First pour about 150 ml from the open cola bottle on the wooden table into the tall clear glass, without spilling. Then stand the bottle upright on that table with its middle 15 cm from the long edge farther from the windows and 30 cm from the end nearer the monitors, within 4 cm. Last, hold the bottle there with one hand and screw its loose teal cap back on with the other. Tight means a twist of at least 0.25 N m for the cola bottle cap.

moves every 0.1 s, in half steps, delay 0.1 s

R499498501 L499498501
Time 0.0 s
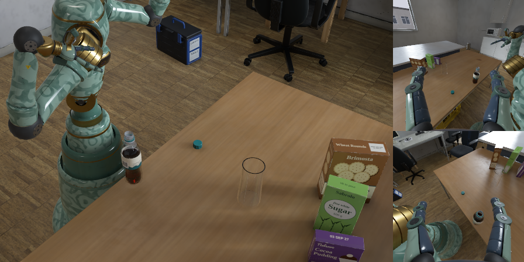C541 R438652498579550536536509407083t500451596i500549597e388691478 L486639600515507401401503485084t500550596i500451597e461695652

L500500500
L507506490501498504500
R496500501 L520516474503494514500
L535528459504492521500
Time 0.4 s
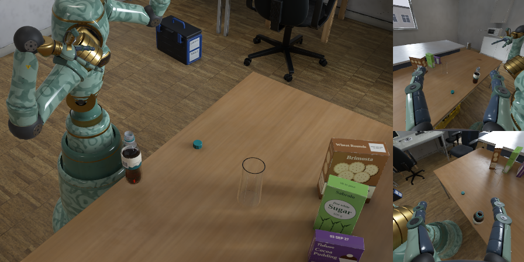C541 R438651498579550536536509407083t500451596i500549597e388691478 L488640599516508402401500484084t500550596i500451597e461695651

L548542440507488527500
L556560426511484531500
L559578412517482534500e513504473
L557596402520478534500e511504472
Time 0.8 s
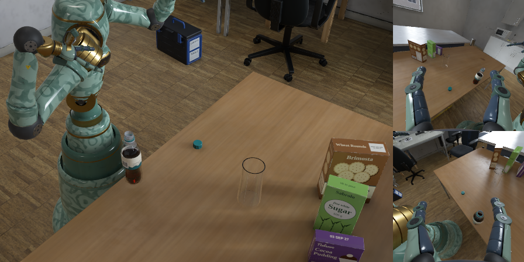C541 R438652498579550536536509407083t500450596i500549597e388691478 L500651585522519404405481474084t500550596i500451597e463696647

L549612396523476531500e511506466
L538626397526476525500e511508463
L526636399530476518500e511508460
L511642407530478510500e508510460
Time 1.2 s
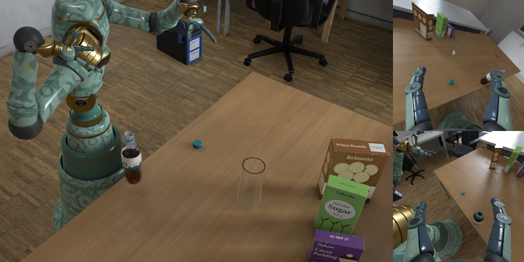C541 R438652497579550536536509407083t500450596i500549597e388691478 L510677562532541415417468454084t500550596i500451597e466697640

L498644417530482504500e507510462
L485640429528488497500e505508463
L476630442525492491500e504508467
L470618454523498489500e503508469
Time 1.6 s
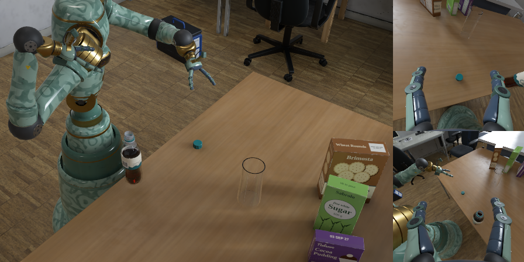C541 R438652497579550536536509407083t500450596i500549597e388691478 L510708545540559430424478438084t500550596i500451597e467699631

L467602465520502486500e501508473
L466586475517504486500e500506477
L469570480513506487500e500504480
L476552487508506491500e500502486
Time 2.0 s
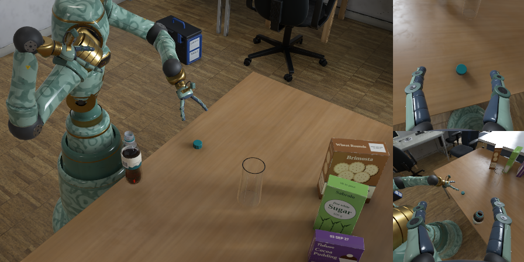C541 R438652497579550536536509407083t500450596i500549597e388691478 L504730537546564438422495438084t500550596i500451597e467701626

L483532494506506494500e500502492
L490514499e500500497
hold
hold
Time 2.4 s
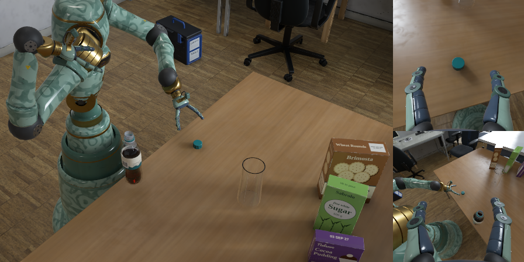C541 R438652497579550536536509407083t500450596i500549597e388691478 L501736536546564439420500440084t500550596i500451597e467701624

hold
hold
L497498503
L496496504
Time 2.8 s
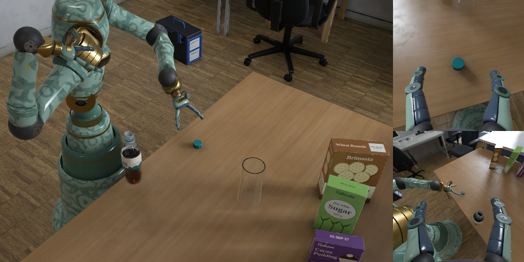C541 R438652497579550536536509407083t500450596i500549597e388691478 L501736536546564439420500440084t500550596i500451597e467701624

hold
hold
hold
L500506497t500492500i500511500
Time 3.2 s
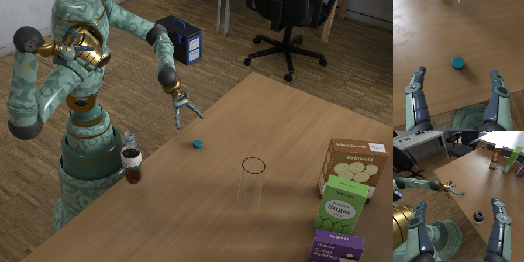C541 R438652497579550536536509407083t500450596i500549597e388691478 L501736536546564439420500440084t500550596i500451597e467701624

L504518493t500488500i500512500
L508532486t500489500i500511500
L511542480t500493501i500504501
L513546479501500499500t500485501i500525499
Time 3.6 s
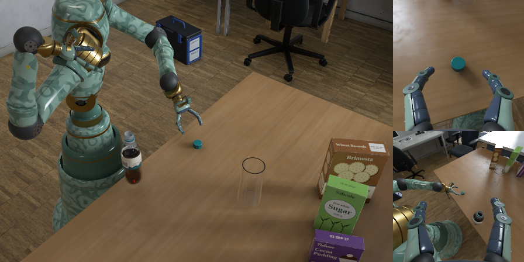C541 R438652497579550536536509407083t500450596i500549597e388691478 L502741534546564439420500440064t500538597i500463597e467703621

L515544479t500501499i500502499
L514536480t500503499
L510528484t500504499
L506518491
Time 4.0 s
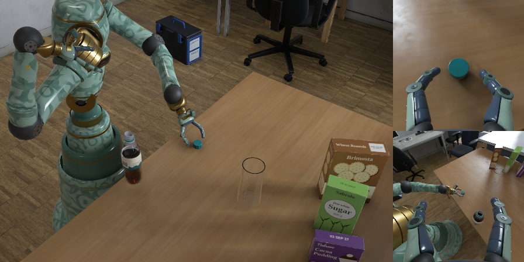C541 R438652497579550536536509407083t500450596i500549597e388691478 L506750529546565439420500440056t500535597i500469597e465706613

L503510494
L500504497
hold
hold
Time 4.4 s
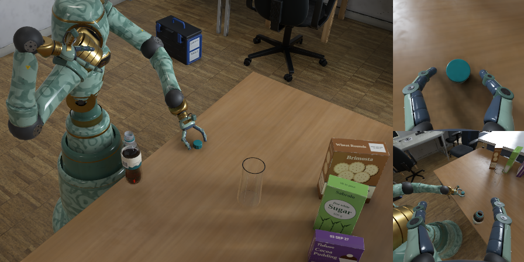C541 R438652497579550536536509407083t500450596i500549597e388691478 L507753528546564439420500440058t500534597i500466596e464707610

hold
L500498500t500487500i500513501
L500500497
Li500512500
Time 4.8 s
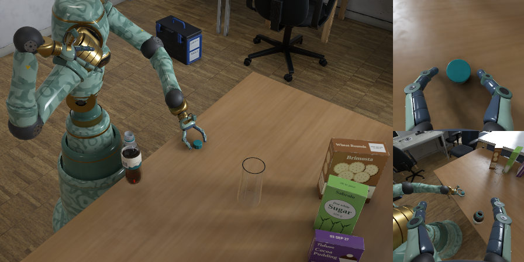C541 R438652497579550536536509407083t500450596i500549597e388691478 L507753528546565439420500440046t500527597i500471597e464707610

Li500512499
Lt500492500i500512500
Lt500494500i500505500
Lt500492498i500510497
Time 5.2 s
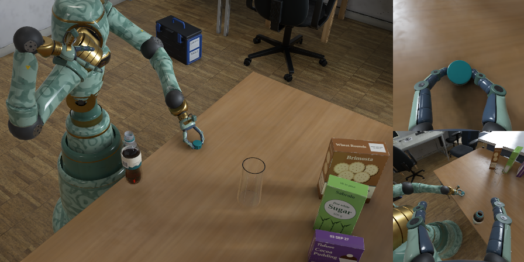C541 R438652497579550536536509407083t500450596i500549597e388691478 L507753527546564439420500440028t500520597i500482598e464707609

Lt500478490i500531482
L499496501t500468479i500542463
L497482503t500466476i500542458
L499464504t500466475i500542457
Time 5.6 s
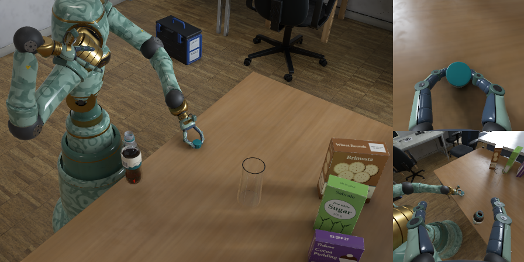C541 R438652497579550536536509407083t500450596i500549597e388691478 L507752527546565439420500440023t500517596i500483596e464707610

L504438513499496499500t500468477
L509418525499492499500
L517412545499488499500t500469478
L524416561499484499500
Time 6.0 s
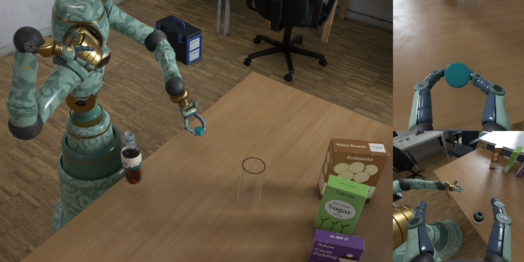C541 R438652497579550536536509407083t500450596i500549597e388691478 L509738531549564440422500437023t500516595i500482596e467702615

L530422569497480497500
L533424572497480497500
L532426573499480499500e509458554
L532426573499478499500
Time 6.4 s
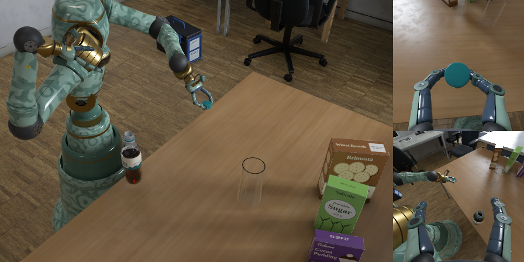C541 R438652497579550536536509407083t500450596i500549597e388691478 L516722546558562447432500426022t500516595i500482596e470695627

L532426573497478497500
L530428572497478497500
L529434565499480499500
L526444556499484499500
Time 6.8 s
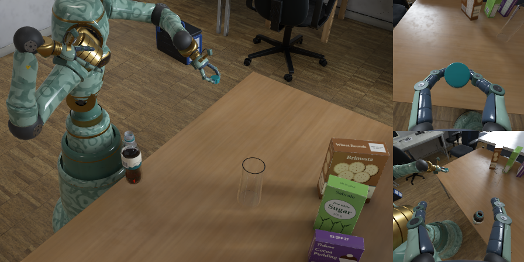C541 R438652498579550536536509407083t500450596i500549597e388691478 L523706562567560456445500416022t500516595i500482596e470687638

L516458541499490499500
L509474525499494499500
L503488511500496500500
L500496506
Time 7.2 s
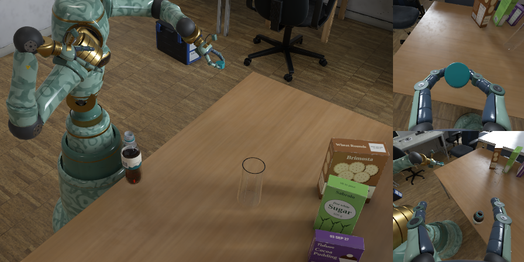C541 R438652497579550536536509407083t500450596i500549597e388691478 L526699569570560461451500413022t500516595i500482596e470682643

Lt500469479i500543456
hold
hold
R499496501
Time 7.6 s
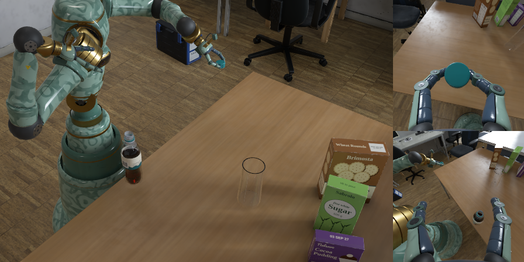C541 R438652497579550536536509407083t500450596i500549597e388691478 L526699569570560461452500412023t500516595i500483596e470682643

R499494501497500500500
R499492504494498500500
R500488506490496501500
R501484504489496503500e497474492
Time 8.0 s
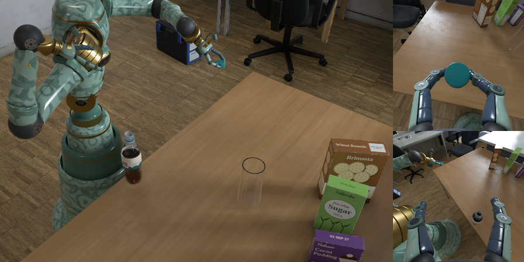C541 R438651498579551535537506407083t500450596i500549597e389690477 L526699569570560461452500412023t500516595i500483596e470682643

R503482506486496503500e497468492
R504480510483492503500e503462489
R509476511480490503500e510460484
R511474514479488504500e513452484
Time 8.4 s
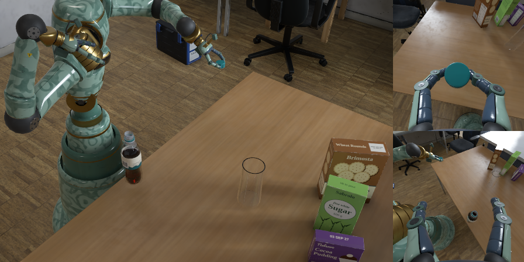C541 R439647499576557533542497409083t500450596i500549597e389683475 L526699569570560461452500412023t500516595i500483596e470682643

R514472517479486504500e515448484
R516472518477482503500e521448484 Le500502500
R521474521476480504500e528446486
R524474524477476506500e537446486
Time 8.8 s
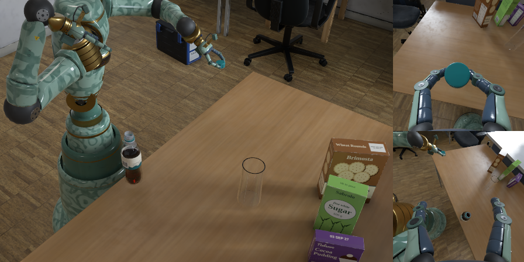C541 R443641502570564531552483416083t500450596i500549597e392672472 L526699569570560461452500412023t500516595i500483596e470682643

R527476527480472506500e544448487
R531478528482470504500
R534482528484468504500
R536486529489464506500
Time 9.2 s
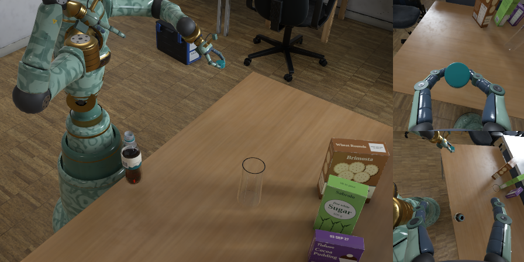C541 R450637508560572535569474432083t500450596i500549597e401661469 L526699569570560461452500412023t500516595i500483596e470682643

R537490528492462506500e569478493
R538496524496462504500e574490494
R538502521503462506500e572504495
R540506517509462506500e569516498
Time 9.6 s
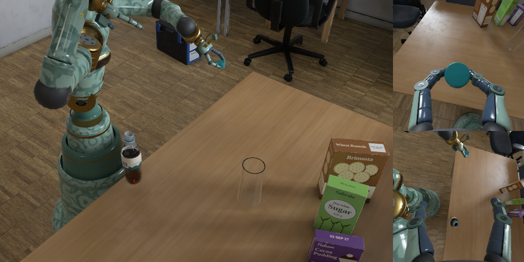C541 R458636513546576546586475456083t500450596i500549597e416656467 L526699569570560461452500412023t500516595i500483596e470682643

R540512511513464504500e566528501
R537518503517468506500
R535524496521470507500e552548504 Lt500469480i500542455
R535532487525474506500e538560504 Le500504497
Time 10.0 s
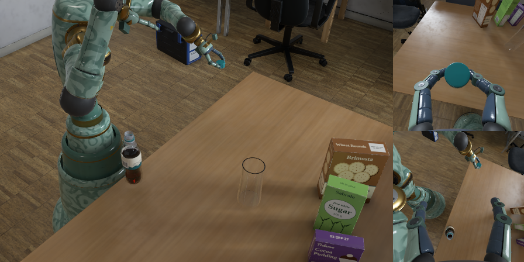C541 R467639515528571564596483477083t500450596i500549597e430662467 L526699569570560461452500412022t500516595i500483596e470682643

R532538479530480507500e525566506
R528548466534488505500e511578506 Le500492500
R524552459534494505500e493576507
R514554455533500507500e483568509
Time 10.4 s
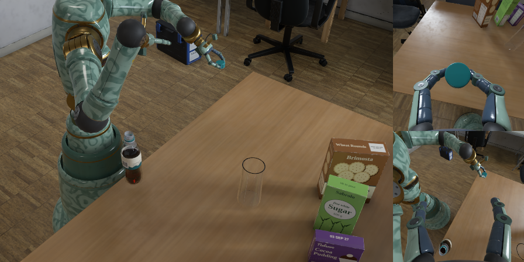C541 R474648509516555582599491487083t500450596i500549597e436676469 L526699569570560461452500412022t500516595i500483596e470682643

R505560449531504505500e470568510
R497564443528510505500e456560510
R487564439527516507500e445552510
R477564438524520507500e438544512
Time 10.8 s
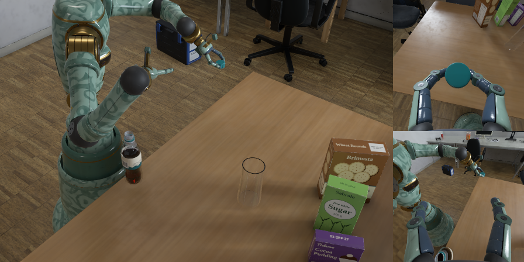C541 R475661497518536592598500481083t500450596i500549597e429691471 L526699569570560461452500412022t500516595i500483596e470681643

R467562437518522507500e432534512
R457556438516526507500e428524513
R450550439510528507500e427516515
R442544442507528507500e425506516
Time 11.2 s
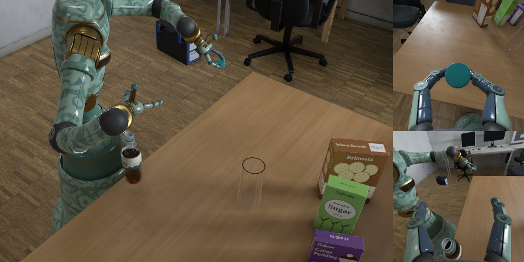C541 R468674483534524591593508464083t500450596i500549597e414700474 L526699569570560461452500412022t500516595i500483596e470681643

R436536445504528507500e427498517
R432528449501530504500e428492519
R426520452500530500500e429490523
R418512455497530497500e431486524
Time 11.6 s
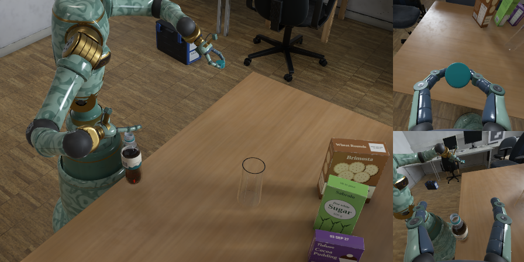C541 R455682471552523582582513444083t500450596i500549597e398700478 L526699569570560461452500412022t500516595i500483596e470681643

R412506458497532494500e432488532
R414500465497532492500e439490533
R422494474494528489500e449490531
R433492479494524489500e458490529
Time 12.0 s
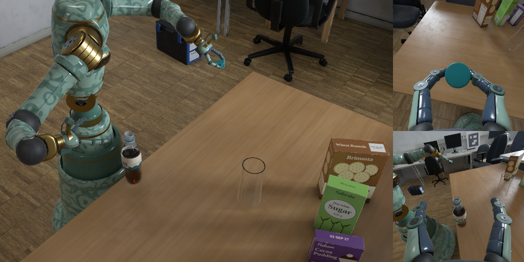C541 R437683461571522567567508426083t500450596i500549597e383697484 L526699569570560461452500412022t500516595i500483596e470681643

R445494485494520492500e468492524
R456494490496516493500e477498520
R467494496497510494500e485496513
R482496499497506497500
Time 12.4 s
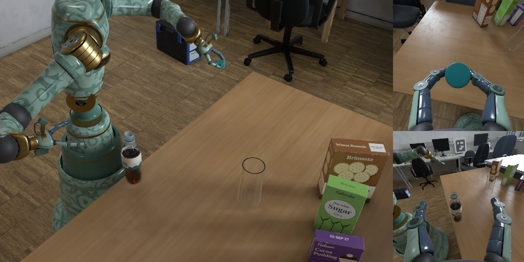C541 R426681458581519556557501418083t500450596i500549597e376696490 L526699569570560461452500412022t500516595i500483596e470681643

R492498500
hold
hold
hold
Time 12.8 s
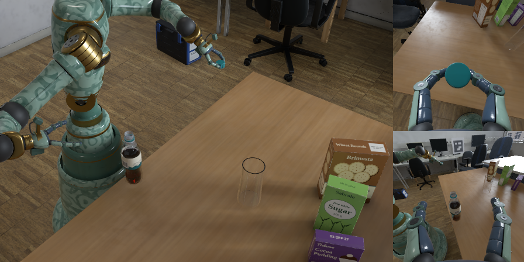C541 R425681457582519554555500417083t500450596i500549597e374696491 L526699569570560461452500412022t500516595i500483596e470681643

hold
R497496503
R496496504
hold
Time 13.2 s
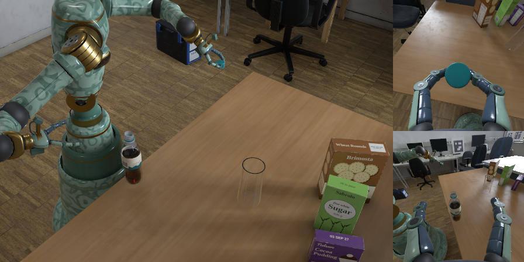C541 R425681458582519554555500417083t500450596i500549597e374695491 L526699569570560461452500412022t500516595i500483596e470681643

hold
hold
R503512506501498499500
R509530511503498497500
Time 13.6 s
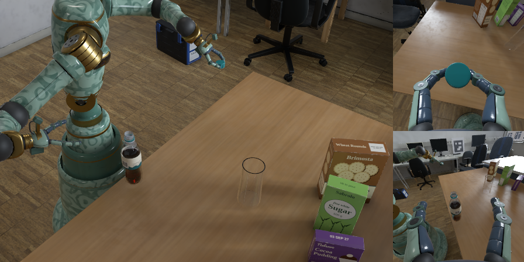C541 R425681458582519554555500417083t500450596i500549597e374695491 L526699569570560461452500412022t500516595i500483596e470681643

R516556521504498496500
R521578527504496493500
R527592530504494493500
R528596531504494493500
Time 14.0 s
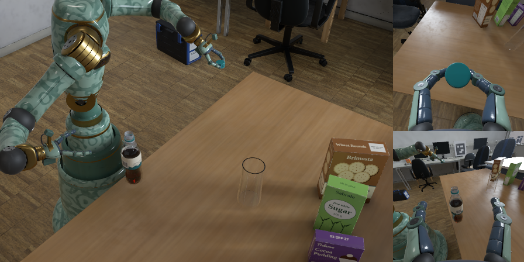C541 R429695462581514557558500418083t500450596i500549597e376703495 L526699569570560461452500412022t500516595i500483596e470681643

R530596532504494493500
R530596532506494491500e514532523
R527588530504494493500e510522515
R520574525504496496500
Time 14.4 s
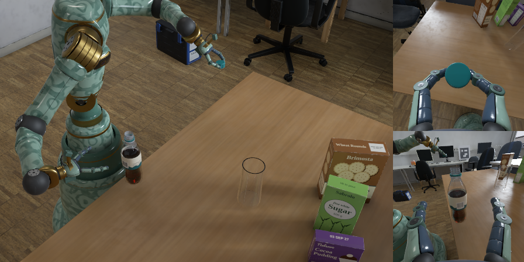C541 R436716469579507561561500421083t500450596i500549597e380713501 L526699569570560461452500412022t500516595i500483596e470681643

R514552517503496497500
R509530511
R503514506501500499500
hold
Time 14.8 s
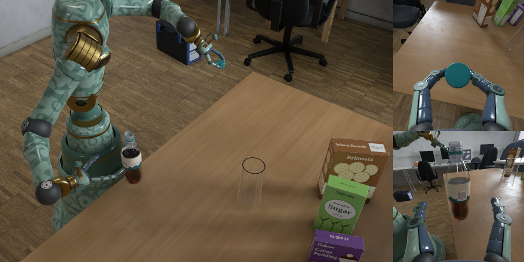C541 R439726472578505563563500422083t500450596i500549597e383717503 L526699569570560461452500412022t500516595i500483596e470681643

hold
hold
hold
hold
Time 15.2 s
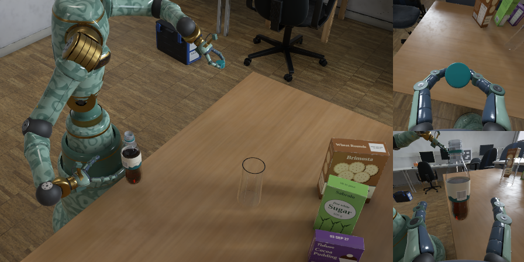C541 R439727472578504563563501422083t500450596i500549597e383718504 L526699569570560461452500412022t500516595i500483596e470681643

hold
R497498500
hold
hold
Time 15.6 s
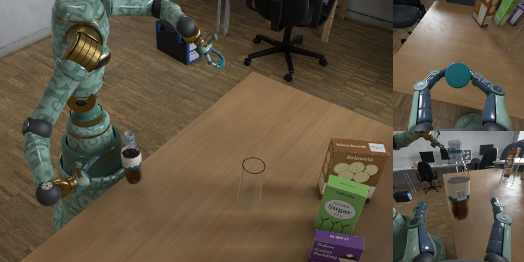C541 R439727472578504563563501422083t500450596i500549597e383718504 L526699569570560461452500412022t500516595i500483596e470681643

hold
R506502508
R516508515499500499500
R528516525
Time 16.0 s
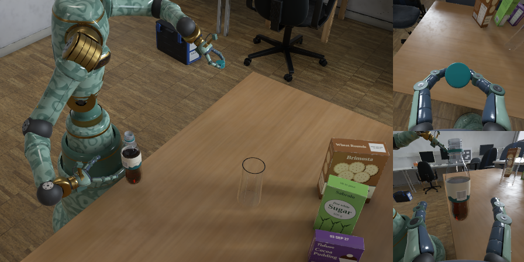C541 R440727473578504563563501422083t500450596i500549597e383718504 L526699569570560461452500412022t500516595i500483596e470681643

R538520535
R544518541
R548514542
R548508542
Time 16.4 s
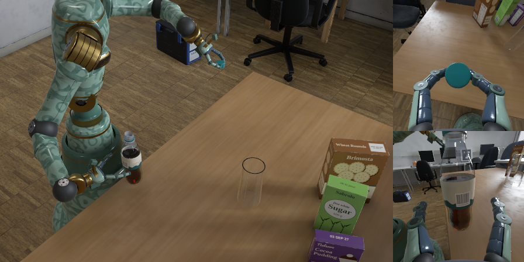C541 R449731480578504563563500422083t500450596i500549597e386722508 L526699569570560461452500412022t500516595i500483596e470681643

R545506539
R538504535
R531502528
R521500518
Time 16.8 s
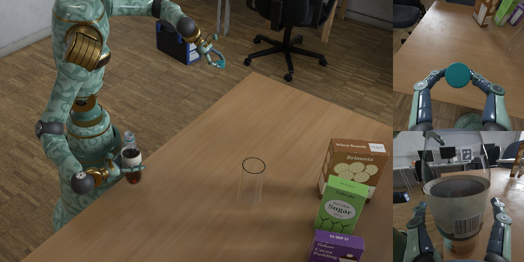C541 R459733488578504563563500422083t500450596i500549597e389726512 L526699569570560461452500412022t500516595i500483596e470681643

R511500511
hold
R500498503
hold
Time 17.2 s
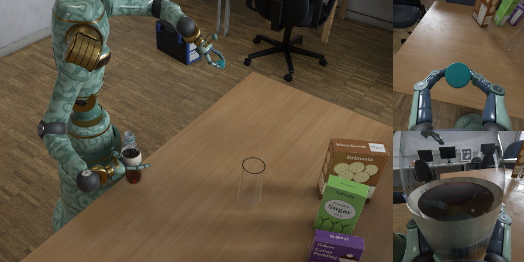C541 R461733490578504563563500422083t500450596i500549597e390727514 L526699569570560461452500412022t500516595i500483596e470681643

hold
Rt500504500i500495500
Rt500505500
Rt500505500i500496500
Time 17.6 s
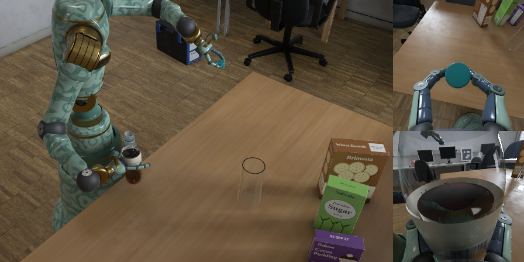C541 R461733490578504563563500422082t500453597i500546597e390727514 L526699569570560461452500412022t500516595i500483596e470681643

Rt500504500i500496500
Rt500504500i500496500
Ri500496500
Rt500503500i500496500
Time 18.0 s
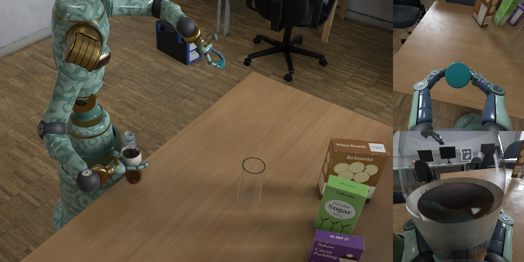C541 R461733490578504563563500422071t500459597i500541597e390727514 L526699569570560461452500412022t500516595i500483596e470681643

Ri500496500
Rt500503500i500496500
Rt500500499i500496500
Rt500497500i500496500
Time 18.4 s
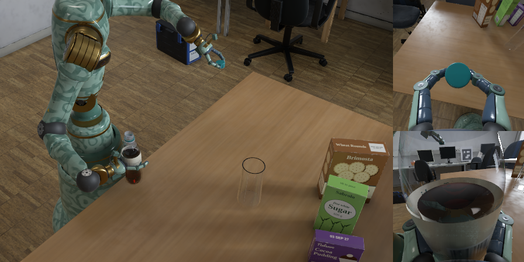C541 R461733490578504563563500422063t500462597i500536597e390727514 L526699569570560461452500412022t500516595i500483596e470681643

Ri500496500
Rt500498500i500496500
Ri500496500
Ri500496500
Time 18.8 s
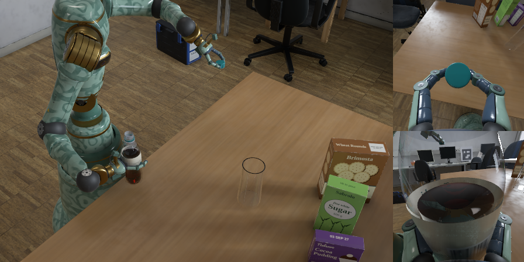C541 R461733490578504563563500422062t500459597i500532597e390727514 L526699569570560461452500412022t500516595i500483596e470681643

Ri500496500
Ri500496500
Ri500495500
Ri500495500
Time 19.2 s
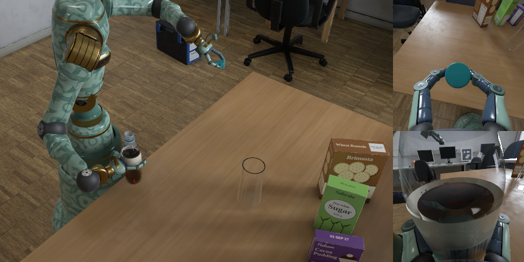C541 R461733490578504563563500422057t500459596i500527597e390727514 L526699569570560461452500412022t500516595i500483596e470681643

Ri500495500
Ri500495500
Ri500494500
Rt500513500i500489497
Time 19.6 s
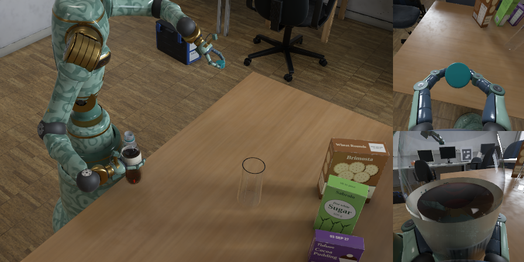C541 R461733490578504563563500422052t500459596i500522597e390727514 L526699569570560461452500412022t500516595i500483596e470681643

Rt500526498i500475489
Rt500535493i500466478
Rt500528491i500468477
Rt500523491i500467475
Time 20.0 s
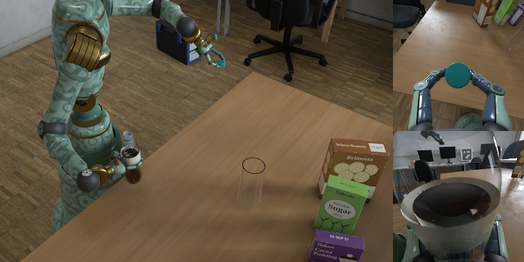C541 R461733490578504563563500422021t500479595i500511593e390727514 L526699569570560461452500412022t500516595i500483596e470681643

Rt500524490i500466475
Ri500469478
Ri500471479
hold
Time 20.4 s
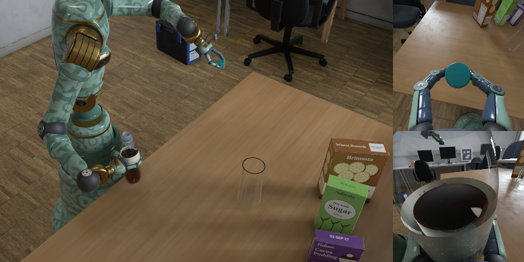C541 R461733490578504563563500422013t500482594i500506593e390727514 L526699569570560461452500412022t500516595i500483596e470681643

hold
Rt500520492i500471477
hold
hold
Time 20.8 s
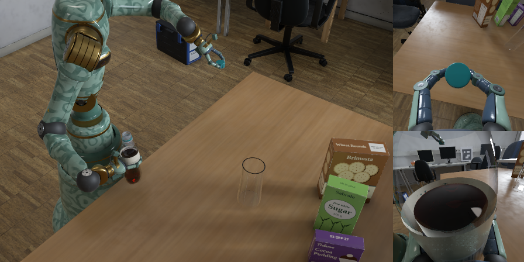C541 R461733490578504563563500422012t500483594i500506593e390727514 L526699569570560461452500412022t500516595i500483596e470681643

R497488500
R501474501499498501500
R520456506503498506500
R542448508510498510500
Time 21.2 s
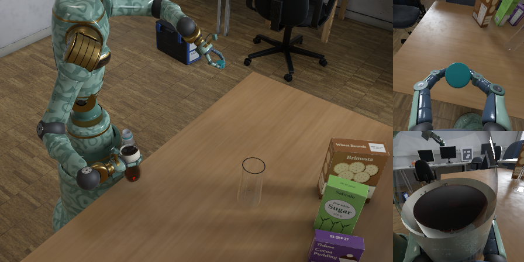C541 R462730490577505563563501423012t500483594i500505593e390726513 L526699569570560461452500412022t500516595i500483596e470681643

R574460511516498515500
R596478514520496520500
R605486514521496521500
R606488515523496522500
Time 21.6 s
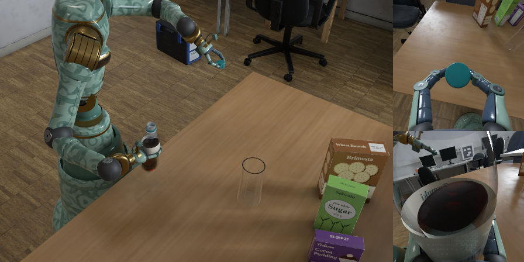C541 R480723493575506566564518426012t500483594i500505593e397727506 L526699569570560461452500412022t500516595i500483596e470681643

R606490515523496522500
R606490515523496522500
R608488514523496522500
R605488514524496524500
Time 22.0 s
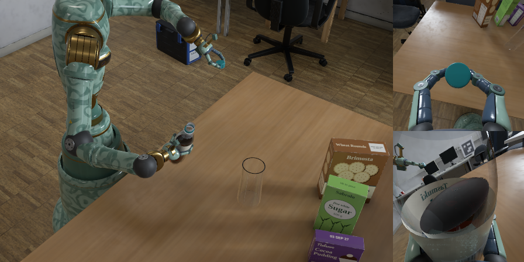C541 R503721496571506570562541433012t500483594i500505593e415726498 L526699569570560461452500412022t500516595i500483596e470681643

R598488509526496525500
R583490504524498527500
R562492497523500525500
R541492493523500522500
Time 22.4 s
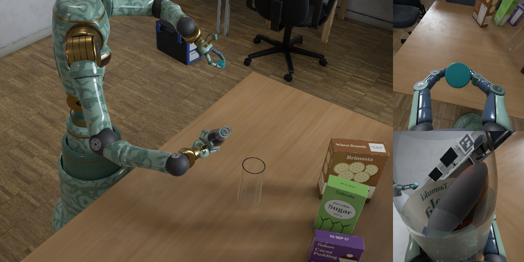C541 R523720498568506573554564444011t500483594i500505593e435721494 L527699569570560461452500412022t500516595i500483596e470681643

R523492491520500520500
R513494493514500514500
R506496494510500510500
R503496497506500506500
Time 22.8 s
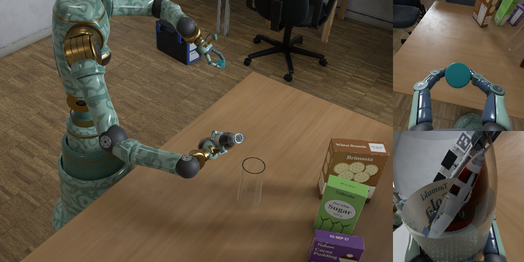C541 R528719496567505574545577454011t500483594i500505593e442718493 L526699569570560461452500412022t500516595i500483596e470681643

R500496500501500504500
hold
hold
hold
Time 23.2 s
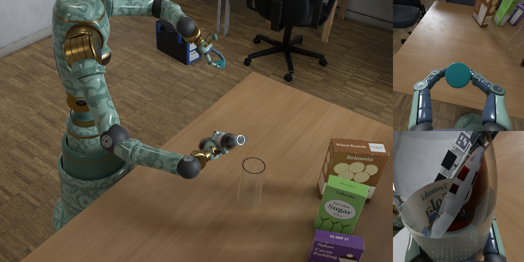C541 R529719495567505574543579455011t500483594i500505593e443717493 L526699569570560461452500412022t500516595i500483596e470681643

R499496499504500504500
R500496497511500508500
R501494496518500515500
R503490494523502522500
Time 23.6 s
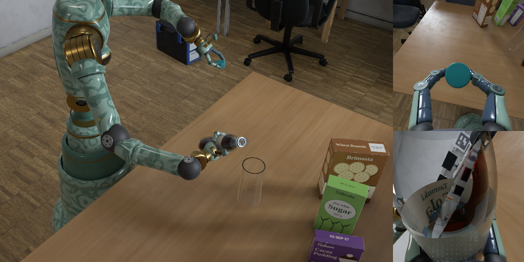C541 R529719495567504574539583460011t500483594i500505593e444716493 L526699569570560461452500412022t500516595i500483596e470681643

R504488496526502525500
R503486497527500527500
R500480500527500527500
R497476503526500525500t500524488i500469473
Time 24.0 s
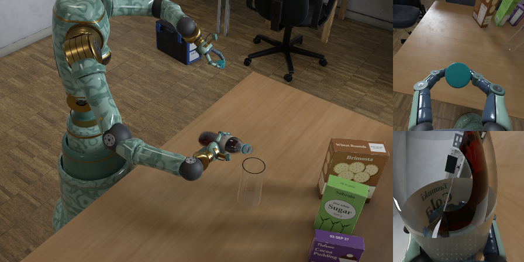C541 R530717493567502574522595478011t500483594i500505593e446715492 L526699569570560461452500412022t500516595i500483596e470681643

R494480503521500521500
R496484501516500515500
R499488501509500508500
hold
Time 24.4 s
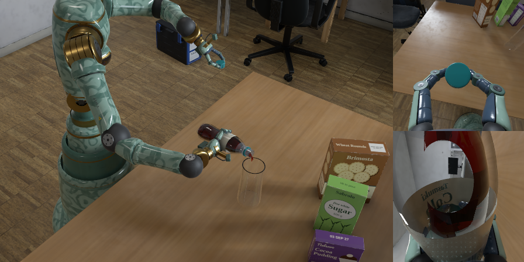C541 R530713493567501574508599492010t500484593i500505593e445714491 L526699569570560461452500412022t500516595i500483596e470681643

R497494503501500501500
hold
R496494501501500501500
R496496501503500503500
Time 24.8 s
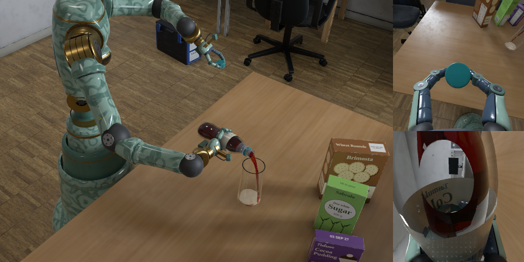C541 R530713493567500575507599493010t500484593i500505593e445714491 L526699569570560461452500412022t500516595i500483596e470681643

R499496501
R499494501500500503500
R497494503500500503500
R497496503501500501500
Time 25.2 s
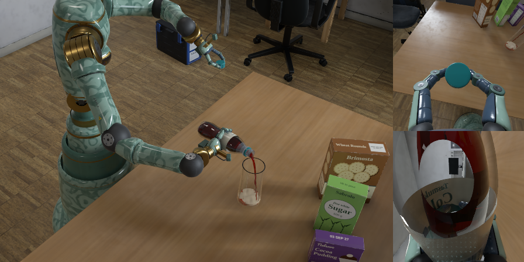C541 R530713493567501575505600494010t500484593i500505593e445714490 L526699569570560461452500412022t500516595i500483596e470681643

R497496503501500501500
R497494503501500501500
R497494500501500501500
R497494500501500501500
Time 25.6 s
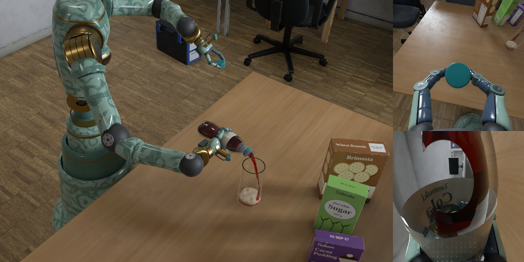C541 R530712494567500575505600496010t500484593i500505593e445714490 L526699569570560461452500412022t500516595i500483596e470681643

R497494503500500503500
R497496503500500503500
R497496503503500503500
R499494501
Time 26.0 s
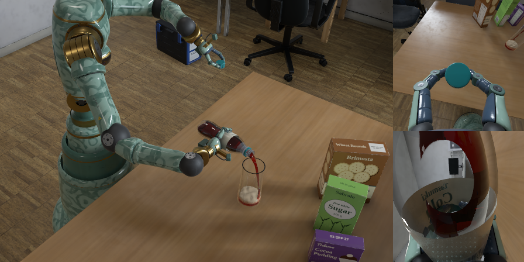C541 R530712493567500575503600497010t500484593i500505593e445714490 L526699569570560461452500412022t500516595i500483596e470681643

R497494500501500501500
R496494501
R497494503501500501500
R497494503
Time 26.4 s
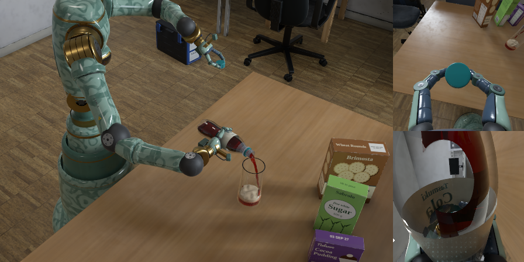C541 R530712493567500575502600498010t500484593i500505593e445713490 L526699569570560461452500412022t500516595i500483596e470681643

R497494503501500501500
R497494503501500504500
hold
R497496500501500501500
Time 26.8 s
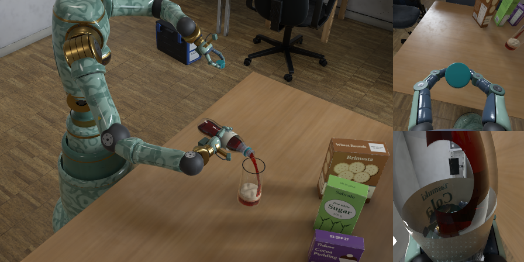C541 R530711493567500575500600500010t500484593i500505593e445713490 L526699569570560461452500412022t500516595i500483596e470681643

R497498500499500499500
R497500503496500496500
R497502503496500496500
R497502503496500496500
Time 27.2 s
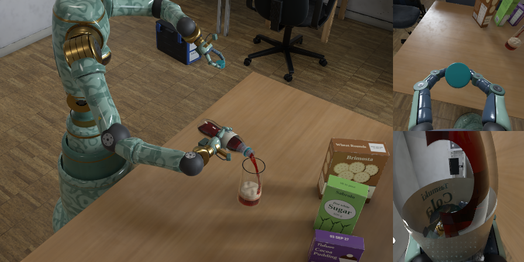C541 R530711493567500575502600498010t500484593i500505593e445713490 L526699569570560461452500412022t500516595i500483596e470681643

hold
hold
hold
hold
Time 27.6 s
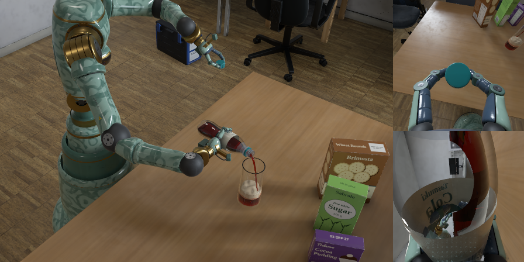C541 R530712493567500575503600497010t500484593i500505593e445714490 L526699569570560461452500412022t500516595i500483596e470681643

hold
hold
hold
hold
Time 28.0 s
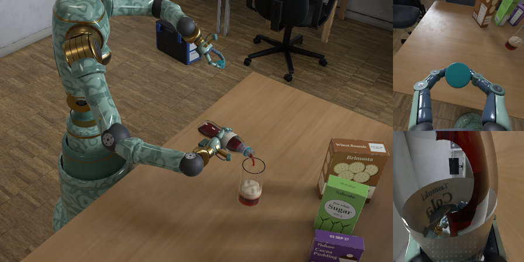C541 R530712493567500575503600497010t500484593i500505593e445714490 L526699569570560461452500412022t500516595i500483596e470681643

hold
R496492501501500504500
R496488501504500507500
R499488501507500507500
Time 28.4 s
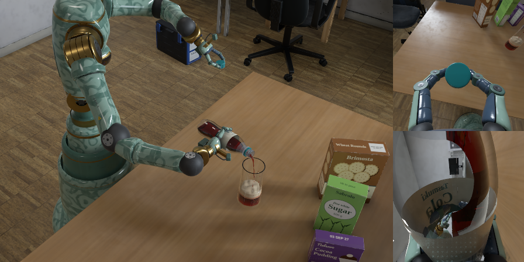C541 R530711493567501575501600498010t500484593i500505593e445713490 L526699569570560461452500412022t500516595i500483596e470681643

R499488501509500508500
R497490503
hold
R497500503497500497500
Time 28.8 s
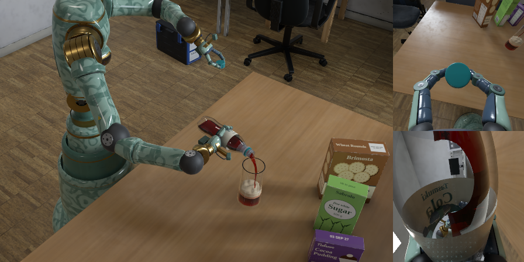C541 R530710493566500575497600503010t500484593i500505593e445713489 L526699569570560461452500412022t500516595i500483596e470681643

R499508501491500492500
R497516503483500483500
R496520501476500476500
R496522501470500473500
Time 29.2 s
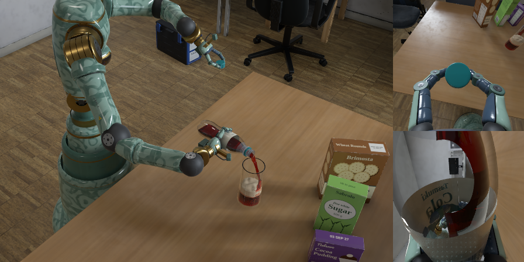C541 R530713493567501575506600494010t500484593i500505593e445714490 L526699569570560461452500412022t500516595i500483596e470681643

R499520501470500473500
R497516503472500475500
R496512504473500473500
R493508507472500472500
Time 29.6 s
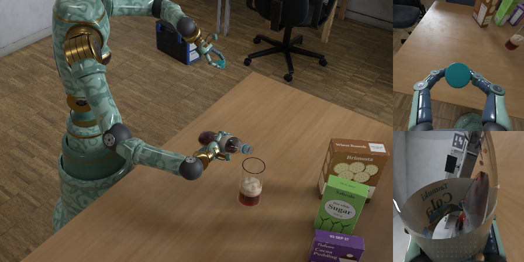C541 R530717493567503574526593473010t500484593i500505593e446715492 L526699569570560461452500412022t500516595i500483596e470681643

R490504510472500475500
R490500507477500480500
R492500506483500483500
R489500514482500482500
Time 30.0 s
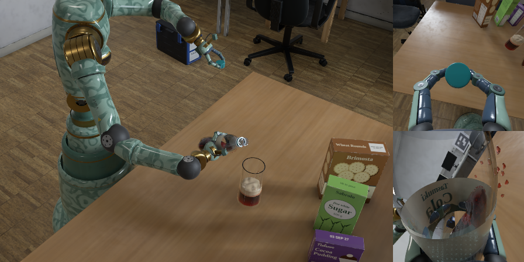C541 R529719495568505573541580457010t500484593i500505593e444717493 L526699569570560461452500412022t500516595i500483596e470681643

R486498526477500478500
R490500538476498476500
R499502552476498476500
R513502572477496478500
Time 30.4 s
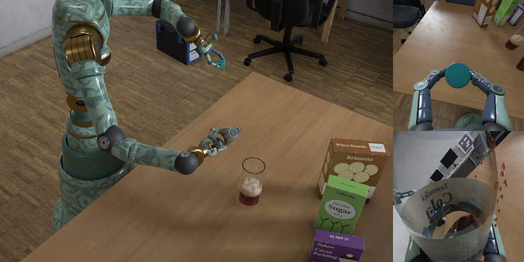C541 R527720501568505573554564445010t500484593i500505593e441720495 L526699569570560461452500412022t500516595i500483596e470681643

R526504588479496479500
R535504596480496480500
R537504596483494480500
R537502596484494482500 L497498500500496500500
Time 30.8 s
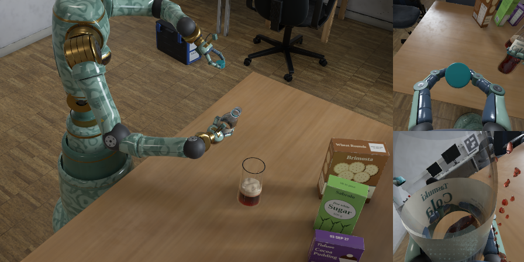C541 R534721520567506574565545439010t500484593i500505593e443724503 L526699569570560461452500412022t500516595i500483596e470681643

R537504596483494483500 L500498497500490500500
R535504596483494483500 L501498493500480500500
R535504596484496482500 L504500490499470501500
R537504596483496480500 L506500486500462503500
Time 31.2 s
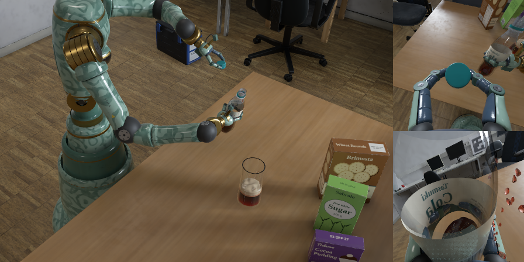C541 R542722540564506576572528437010t500484593i500505593e450725513 L527699568574560469462500408022t500516595i500483596e471681640

R537504596482496482500 L507500484500458503500
R536504595483496483500 L507502484500456503500
R534504590484494485500 L508502486500456503500e512486436
R527514578486496486500 L508500486500458503500e512468436
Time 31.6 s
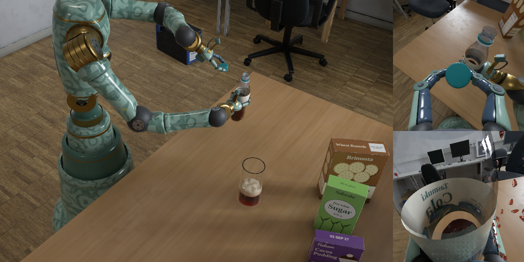C541 R550724561562507578577510437010t500484593i500505593e459723524 L530700565578562493492499400022t500516595i500483595e474682629

R522524561489498489500 L508500486501460501500e510462436
R513532538493498493500 L507500487501464501500e504474442
R504534518 L504500490500472503500e500482452
R499528504499500499500 L500500494500482503500e500486466
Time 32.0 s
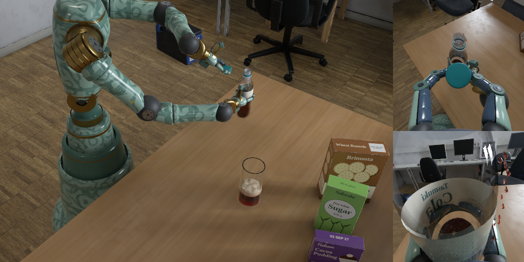C541 R555730572561508579579500439010t500484593i500505593e465719533 L532700563576563516520500402022t500516595i500483595e476675616

R496516501 L500498497500488500500
R496506501
hold
hold
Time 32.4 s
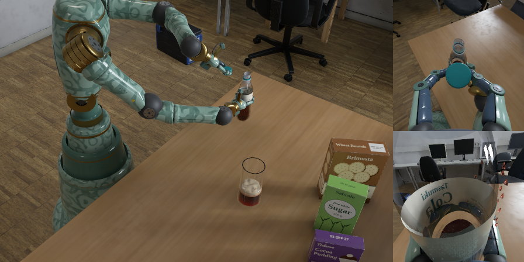C541 R555733572561507579579499439010t500484593i500505593e466718535 L532700562574564521528500404022t500516596i500483595e476673611

hold
hold
hold
hold
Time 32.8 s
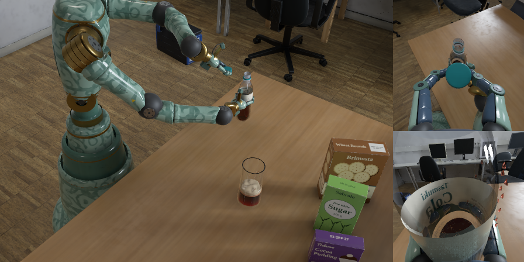C541 R555733572561508579579499439010t500484593i500505593e466718535 L532700562574564521528500404022t500516596i500483595e476673611

hold
hold
hold
hold
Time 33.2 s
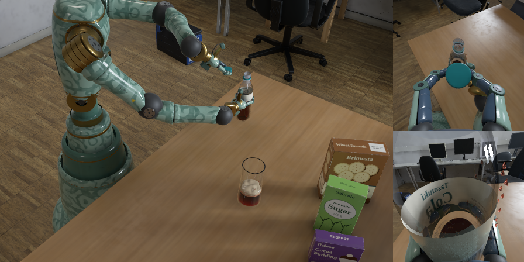C541 R555733572561508579579499439010t500484593i500505593e466718535 L532700562574564521528500404022t500516596i500483595e476673611

hold
L510498507
L523498511
L537498514
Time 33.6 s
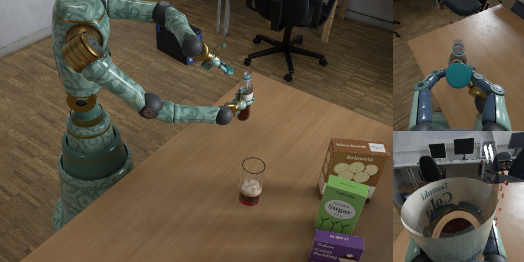C541 R555733572561508579579499439010t500484593i500505593e466718535 L534700563574564521528500404022t500516596i500483595e476673611

L547500515
L551500517501500501500
L551500517
L543502514
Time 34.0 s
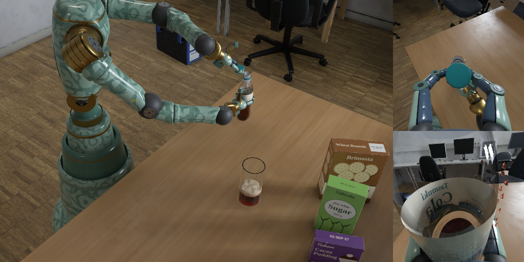C541 R555733572561508579579499439010t500484593i500505593e466718535 L545701566573564521528500404022t500517596i500483595e475673608

L530506513
L514508508
L504508504
L500506503
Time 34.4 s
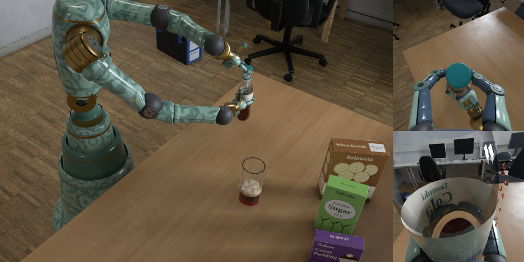C541 R555733572561508579579499439010t500484593i500505593e466718535 L551702567573564521528500404022t500517596i500484595e475673604

hold
L496498501
hold
hold
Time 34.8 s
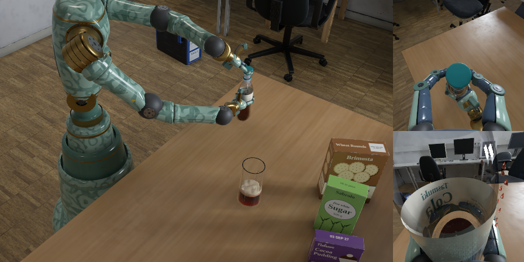C541 R555733572561508579579499439010t500484593i500505593e466718535 L551703567573564521528500404022t500517596i500484595e474673603

hold
hold
L494498503
hold
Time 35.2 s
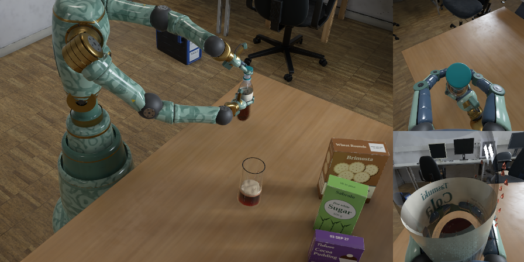C541 R555733572561508579579499439010t500484593i500505593e466718535 L551703567574564521528500404022t500517596i500484595e474673603

hold
hold
L497500503t500468479i500541458
L497504503
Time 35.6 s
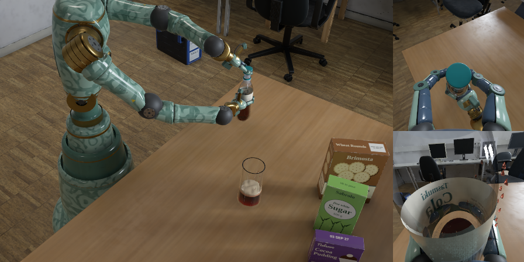C541 R555733572561508579579499439010t500484593i500505593e466718535 L551703567574564521528500404022t500517596i500484595e475673604

L497508503
L497508503
L496508501
L496508501
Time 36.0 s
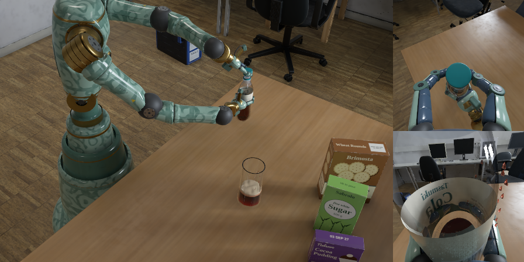C541 R555733572561508579579499439010t500484593i500505593e466718535 L551705567574564521528501404022t500517596i500483595e474674603

L496506501
L497506503
L496506504
R497496503 L497498503
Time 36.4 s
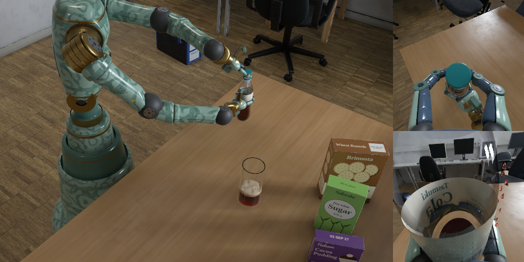C541 R555733572561508579579500438010t500484593i500505593e466718535 L551706567574564521527500404022t500516595i500484595e474675603

L497496503
hold
hold
hold
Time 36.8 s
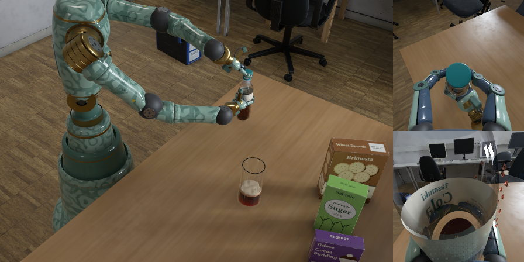C541 R555733572561508579579500439010t500484593i500505593e466718535 L551706567574564521528500404022t500517596i500484595e474675603

hold
hold
hold
hold
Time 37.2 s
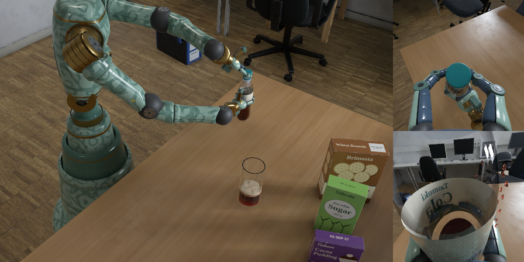C541 R555733572561508579579500439010t500484593i500505593e466718535 L551706567574564521528500404022t500517596i500484595e474675604

hold
L496498504500512500500
L496498504500524500500
L496498504500538500500
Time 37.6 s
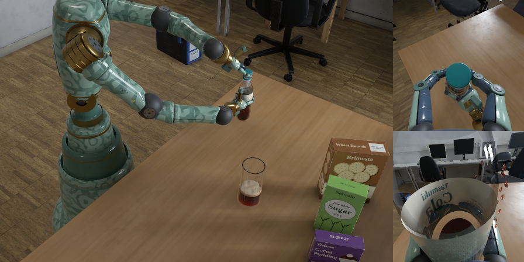C541 R555733572561507579579500438010t500484593i500505593e466718535 L551706567575564517522500402022t500517596i500484595e475675605

L496498504500550500500
L496498504500556500500
L496500504500556500500
L496500504500556500500
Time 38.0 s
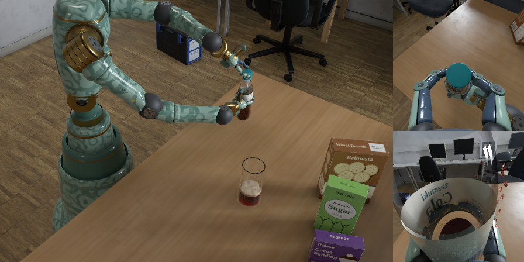C541 R555733573561508579579500438010t500484593i500505593e466718535 L551706567576565489485500401022t500517596i500484595e476676618

L497500506500556500500
L499500504500554500500
L499500504500554500500
L499500504500556500500
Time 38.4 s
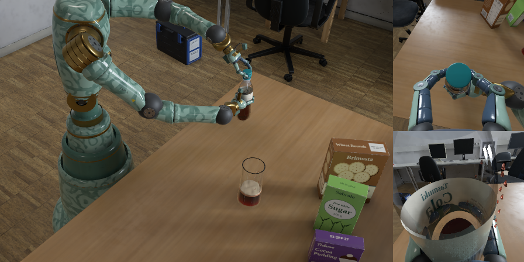C541 R555733573562508578579500438010t500484593i500505593e466718535 L550706567565565460447500415022t500517596i500484595e475676627

L499500504501556499500
L497500503501556499500
L497498503500554500500
L497500503500544500500t500467478i500541460
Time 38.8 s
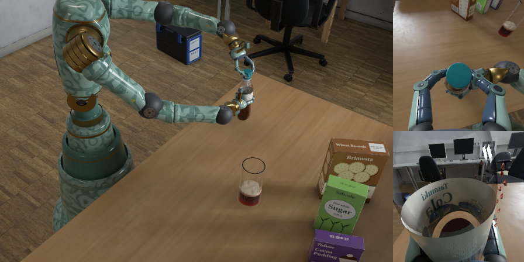C541 R555733573562508578579500438010t500484593i500505593e466718535 L551706568543565437418500443023t500517596i500484595e475679625

L494500500500534497500
L492500500501518499500
L490500501500506500500
hold
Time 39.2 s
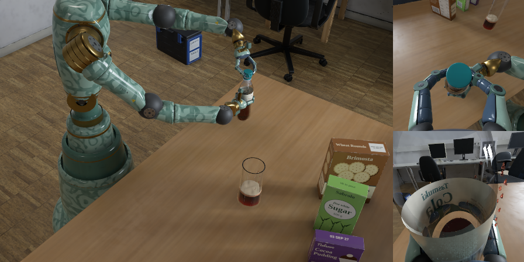C541 R555733573561508579579500438010t500484593i500505593e466718535 L551706567530564429408499461023t500517596i500484595e475676612

hold
hold
hold
Lt500468479i500540463
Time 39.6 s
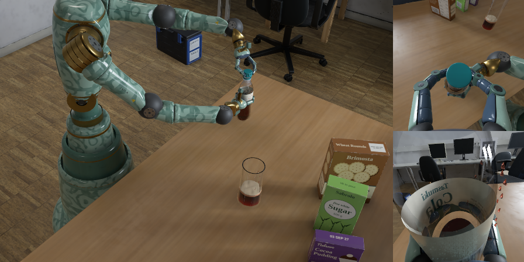C541 R555733573561508578579500438010t500484593i500505593e466718535 L551706567530564429408499461023t500517596i500484595e475676611

Lt500482493i500526487
Lt500501500i500500501
Lt500502500i500498500
Lt500503500i500496500
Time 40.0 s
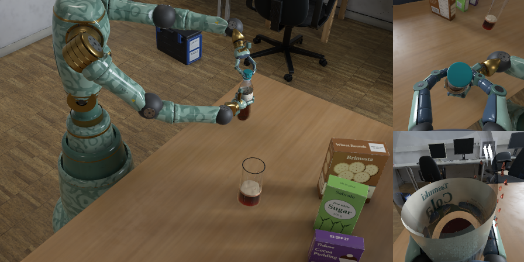C541 R555733573561508578579500438010t500484593i500505593e466718535 L551706567530564429408499461026t500520596i500483596e475676611

Lt500502500
Li500497500
Lt500501500
Li500499500
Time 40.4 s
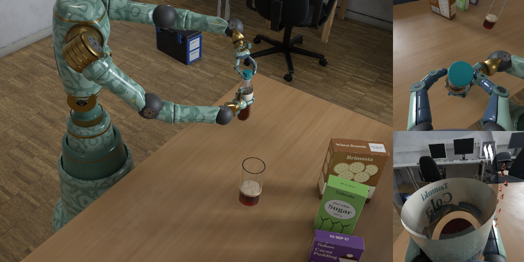C541 R555733572561508579579500438010t500484593i500505593e466718535 L551707567530564429408499461033t500523596i500480595e475676612

L492496503501494499500
L492496503501484499500
L490496504501464499500t500499500
L489498503500444500500i500499500
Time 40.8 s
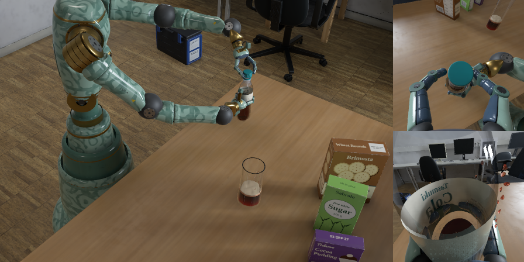C541 R555733572561508579579500438010t500484593i500505593e466718535 L551706568536565433412500453034t500523596i500479595e475678618

L486498500500434500500t500501500i500498501
L486498497500432500500t500501500
L487500496499430499500i500498501
L490500496499424499500
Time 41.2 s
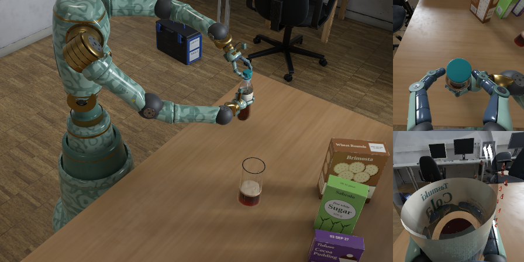C541 R555733573561508579579500438010t500484593i500505593e466718535 L549707568563565458444502417036t500524596i500477596e475675629

L493496496499416499500
L497496494497414497500t500501500i500499500
L497496494497418497500
L497498497499436499500
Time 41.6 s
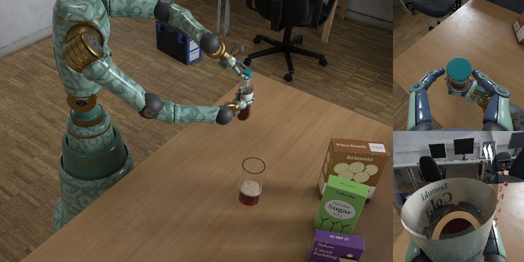C541 R555733573561508579579500439010t500484593i500505593e466718535 L549707567577564501501501400037t500524596i500476597e476673619

L496498499500458500500
L496498501500478500500
hold
hold
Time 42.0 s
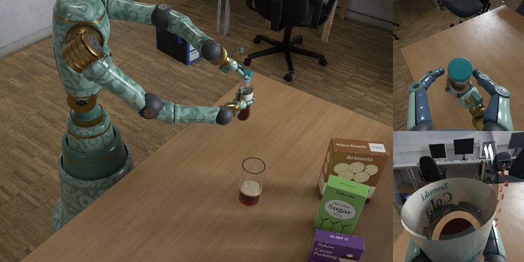C541 R555733572561508579579500438010t500484593i500505593e466718535 L549706567574564522528501404038t500525596i500476596e475673606

hold
L499496501t500496500i500505500
L500494500499500501500t500488500i500512500
Li500512500
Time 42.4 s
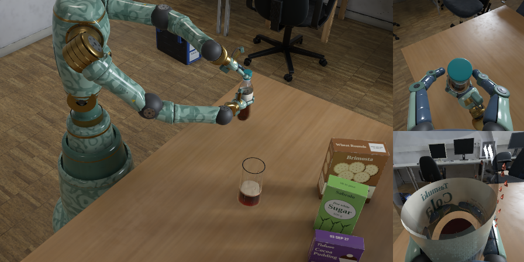C541 R555733572561508579579500438010t500484593i500505593e466718535 L549706567574564522528501404034t500522596i500478597e475673605

L497496503499502501500t500497500i500506499
L496498504500512500500t500484493i500526487
L497498506499524499500t500471482i500539469
L497498506499538499500t500467476i500541461
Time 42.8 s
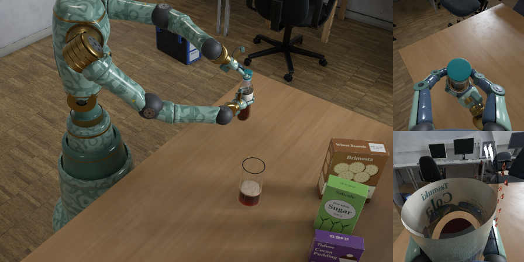C541 R555733572561508579579500438010t500484593i500505593e466718535 L549706567575564517522500402025t500519596i500483596e475673607

L496498507500550500500i500540464
L496496507500556500500t500466476i500541462
L497496506500556500500i500542461
L499498507500556500500t500467477
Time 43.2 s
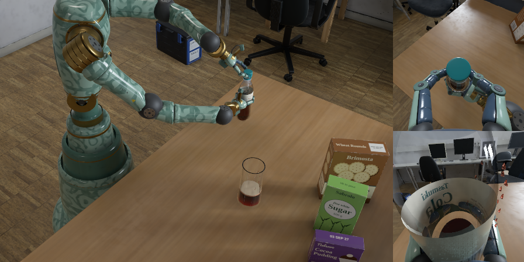C541 R555733573561508579579500438010t500484593i500505593e466718535 L549706568576564489485500401023t500517595i500483596e476673620

L500498506500556500500
L499498504500554500500
L499498504500554500500
L500498506500556500500
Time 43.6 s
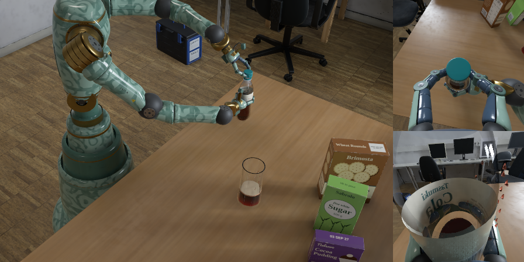C541 R555733573561508579579500438010t500484593i500505593e466718535 L549706568565565460447500415023t500517595i500483596e475674628

L500496506500556500500
L500496506499556499500
L500498503500554497500
L499498501500546497500
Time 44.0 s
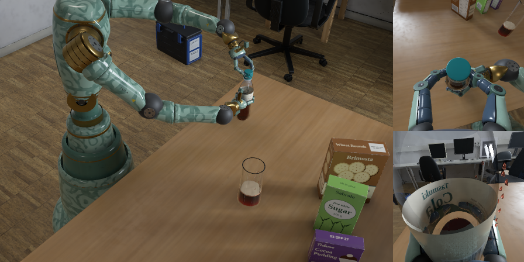C541 R555733573561508579579500438010t500484593i500505593e466718535 L550706569543564437418499443023t500517595i500483596e475677627

L494496500500534500500
L492496500500518500500
hold
hold
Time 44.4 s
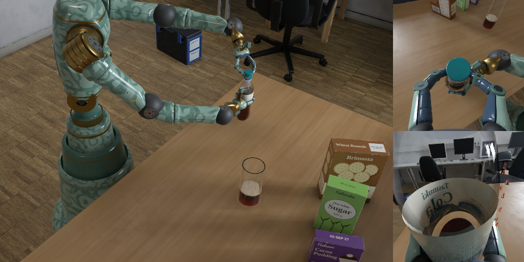C541 R555733572561508579579500438010t500485593i500505593e466718535 L550706568530564429408499461023t500517595i500483596e476676615

hold
hold
hold
Lt500480491i500528486
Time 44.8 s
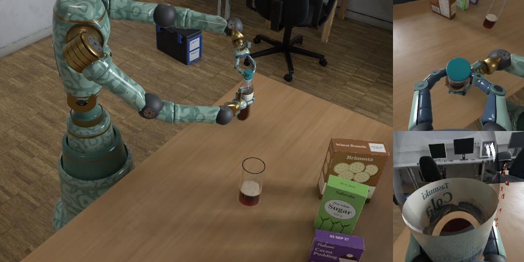C541 R555733572561508579579500438010t500485593i500505593e466718535 L550706568530564429408500461023t500517595i500483596e476676615

Lt500499500i500501500
Lt500502500i500498500
L493498501t500504500i500497500
Lt500503500i500497500
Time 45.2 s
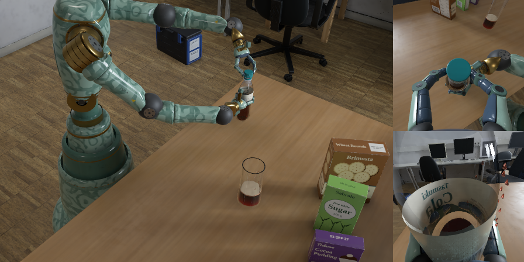C541 R555733573561508579579500439010t500484593i500505593e466718535 L550706568530564429408500461029t500520596i500481596e476676615

hold
hold
hold
L493498501500496500500
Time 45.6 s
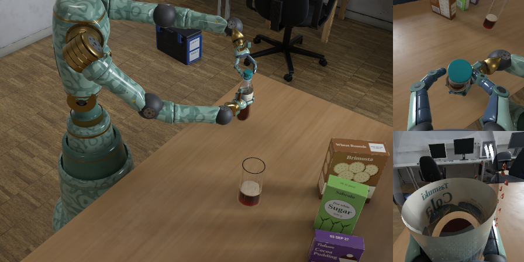C541 R555733573561508579579500439010t500484593i500505593e466718535 L550706568530564429408500461034t500523596i500478596e476676614

L492498503500486500500
L492496503501468499500
L489496500501448499500
L486498497500436500500i500499500
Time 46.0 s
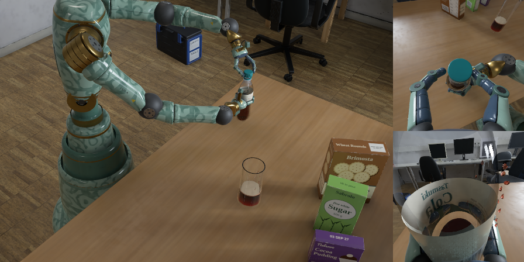C541 R555733573561508579579500438010t500484593i500505593e466718535 L550706569542565436416501446034t500523596i500478596e475678622

L487498496497434500500e499480521
L489498494497434500500t500501500i500498500e503488494
L491498494500428500500
L494498494499418499500t500502500
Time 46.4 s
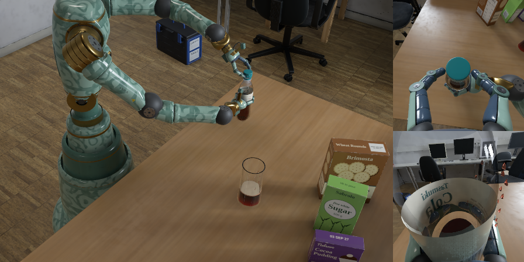C541 R555733573561508579579500438010t500484593i500505593e466717535 L549706568567565463451501413036t500523596i500477596e475674629

L496496493497414497500
L497496494499414499500
L497496494500430500500
L497498497500452500500t500500501
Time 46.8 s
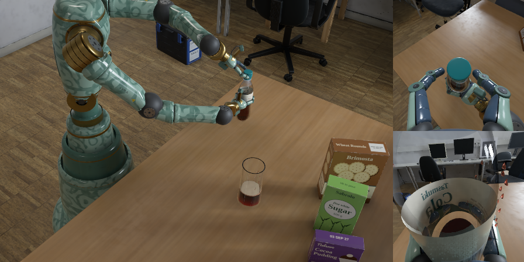C541 R555733572561508579579500438010t500484593i500505593e466717535 L549706567576564508511500401038t500525596i500476596e476673615

L496498501500474500500
hold
hold
L497498503499500499500
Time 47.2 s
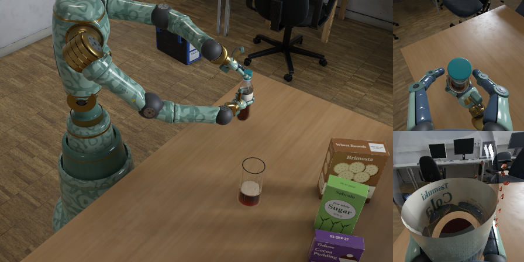C541 R555733572561508579579500438010t500484593i500505593e466717535 L549706567574564521527500404038t500525597i500476596e475673606

hold
L496498501500500500500
hold
hold
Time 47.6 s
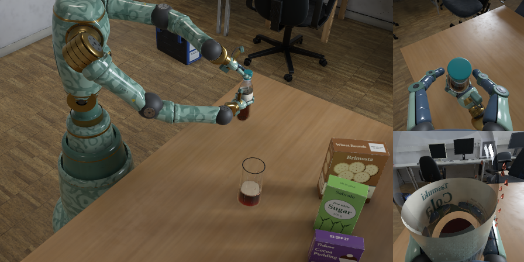C541 R555733572561508579579500438010t500484593i500505593e466717535 L549706567574564521527500404038t500525597i500476596e475673606

L497498503
Lt500494500i500506501
L500498503t500488500i500512501
Lt500488499i500512500
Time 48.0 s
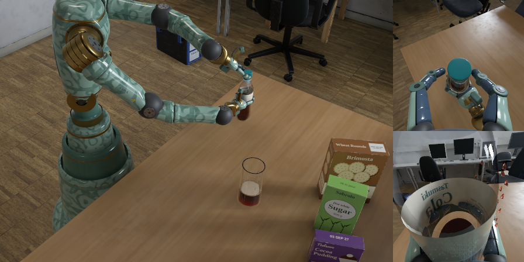C541 R555733572561508579579500438010t500484593i500505593e466717535 L549706567574564521527500404032t500521597i500479597e475673606

L500500503t500491497i500512496
L499500504500502500500t500478488i500532481
L496498504500512500500t500468478i500542463
L496498504500524500500t500467476i500541461
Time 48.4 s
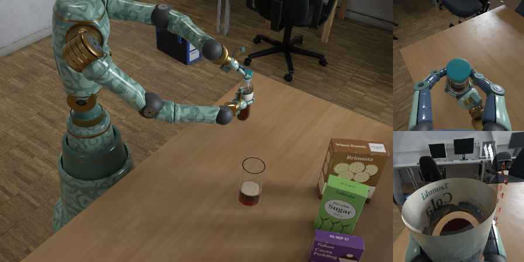C541 R555733572561508579579500438010t500484593i500505593e466717535 L549706567574564520526500403025t500518596i500482596e475673605

L497498506500538500500t500466475i500542460
L496498507500548500500t500471482i500539470
L496498507500554500500t500477490i500533481
L497498506500556500500t500474487i500536476
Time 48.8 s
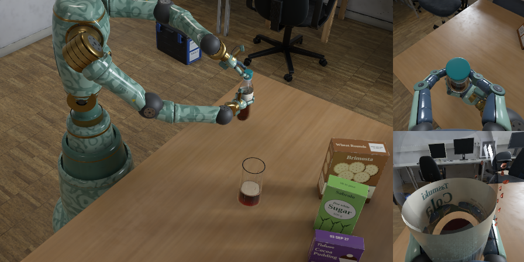C541 R555733573561508579579500438010t500484593i500505593e466717535 L549706568577564497496500400024t500516595i500482596e476673616

L499498507500556500500t500471483i500539470
L499498507499556501500t500468479i500541465
L499498504499556501500t500466475i500542460
R496496499 L499498504500552500500
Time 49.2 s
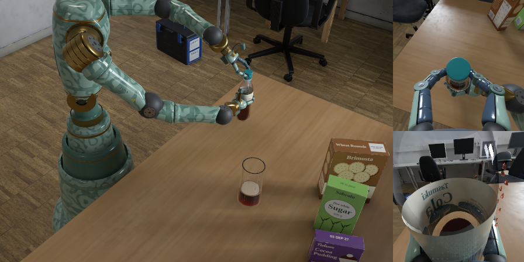C541 R555733573561508579579500438010t500484593i500505593e466717535 L549706568568565466456500410024t500517596i500483596e475673627

L499498504500540497500t500471483i500539470
L499498504500526497500t500478489i500533480
L497498503500520500500t500483494i500527488
L497498500500520500500i500527487
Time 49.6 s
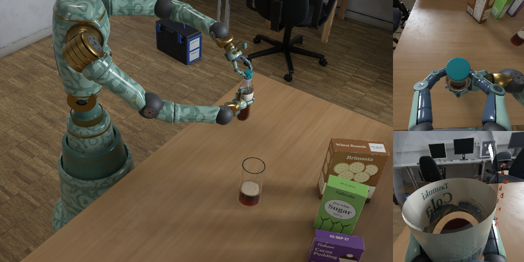C541 R555733572561508579579500438010t500484593i500505593e466717535 L550706568557564449434500425024t500517596i500482596e475675629

L497498500500518500500
L497498503501520499500
L499498504503534500500t500480492i500526488
L500498503500546500500
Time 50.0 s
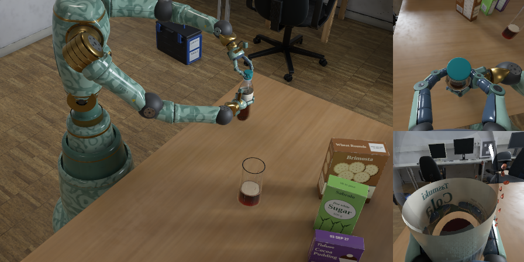C541 R555733572561508579579500438010t500484593i500505593e466717535 L550706569549564441423500436025t500518596i500483596e475677628

L499498501499544499500
L496498501499532499500
L493498501501518499500
L492498500
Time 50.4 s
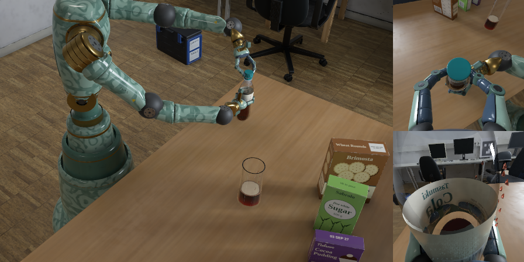C541 R555733572561508579579500438009t500485593i500505593e466717535 L551706568530564429408499460025t500518596i500483596e476677617

hold
hold
hold
hold
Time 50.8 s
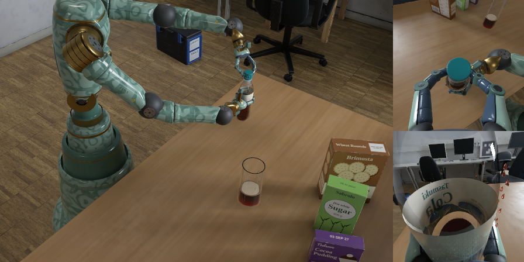C541 R555733572561508579579500439009t500485593i500505593e466717535 L550706568530564429408500461025t500518596i500483596e476676614

Lt500484494i500521491
Lt500494499i500509498
Lt500501500i500499500
Lt500503500i500497500
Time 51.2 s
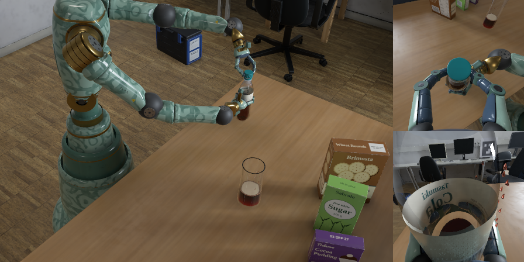C541 R555733572561508579579500439009t500485593i500505593e466717535 L550706568530564430408500461026t500520597i500483597e476676614

Lt500504500i500495500
Lt500504499i500494500
Lt500504499
Lt500501500
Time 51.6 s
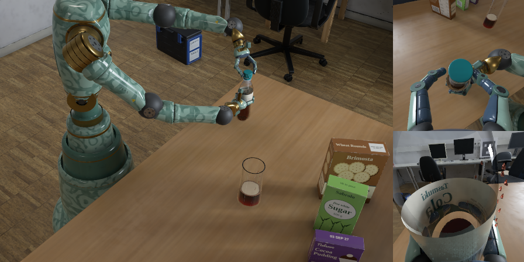C541 R555733572561508579579500439009t500484593i500505593e466717535 L551706568530564430408500461037t500525596i500477597e476676614

hold
L492496503500490500500
L490496501500478500500
L489498503500460500500
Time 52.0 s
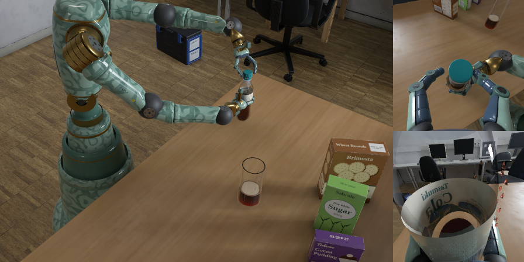C541 R555733572561507579579500438009t500484593i500505593e466718535 L550706568533565431410500456039t500525596i500476596e476677617

L489498500500442500500
L487498496499434499500
L487498496497434500500e503472511
L490498496499434501500e504482487
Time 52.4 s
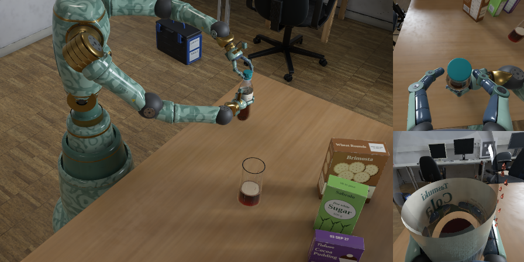C541 R555733572561507579579500439009t500484593i500505593e466718535 L549706568559565451435501424039t500525596i500476596e475675629

L493498493499424501500
L494496494499414499500
L497496494500414497500
L497496494499420499500
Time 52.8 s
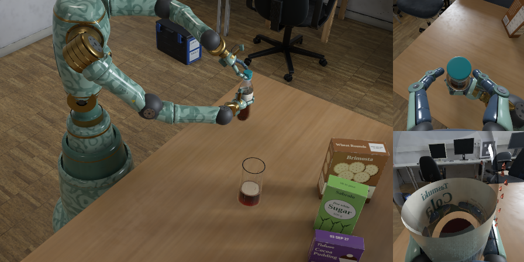C541 R555733572561508579579500438009t500484593i500505593e466718535 L549706568576564490487500401039t500525596i500476596e476671623

L496496496499438499500
L496498499500460500500
L496498501500480500500
hold
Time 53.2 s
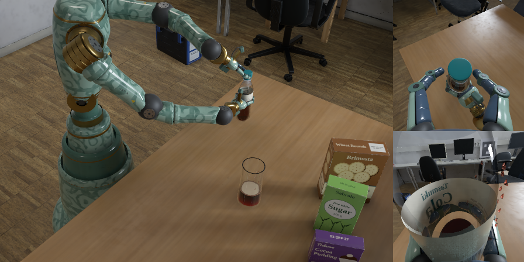C541 R555733572561507579579500438009t500484593i500505593e466718535 L549706567574564521527500404039t500525596i500476596e475672607

hold
hold
hold
hold
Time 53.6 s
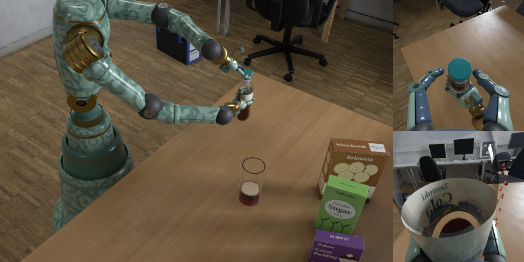C541 R555733572561507579579500438009t500484593i500505593e466718535 L549706567574564521528500404039t500525596i500476596e475672606

hold
hold
hold
Lt500499500i500501500
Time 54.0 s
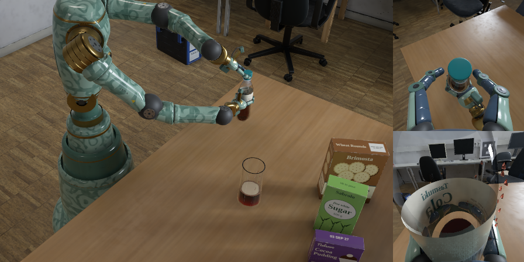C541 R555733572561507579579500438009t500484593i500505593e466718535 L549706567574564521528500404039t500525596i500476596e475672606

L500498503t500488500i500512500
hold
L499498501t500493500i500507500
L497498503500502500500t500490496i500515495
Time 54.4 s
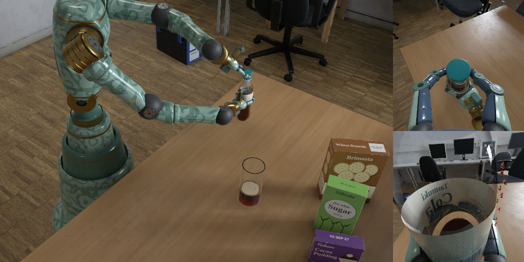C541 R555733572561508579579500438009t500484593i500505593e466718535 L549706567574564521528500404027t500519597i500481597e475672605

L497500503500512500500t500476487i500533479
L497498506500524500500t500467476i500542461
L496498507500538500500t500467476i500541462
L496498507500550500500t500465475i500542461
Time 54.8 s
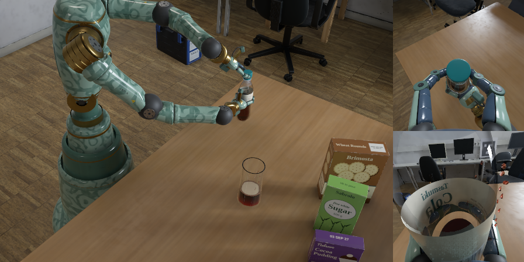C541 R555733572561508579579500438009t500484593i500505593e466718535 L549706567576564512515500401024t500517596i500483596e476672609

L496498507500554500500
L497498506500556500500t500466476
L497498506500556500500
L499498507499556501500
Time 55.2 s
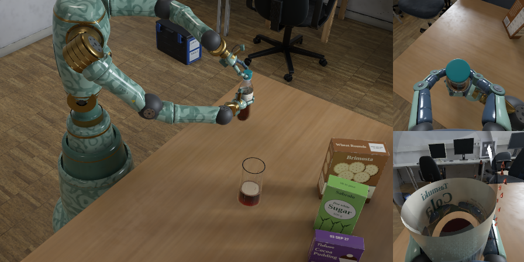C541 R555733572562508578579499438009t500484593i500505593e466718535 L549706568574564481475500403024t500517596i500482596e476672622

L499498507499556501500
L499498507500554500500
L500498506501554499500
L500498506501556499500
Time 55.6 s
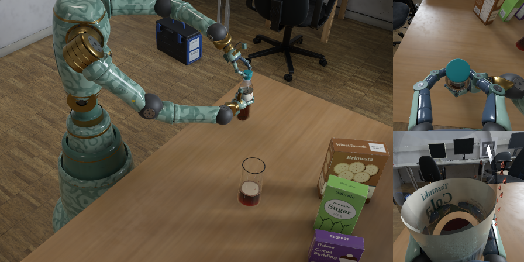C541 R555733573561508578579499438009t500484593i500505593e466718535 L550707568560565453439500421024t500517596i500482596e475673629

L499498504499556499500
L500498503499554499500
L499498501500546497500
L494498500501534499500
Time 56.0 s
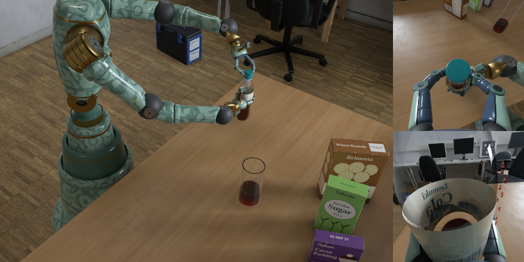C541 R555733573561508578579500438009t500484593i500505593e466718535 L551707569538564433413499450024t500517596i500483596e475678624

L493498501501518499500
hold
L492498503500502500500
hold
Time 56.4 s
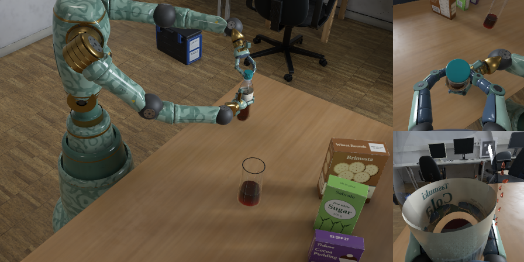C541 R555733572561508579579500438009t500484593i500505593e466718535 L550707568530564429408500461024t500517596i500482596e476676615

hold
hold
hold
hold
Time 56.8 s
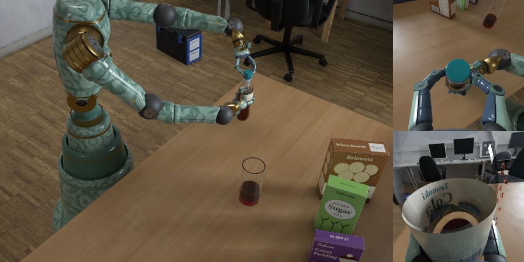C541 R555733572561508579579500438009t500484593i500505593e466718535 L550707568529564429408499461024t500517596i500482596e476676614

hold
Lt500470481i500540468
Lt500485495i500521492
Lt500501500i500500501
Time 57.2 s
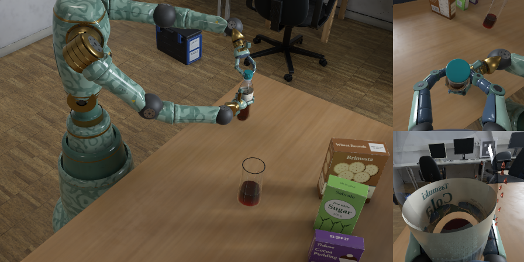C541 R555733572561508579579500438009t500484593i500505593e466718535 L550707568529564429408500461024t500517596i500482596e476676614

Lt500503500i500498500
Lt500504500i500496500
Lt500504500i500495500
Lt500504500
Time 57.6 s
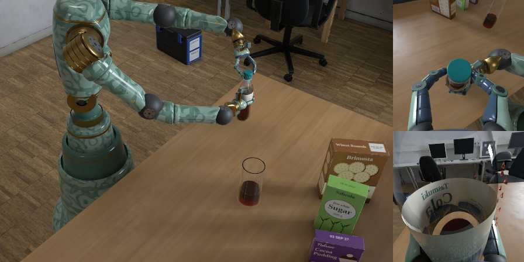C541 R555733572561508579579500439009t500484593i500505593e466718535 L550707569529564429408500461032t500522596i500479596e476676615

hold
Lt500501500
L493496501501492499500
L492496503501480499500
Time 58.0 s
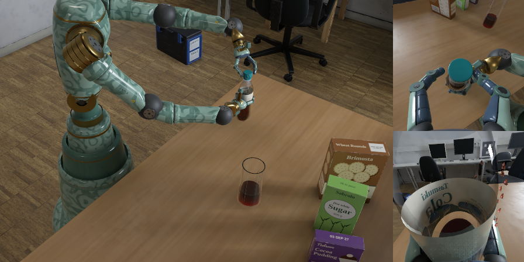C541 R555733572561508579579500438009t500484593i500505593e466718535 L550707568530564430408500461038t500525596i500476597e476676614

L490496501500460500500
L487496499500442500500
L487496496499436499500
L487498496499436499500e500470511
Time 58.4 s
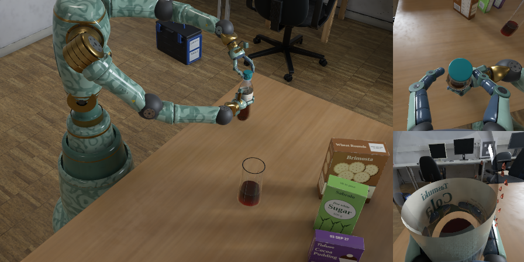C541 R555733572561508579579500439009t500484593i500505593e466718535 L550707569552565444426501433038t500525596i500476597e475676628

L489498494497436500500
L491498494497428500500
L494498494499418499500
L497496494499414499500
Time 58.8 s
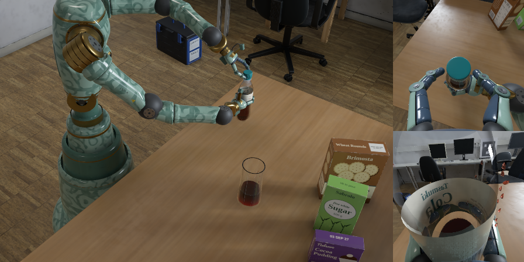C541 R555733572561508579579500439009t500484593i500505593e466718535 L549707568573564476468501405038t500525596i500476597e475671627

L497496494499416499500
L496498496499434499500
L496498499500456500500
L496498501500476500500
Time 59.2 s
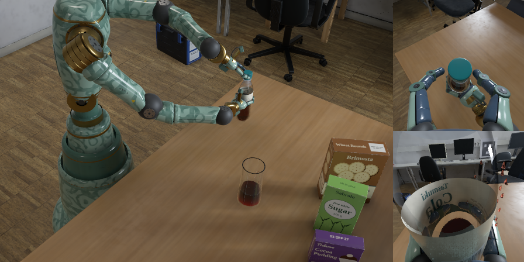C541 R555733572561507579579500438009t500484593i500505593e466718535 L549706567575564516521500402038t500525596i500476597e476671610

hold
L497498503
hold
hold
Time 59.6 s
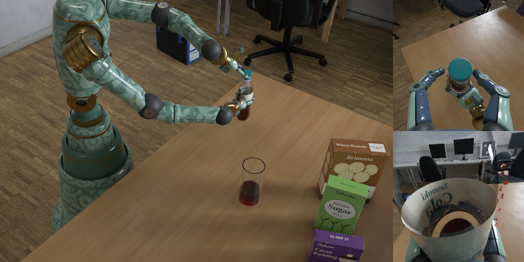C541 R555733572561508579579500438009t500484593i500505593e466718535 L549706567574564522528500404038t500525596i500476597e475671605

hold
hold
hold
hold
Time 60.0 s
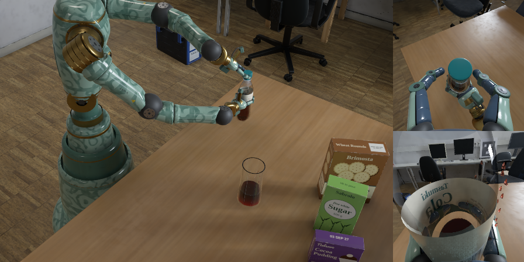C541 R555733572561507579579500438009t500484593i500505593e466718535 L549706567574564522528500404038t500525596i500476597e475671605

L499498501t500493500i500507500
L501498501499500501500t500488500i500512500
Lt500488500i500511500
L497498503500502500500t500491497i500514495
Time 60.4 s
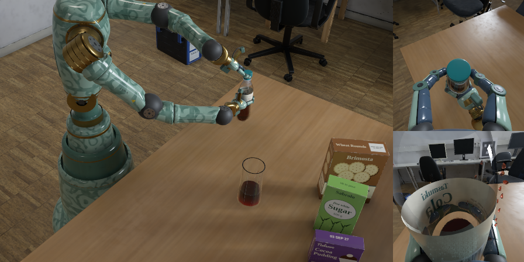C541 R555733572561508579579500438009t500484593i500505593e466718535 L549706567574564521528500404027t500519597i500481597e475671605

L496498504500512500500t500478489i500533480
L496498504500524500500t500468477i500542461
L497498506500538500500t500467476i500541461
L496498507500550500500t500466474i500542460
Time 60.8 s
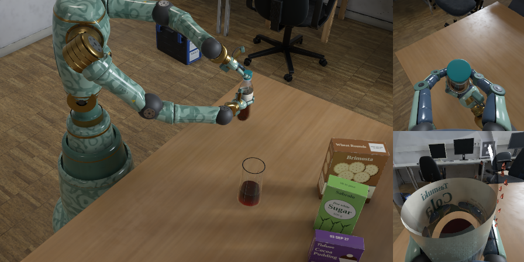C541 R555733572561508579579500438009t500484593i500505593e466718535 L549707567576564512516500401024t500518596i500483596e476671609

L496496507499554499500t500466475
L496498507499554499500t500467476
L497498506500556500500
L499498507501556501500
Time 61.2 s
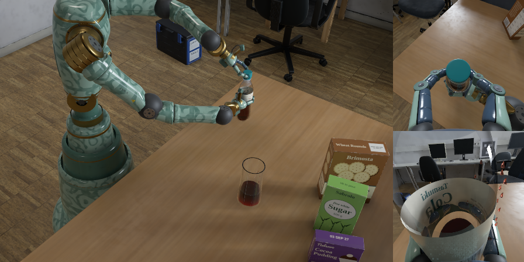C541 R555733572561508578579499438009t500484593i500505593e466718535 L549707568574564481476500403024t500517595i500483596e476671622

L499498507500556500500
L499498504500556500500
L500498506500554500500
L500498506500554497500
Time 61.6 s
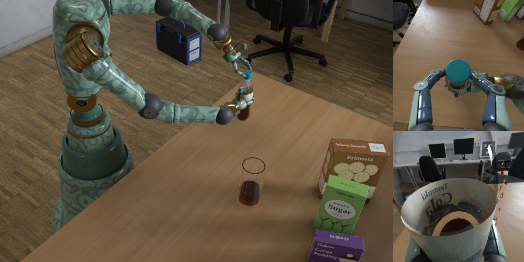C541 R555733572562508578579500438009t500484593i500505593e466718535 L550707568560565453439500421024t500517595i500483596e475672629

L500496506500556497500
L500496503500556500500
L499498501500546500500
L494498500500534497500
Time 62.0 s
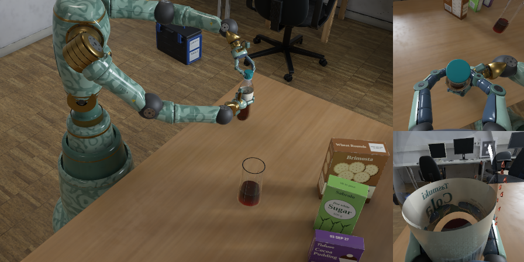C541 R555733573561508578579500438009t500484593i500505593e466718535 L551707569537564433413499450024t500517595i500483596e475677624

L492498500500518497500
hold
L492496503500502500500
hold
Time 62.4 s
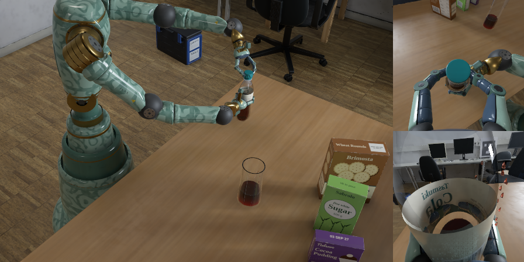C541 R555733572561508579579500438009t500484593i500505593e466718535 L550707568530564429408500461024t500517595i500483596e476676615

hold
Lt500473484i500538473
Lt500490497i500516495
Lt500501500i500499500
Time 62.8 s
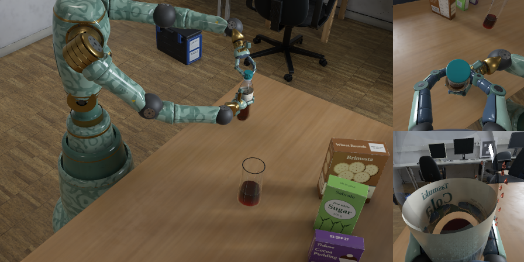C541 R555733572561508579579500438009t500484593i500505593e466718535 L550707568530564429408499461024t500517595i500483596e476676614

Lt500503500i500497500
Lt500504500i500496500
hold
hold
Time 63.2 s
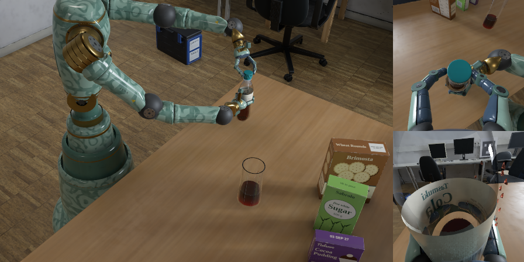C541 R555733572561508579579500439009t500484593i500504593e466718535 L550707568530564429408500461032t500522596i500479596e476676614

Li500498500
L493498501500498500500i500498500
L492498503501488499500t500501500i500498500
L492498503501476499500
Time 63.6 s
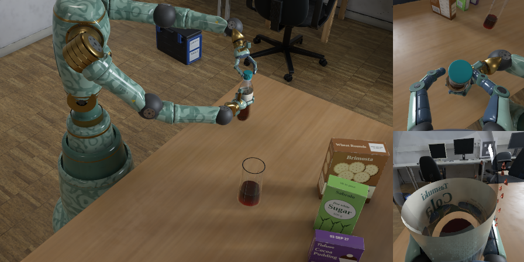C541 R555733572561508579579500438009t500484593i500504593e466718535 L551707568531564430409500459035t500523596i500477596e476676614

L489496503500458500500
L487496499500442500500
L486498497500436500500t500501501
L487498496500436500500e503466503
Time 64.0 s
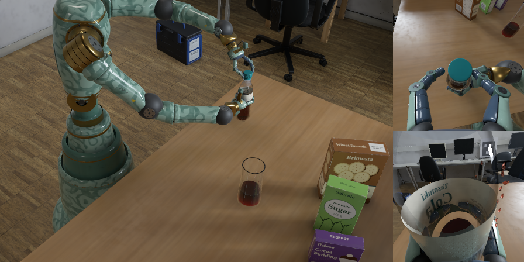C541 R555733572561508579579500439009t500484593i500504593e466718535 L550707569553565445428501431037t500524596i500476596e475675628

L490498496499434501500
L493498493497426500500
L496498493499416499500
L497496494500414497500
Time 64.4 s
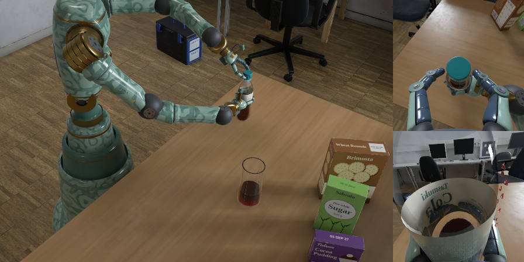C541 R555733572561508579579500438009t500484593i500504593e466718535 L549707568573565478471501404038t500525597i500476596e476669626

L497496494500418497500
L496498496499438499500
L496498499499460499500
L496498501500482500500
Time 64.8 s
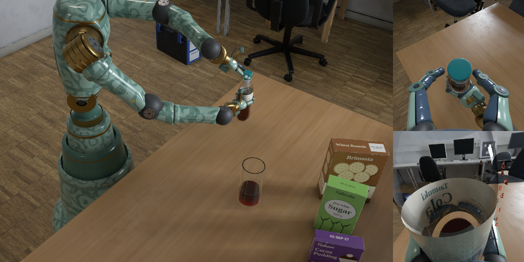C541 R555733572561507579579500438009t500484593i500504593e466718535 L549707567575564518523500403038t500525597i500476596e476670609

hold
Ri500470475
L496498501500500500500
hold
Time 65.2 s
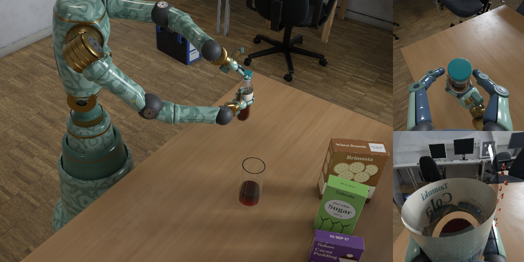C541 R555733572561508579579500438009t500484593i500505593e466718535 L549707567574564522527501404038t500525597i500476596e475670605

hold
hold
hold
hold
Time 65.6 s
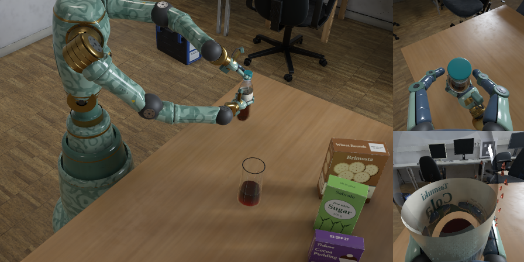C541 R555733572561507579579500438009t500484593i500505593e466718535 L549707567574564522528501404038t500525597i500476596e475670605

hold
hold
L499498504497500500500t500495500i500505500
L501498504t500488500i500512500
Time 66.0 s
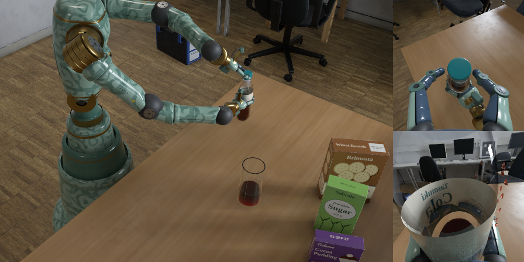C541 R555733572561507579579500438009t500484593i500505593e466718535 L549707567574564522528501404038t500525597i500476596e475670605

Lt500488500
L497498503500502500500t500491497i500513496
L496498504500510500500t500478489i500531482
L496498504500522500500t500468477i500541463
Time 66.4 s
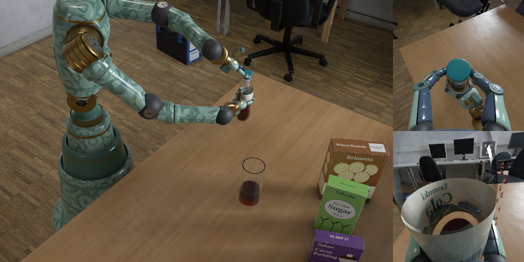C541 R555733572561508579579500438009t500484593i500505593e466718535 L549707567574564520526500403026t500519597i500482597e475670605

L497498506500538500500t500467476i500541462
L496498507500548500500t500465474i500542461
L496498507500550500500t500466475
L497496506499548499500
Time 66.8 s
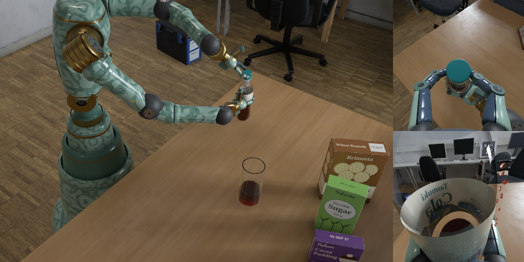C541 R555733572561508579579499438009t500484593i500505593e466718535 L549707568576564498497500400024t500517596i500483596e476670615

L496498504499540499500
L496498504500532500500
L497498503500526500500
L497498503500522500500
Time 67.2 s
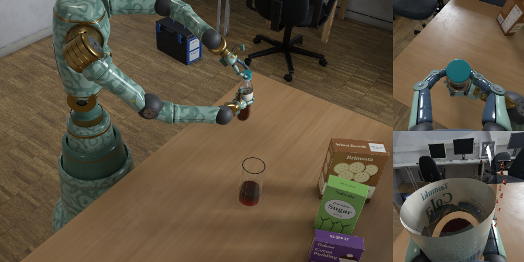C541 R555733572562508578578499438009t500485593i500505593e466718535 L549707568573564477470500405024t500517596i500483596e476670624

L496498504500520500500
L497498503500520500500
L497498503500520500500
L497496503500518500500
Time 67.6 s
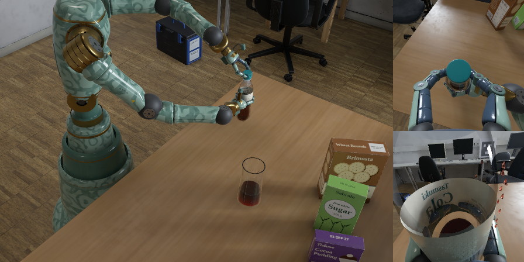C541 R555733572562508578578499438009t500485593i500505593e466718535 L550707568569564466457499410024t500518596i500483595e475670627

L496496504500518500500i500541463
L494498503501520499500
L496498501501520499500i500541465
L496496501500520500500
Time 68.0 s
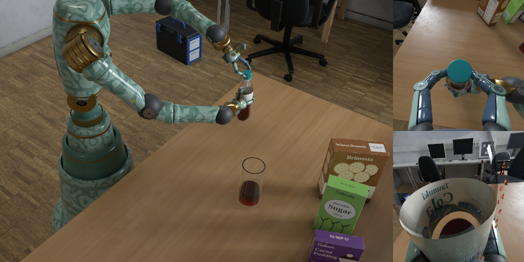C541 R555733572562508578578499438009t500485593i500505593e466718535 L550707568564564458446500416024t500519596i500484594e475671629

L494496503500516500500
L494496503499512499500
hold
L496498501501504499500
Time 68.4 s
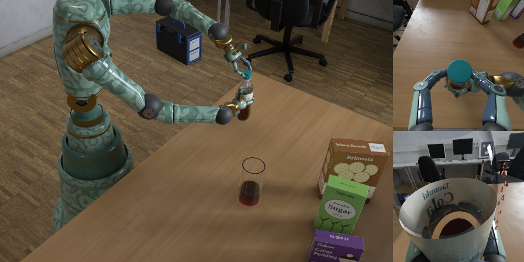C541 R555733572562508578578499437008t500486593i500505593e466718535 L550707568560564452438499421024t500519596i500484594e475672629

hold
hold
hold
hold
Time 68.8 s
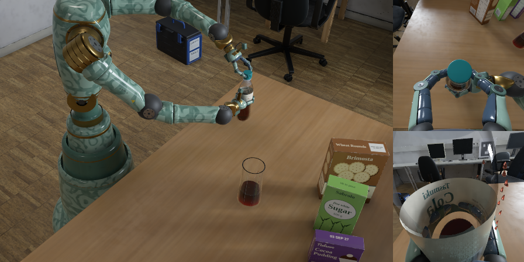C541 R555733572562508578578500437008t500486593i500505593e466718535 L550707568560564452438500421024t500519596i500484594e475672629

L493496501
L492496500
hold
hold
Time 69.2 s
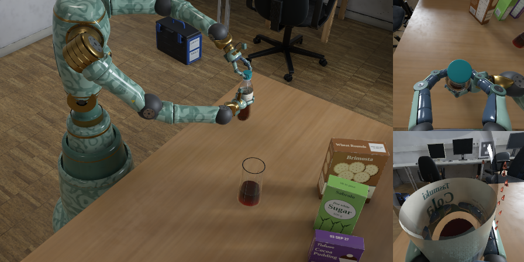C541 R555733572562508578578499437008t500486593i500505593e466718535 L550707568560564452438500421024t500519596i500484594e475672629

hold
Lt500464474i500540467
hold
hold
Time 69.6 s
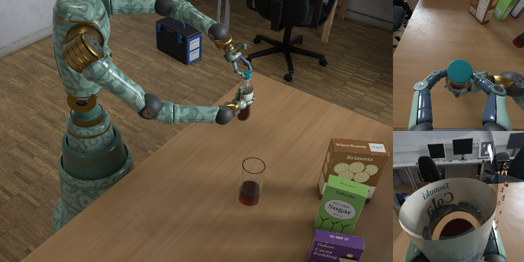C541 R555733572562508578578499437008t500486593i500505593e466719535 L550707568560564452438500421024t500519596i500484594e475672629

hold
hold
R496496501500500500500
hold
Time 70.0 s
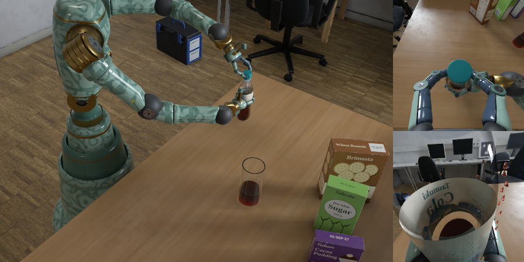C541 R555733572563508578578499437008t500486593i500505593e466719535 L550707568560564452438500421024t500519596i500484594e475672629

hold
hold
Rt500518492i500474480 Lt500468481i500536476
Rt500507498i500488495 Lt500486495i500517494
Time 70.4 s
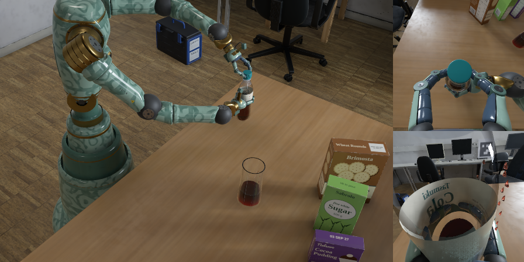C541 R555733572563507577577499436008t500486593i500505593e465719535 L550707568560564452438500421024t500519596i500484594e475672629

Rt500499500i500501500 Lt500501500i500500501
Rt500498500i500502500 Lt500503500i500498501
Rt500497500i500503500 Lt500504500i500496501
R497496500t500485502i500520502 Lt500515500i500484501
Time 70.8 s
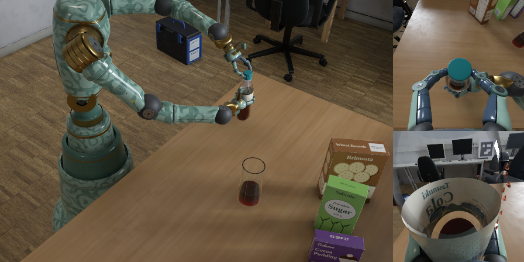C541 R555733572563507578578500437017t500481594i500509594e465719535 L549707568560564452438500422029t500522596i500482596e475672629

Rt500471501i500538501 Li500480500
Rt500465497i500547495 Lt500509500i500485500
Rt500483500i500527498 Li500494500
Ri500507499
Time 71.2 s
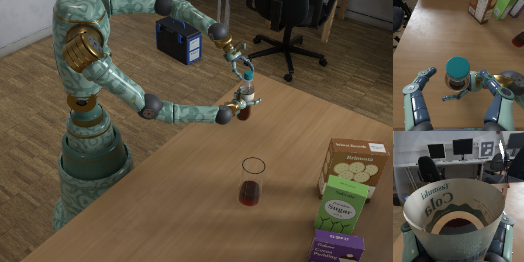C541 R555733572562507578578500437083t500449595i500550595e466719535 L549707568560564452437500422061t500535596i500464597e475672630

Rt500504502i500496502 Li500501500
hold
Ri500498501
Rt500501500 L494492503
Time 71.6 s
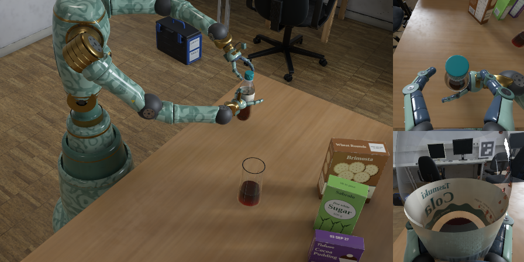C541 R555733572562508578578500437083t500451596i500550596e466718535 L549707568560564452437500422060t500535597i500464597e475672630

L493486504
L490474504
L486462506
R493498496500498500500 L473454510500494500500
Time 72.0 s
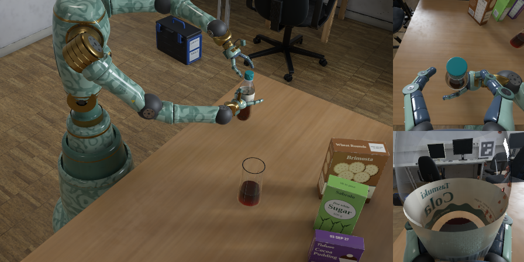C541 R555733572562508578578500437083t500451596i500550596e466718535 L548703569560564452437500422060t500535597i500465597e475671631

R487498490i500499501 L459454516500488500500
R479496482500498500500 L444462520500480500500
R473494473t500499500 L434472522500476500500
R467494462 L434476522500476500500
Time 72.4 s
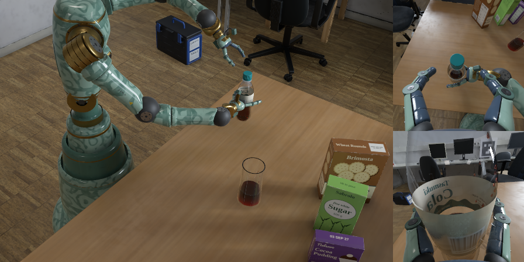C541 R552733569561508579579500439083t500451596i500549597e464720533 L539694572565564459446500416060t500535597i500465597e472663639

R460494452i500500499 L435478520500476500500
R456490448 L444480517500478500500
R454486449 L455484514499482501500
R460482455i500501500 L469488509501488501500
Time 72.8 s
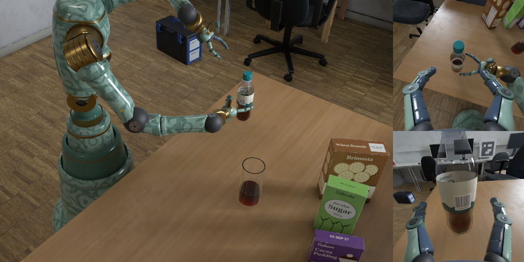C541 R544732559561508579579500438083t500450596i500548597e455726526 L527690577571564470461500408060t500535597i500465597e469659646

R467480462 L480492506501492501500
R477484472 L489496503
R483490483
R490494493
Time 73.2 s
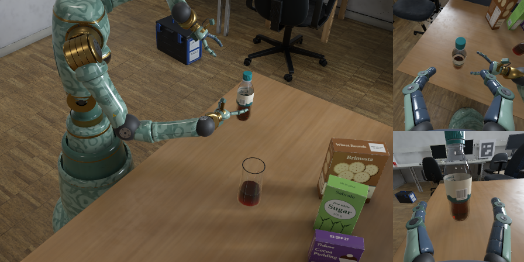C541 R538728551561508579579500438083t500450596i500550597e449728519 L523689577572565474466500406060t500535597i500465597e468658647

R496496499
hold
hold
hold
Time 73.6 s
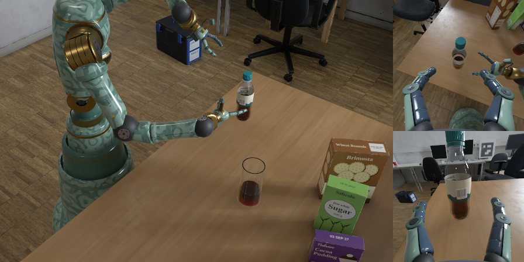C541 R538728551561508579579500439083t500450596i500549597e448728519 L523689578572565474466500406060t500535597i500465597e468658647

hold
L499500501
L501500501
hold
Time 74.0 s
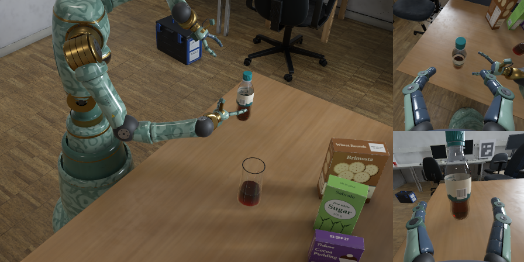C541 R538728551561508579579500439083t500450596i500549597e448728519 L523689578572565474466500406060t500535597i500465597e468658647

hold
hold
hold
hold
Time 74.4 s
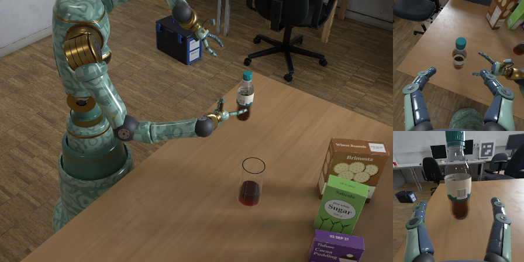C541 R538728551561508579579500439083t500450596i500549597e448728519 L524689578572565474466500406060t500535597i500465597e468658647

hold
hold
hold
hold
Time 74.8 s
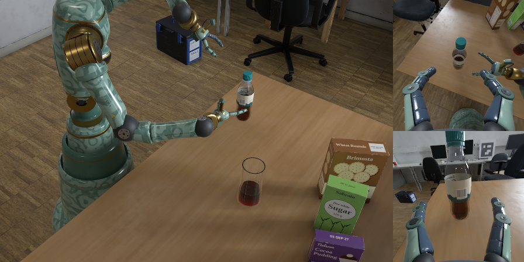C541 R538728551561508579579500439083t500450596i500549597e448728519 L524689578572565474466500406060t500535597i500465597e468658647

hold
hold
hold
hold
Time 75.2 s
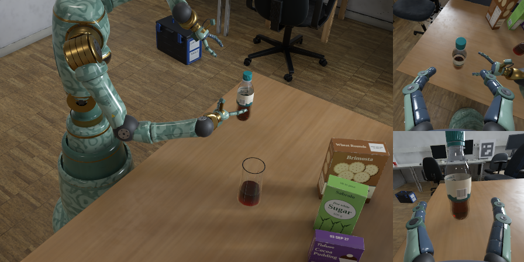C541 R538728551561508579579500439083t500450596i500549597e448728519 L524689578572565474466500406060t500535597i500465597e468658647

hold
hold
hold
hold
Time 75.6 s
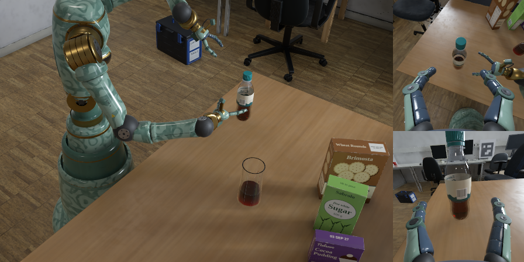C541 R538728551561508579579500439083t500450596i500549597e448728519 L524689578572565474466500406060t500535597i500465597e468658647

done
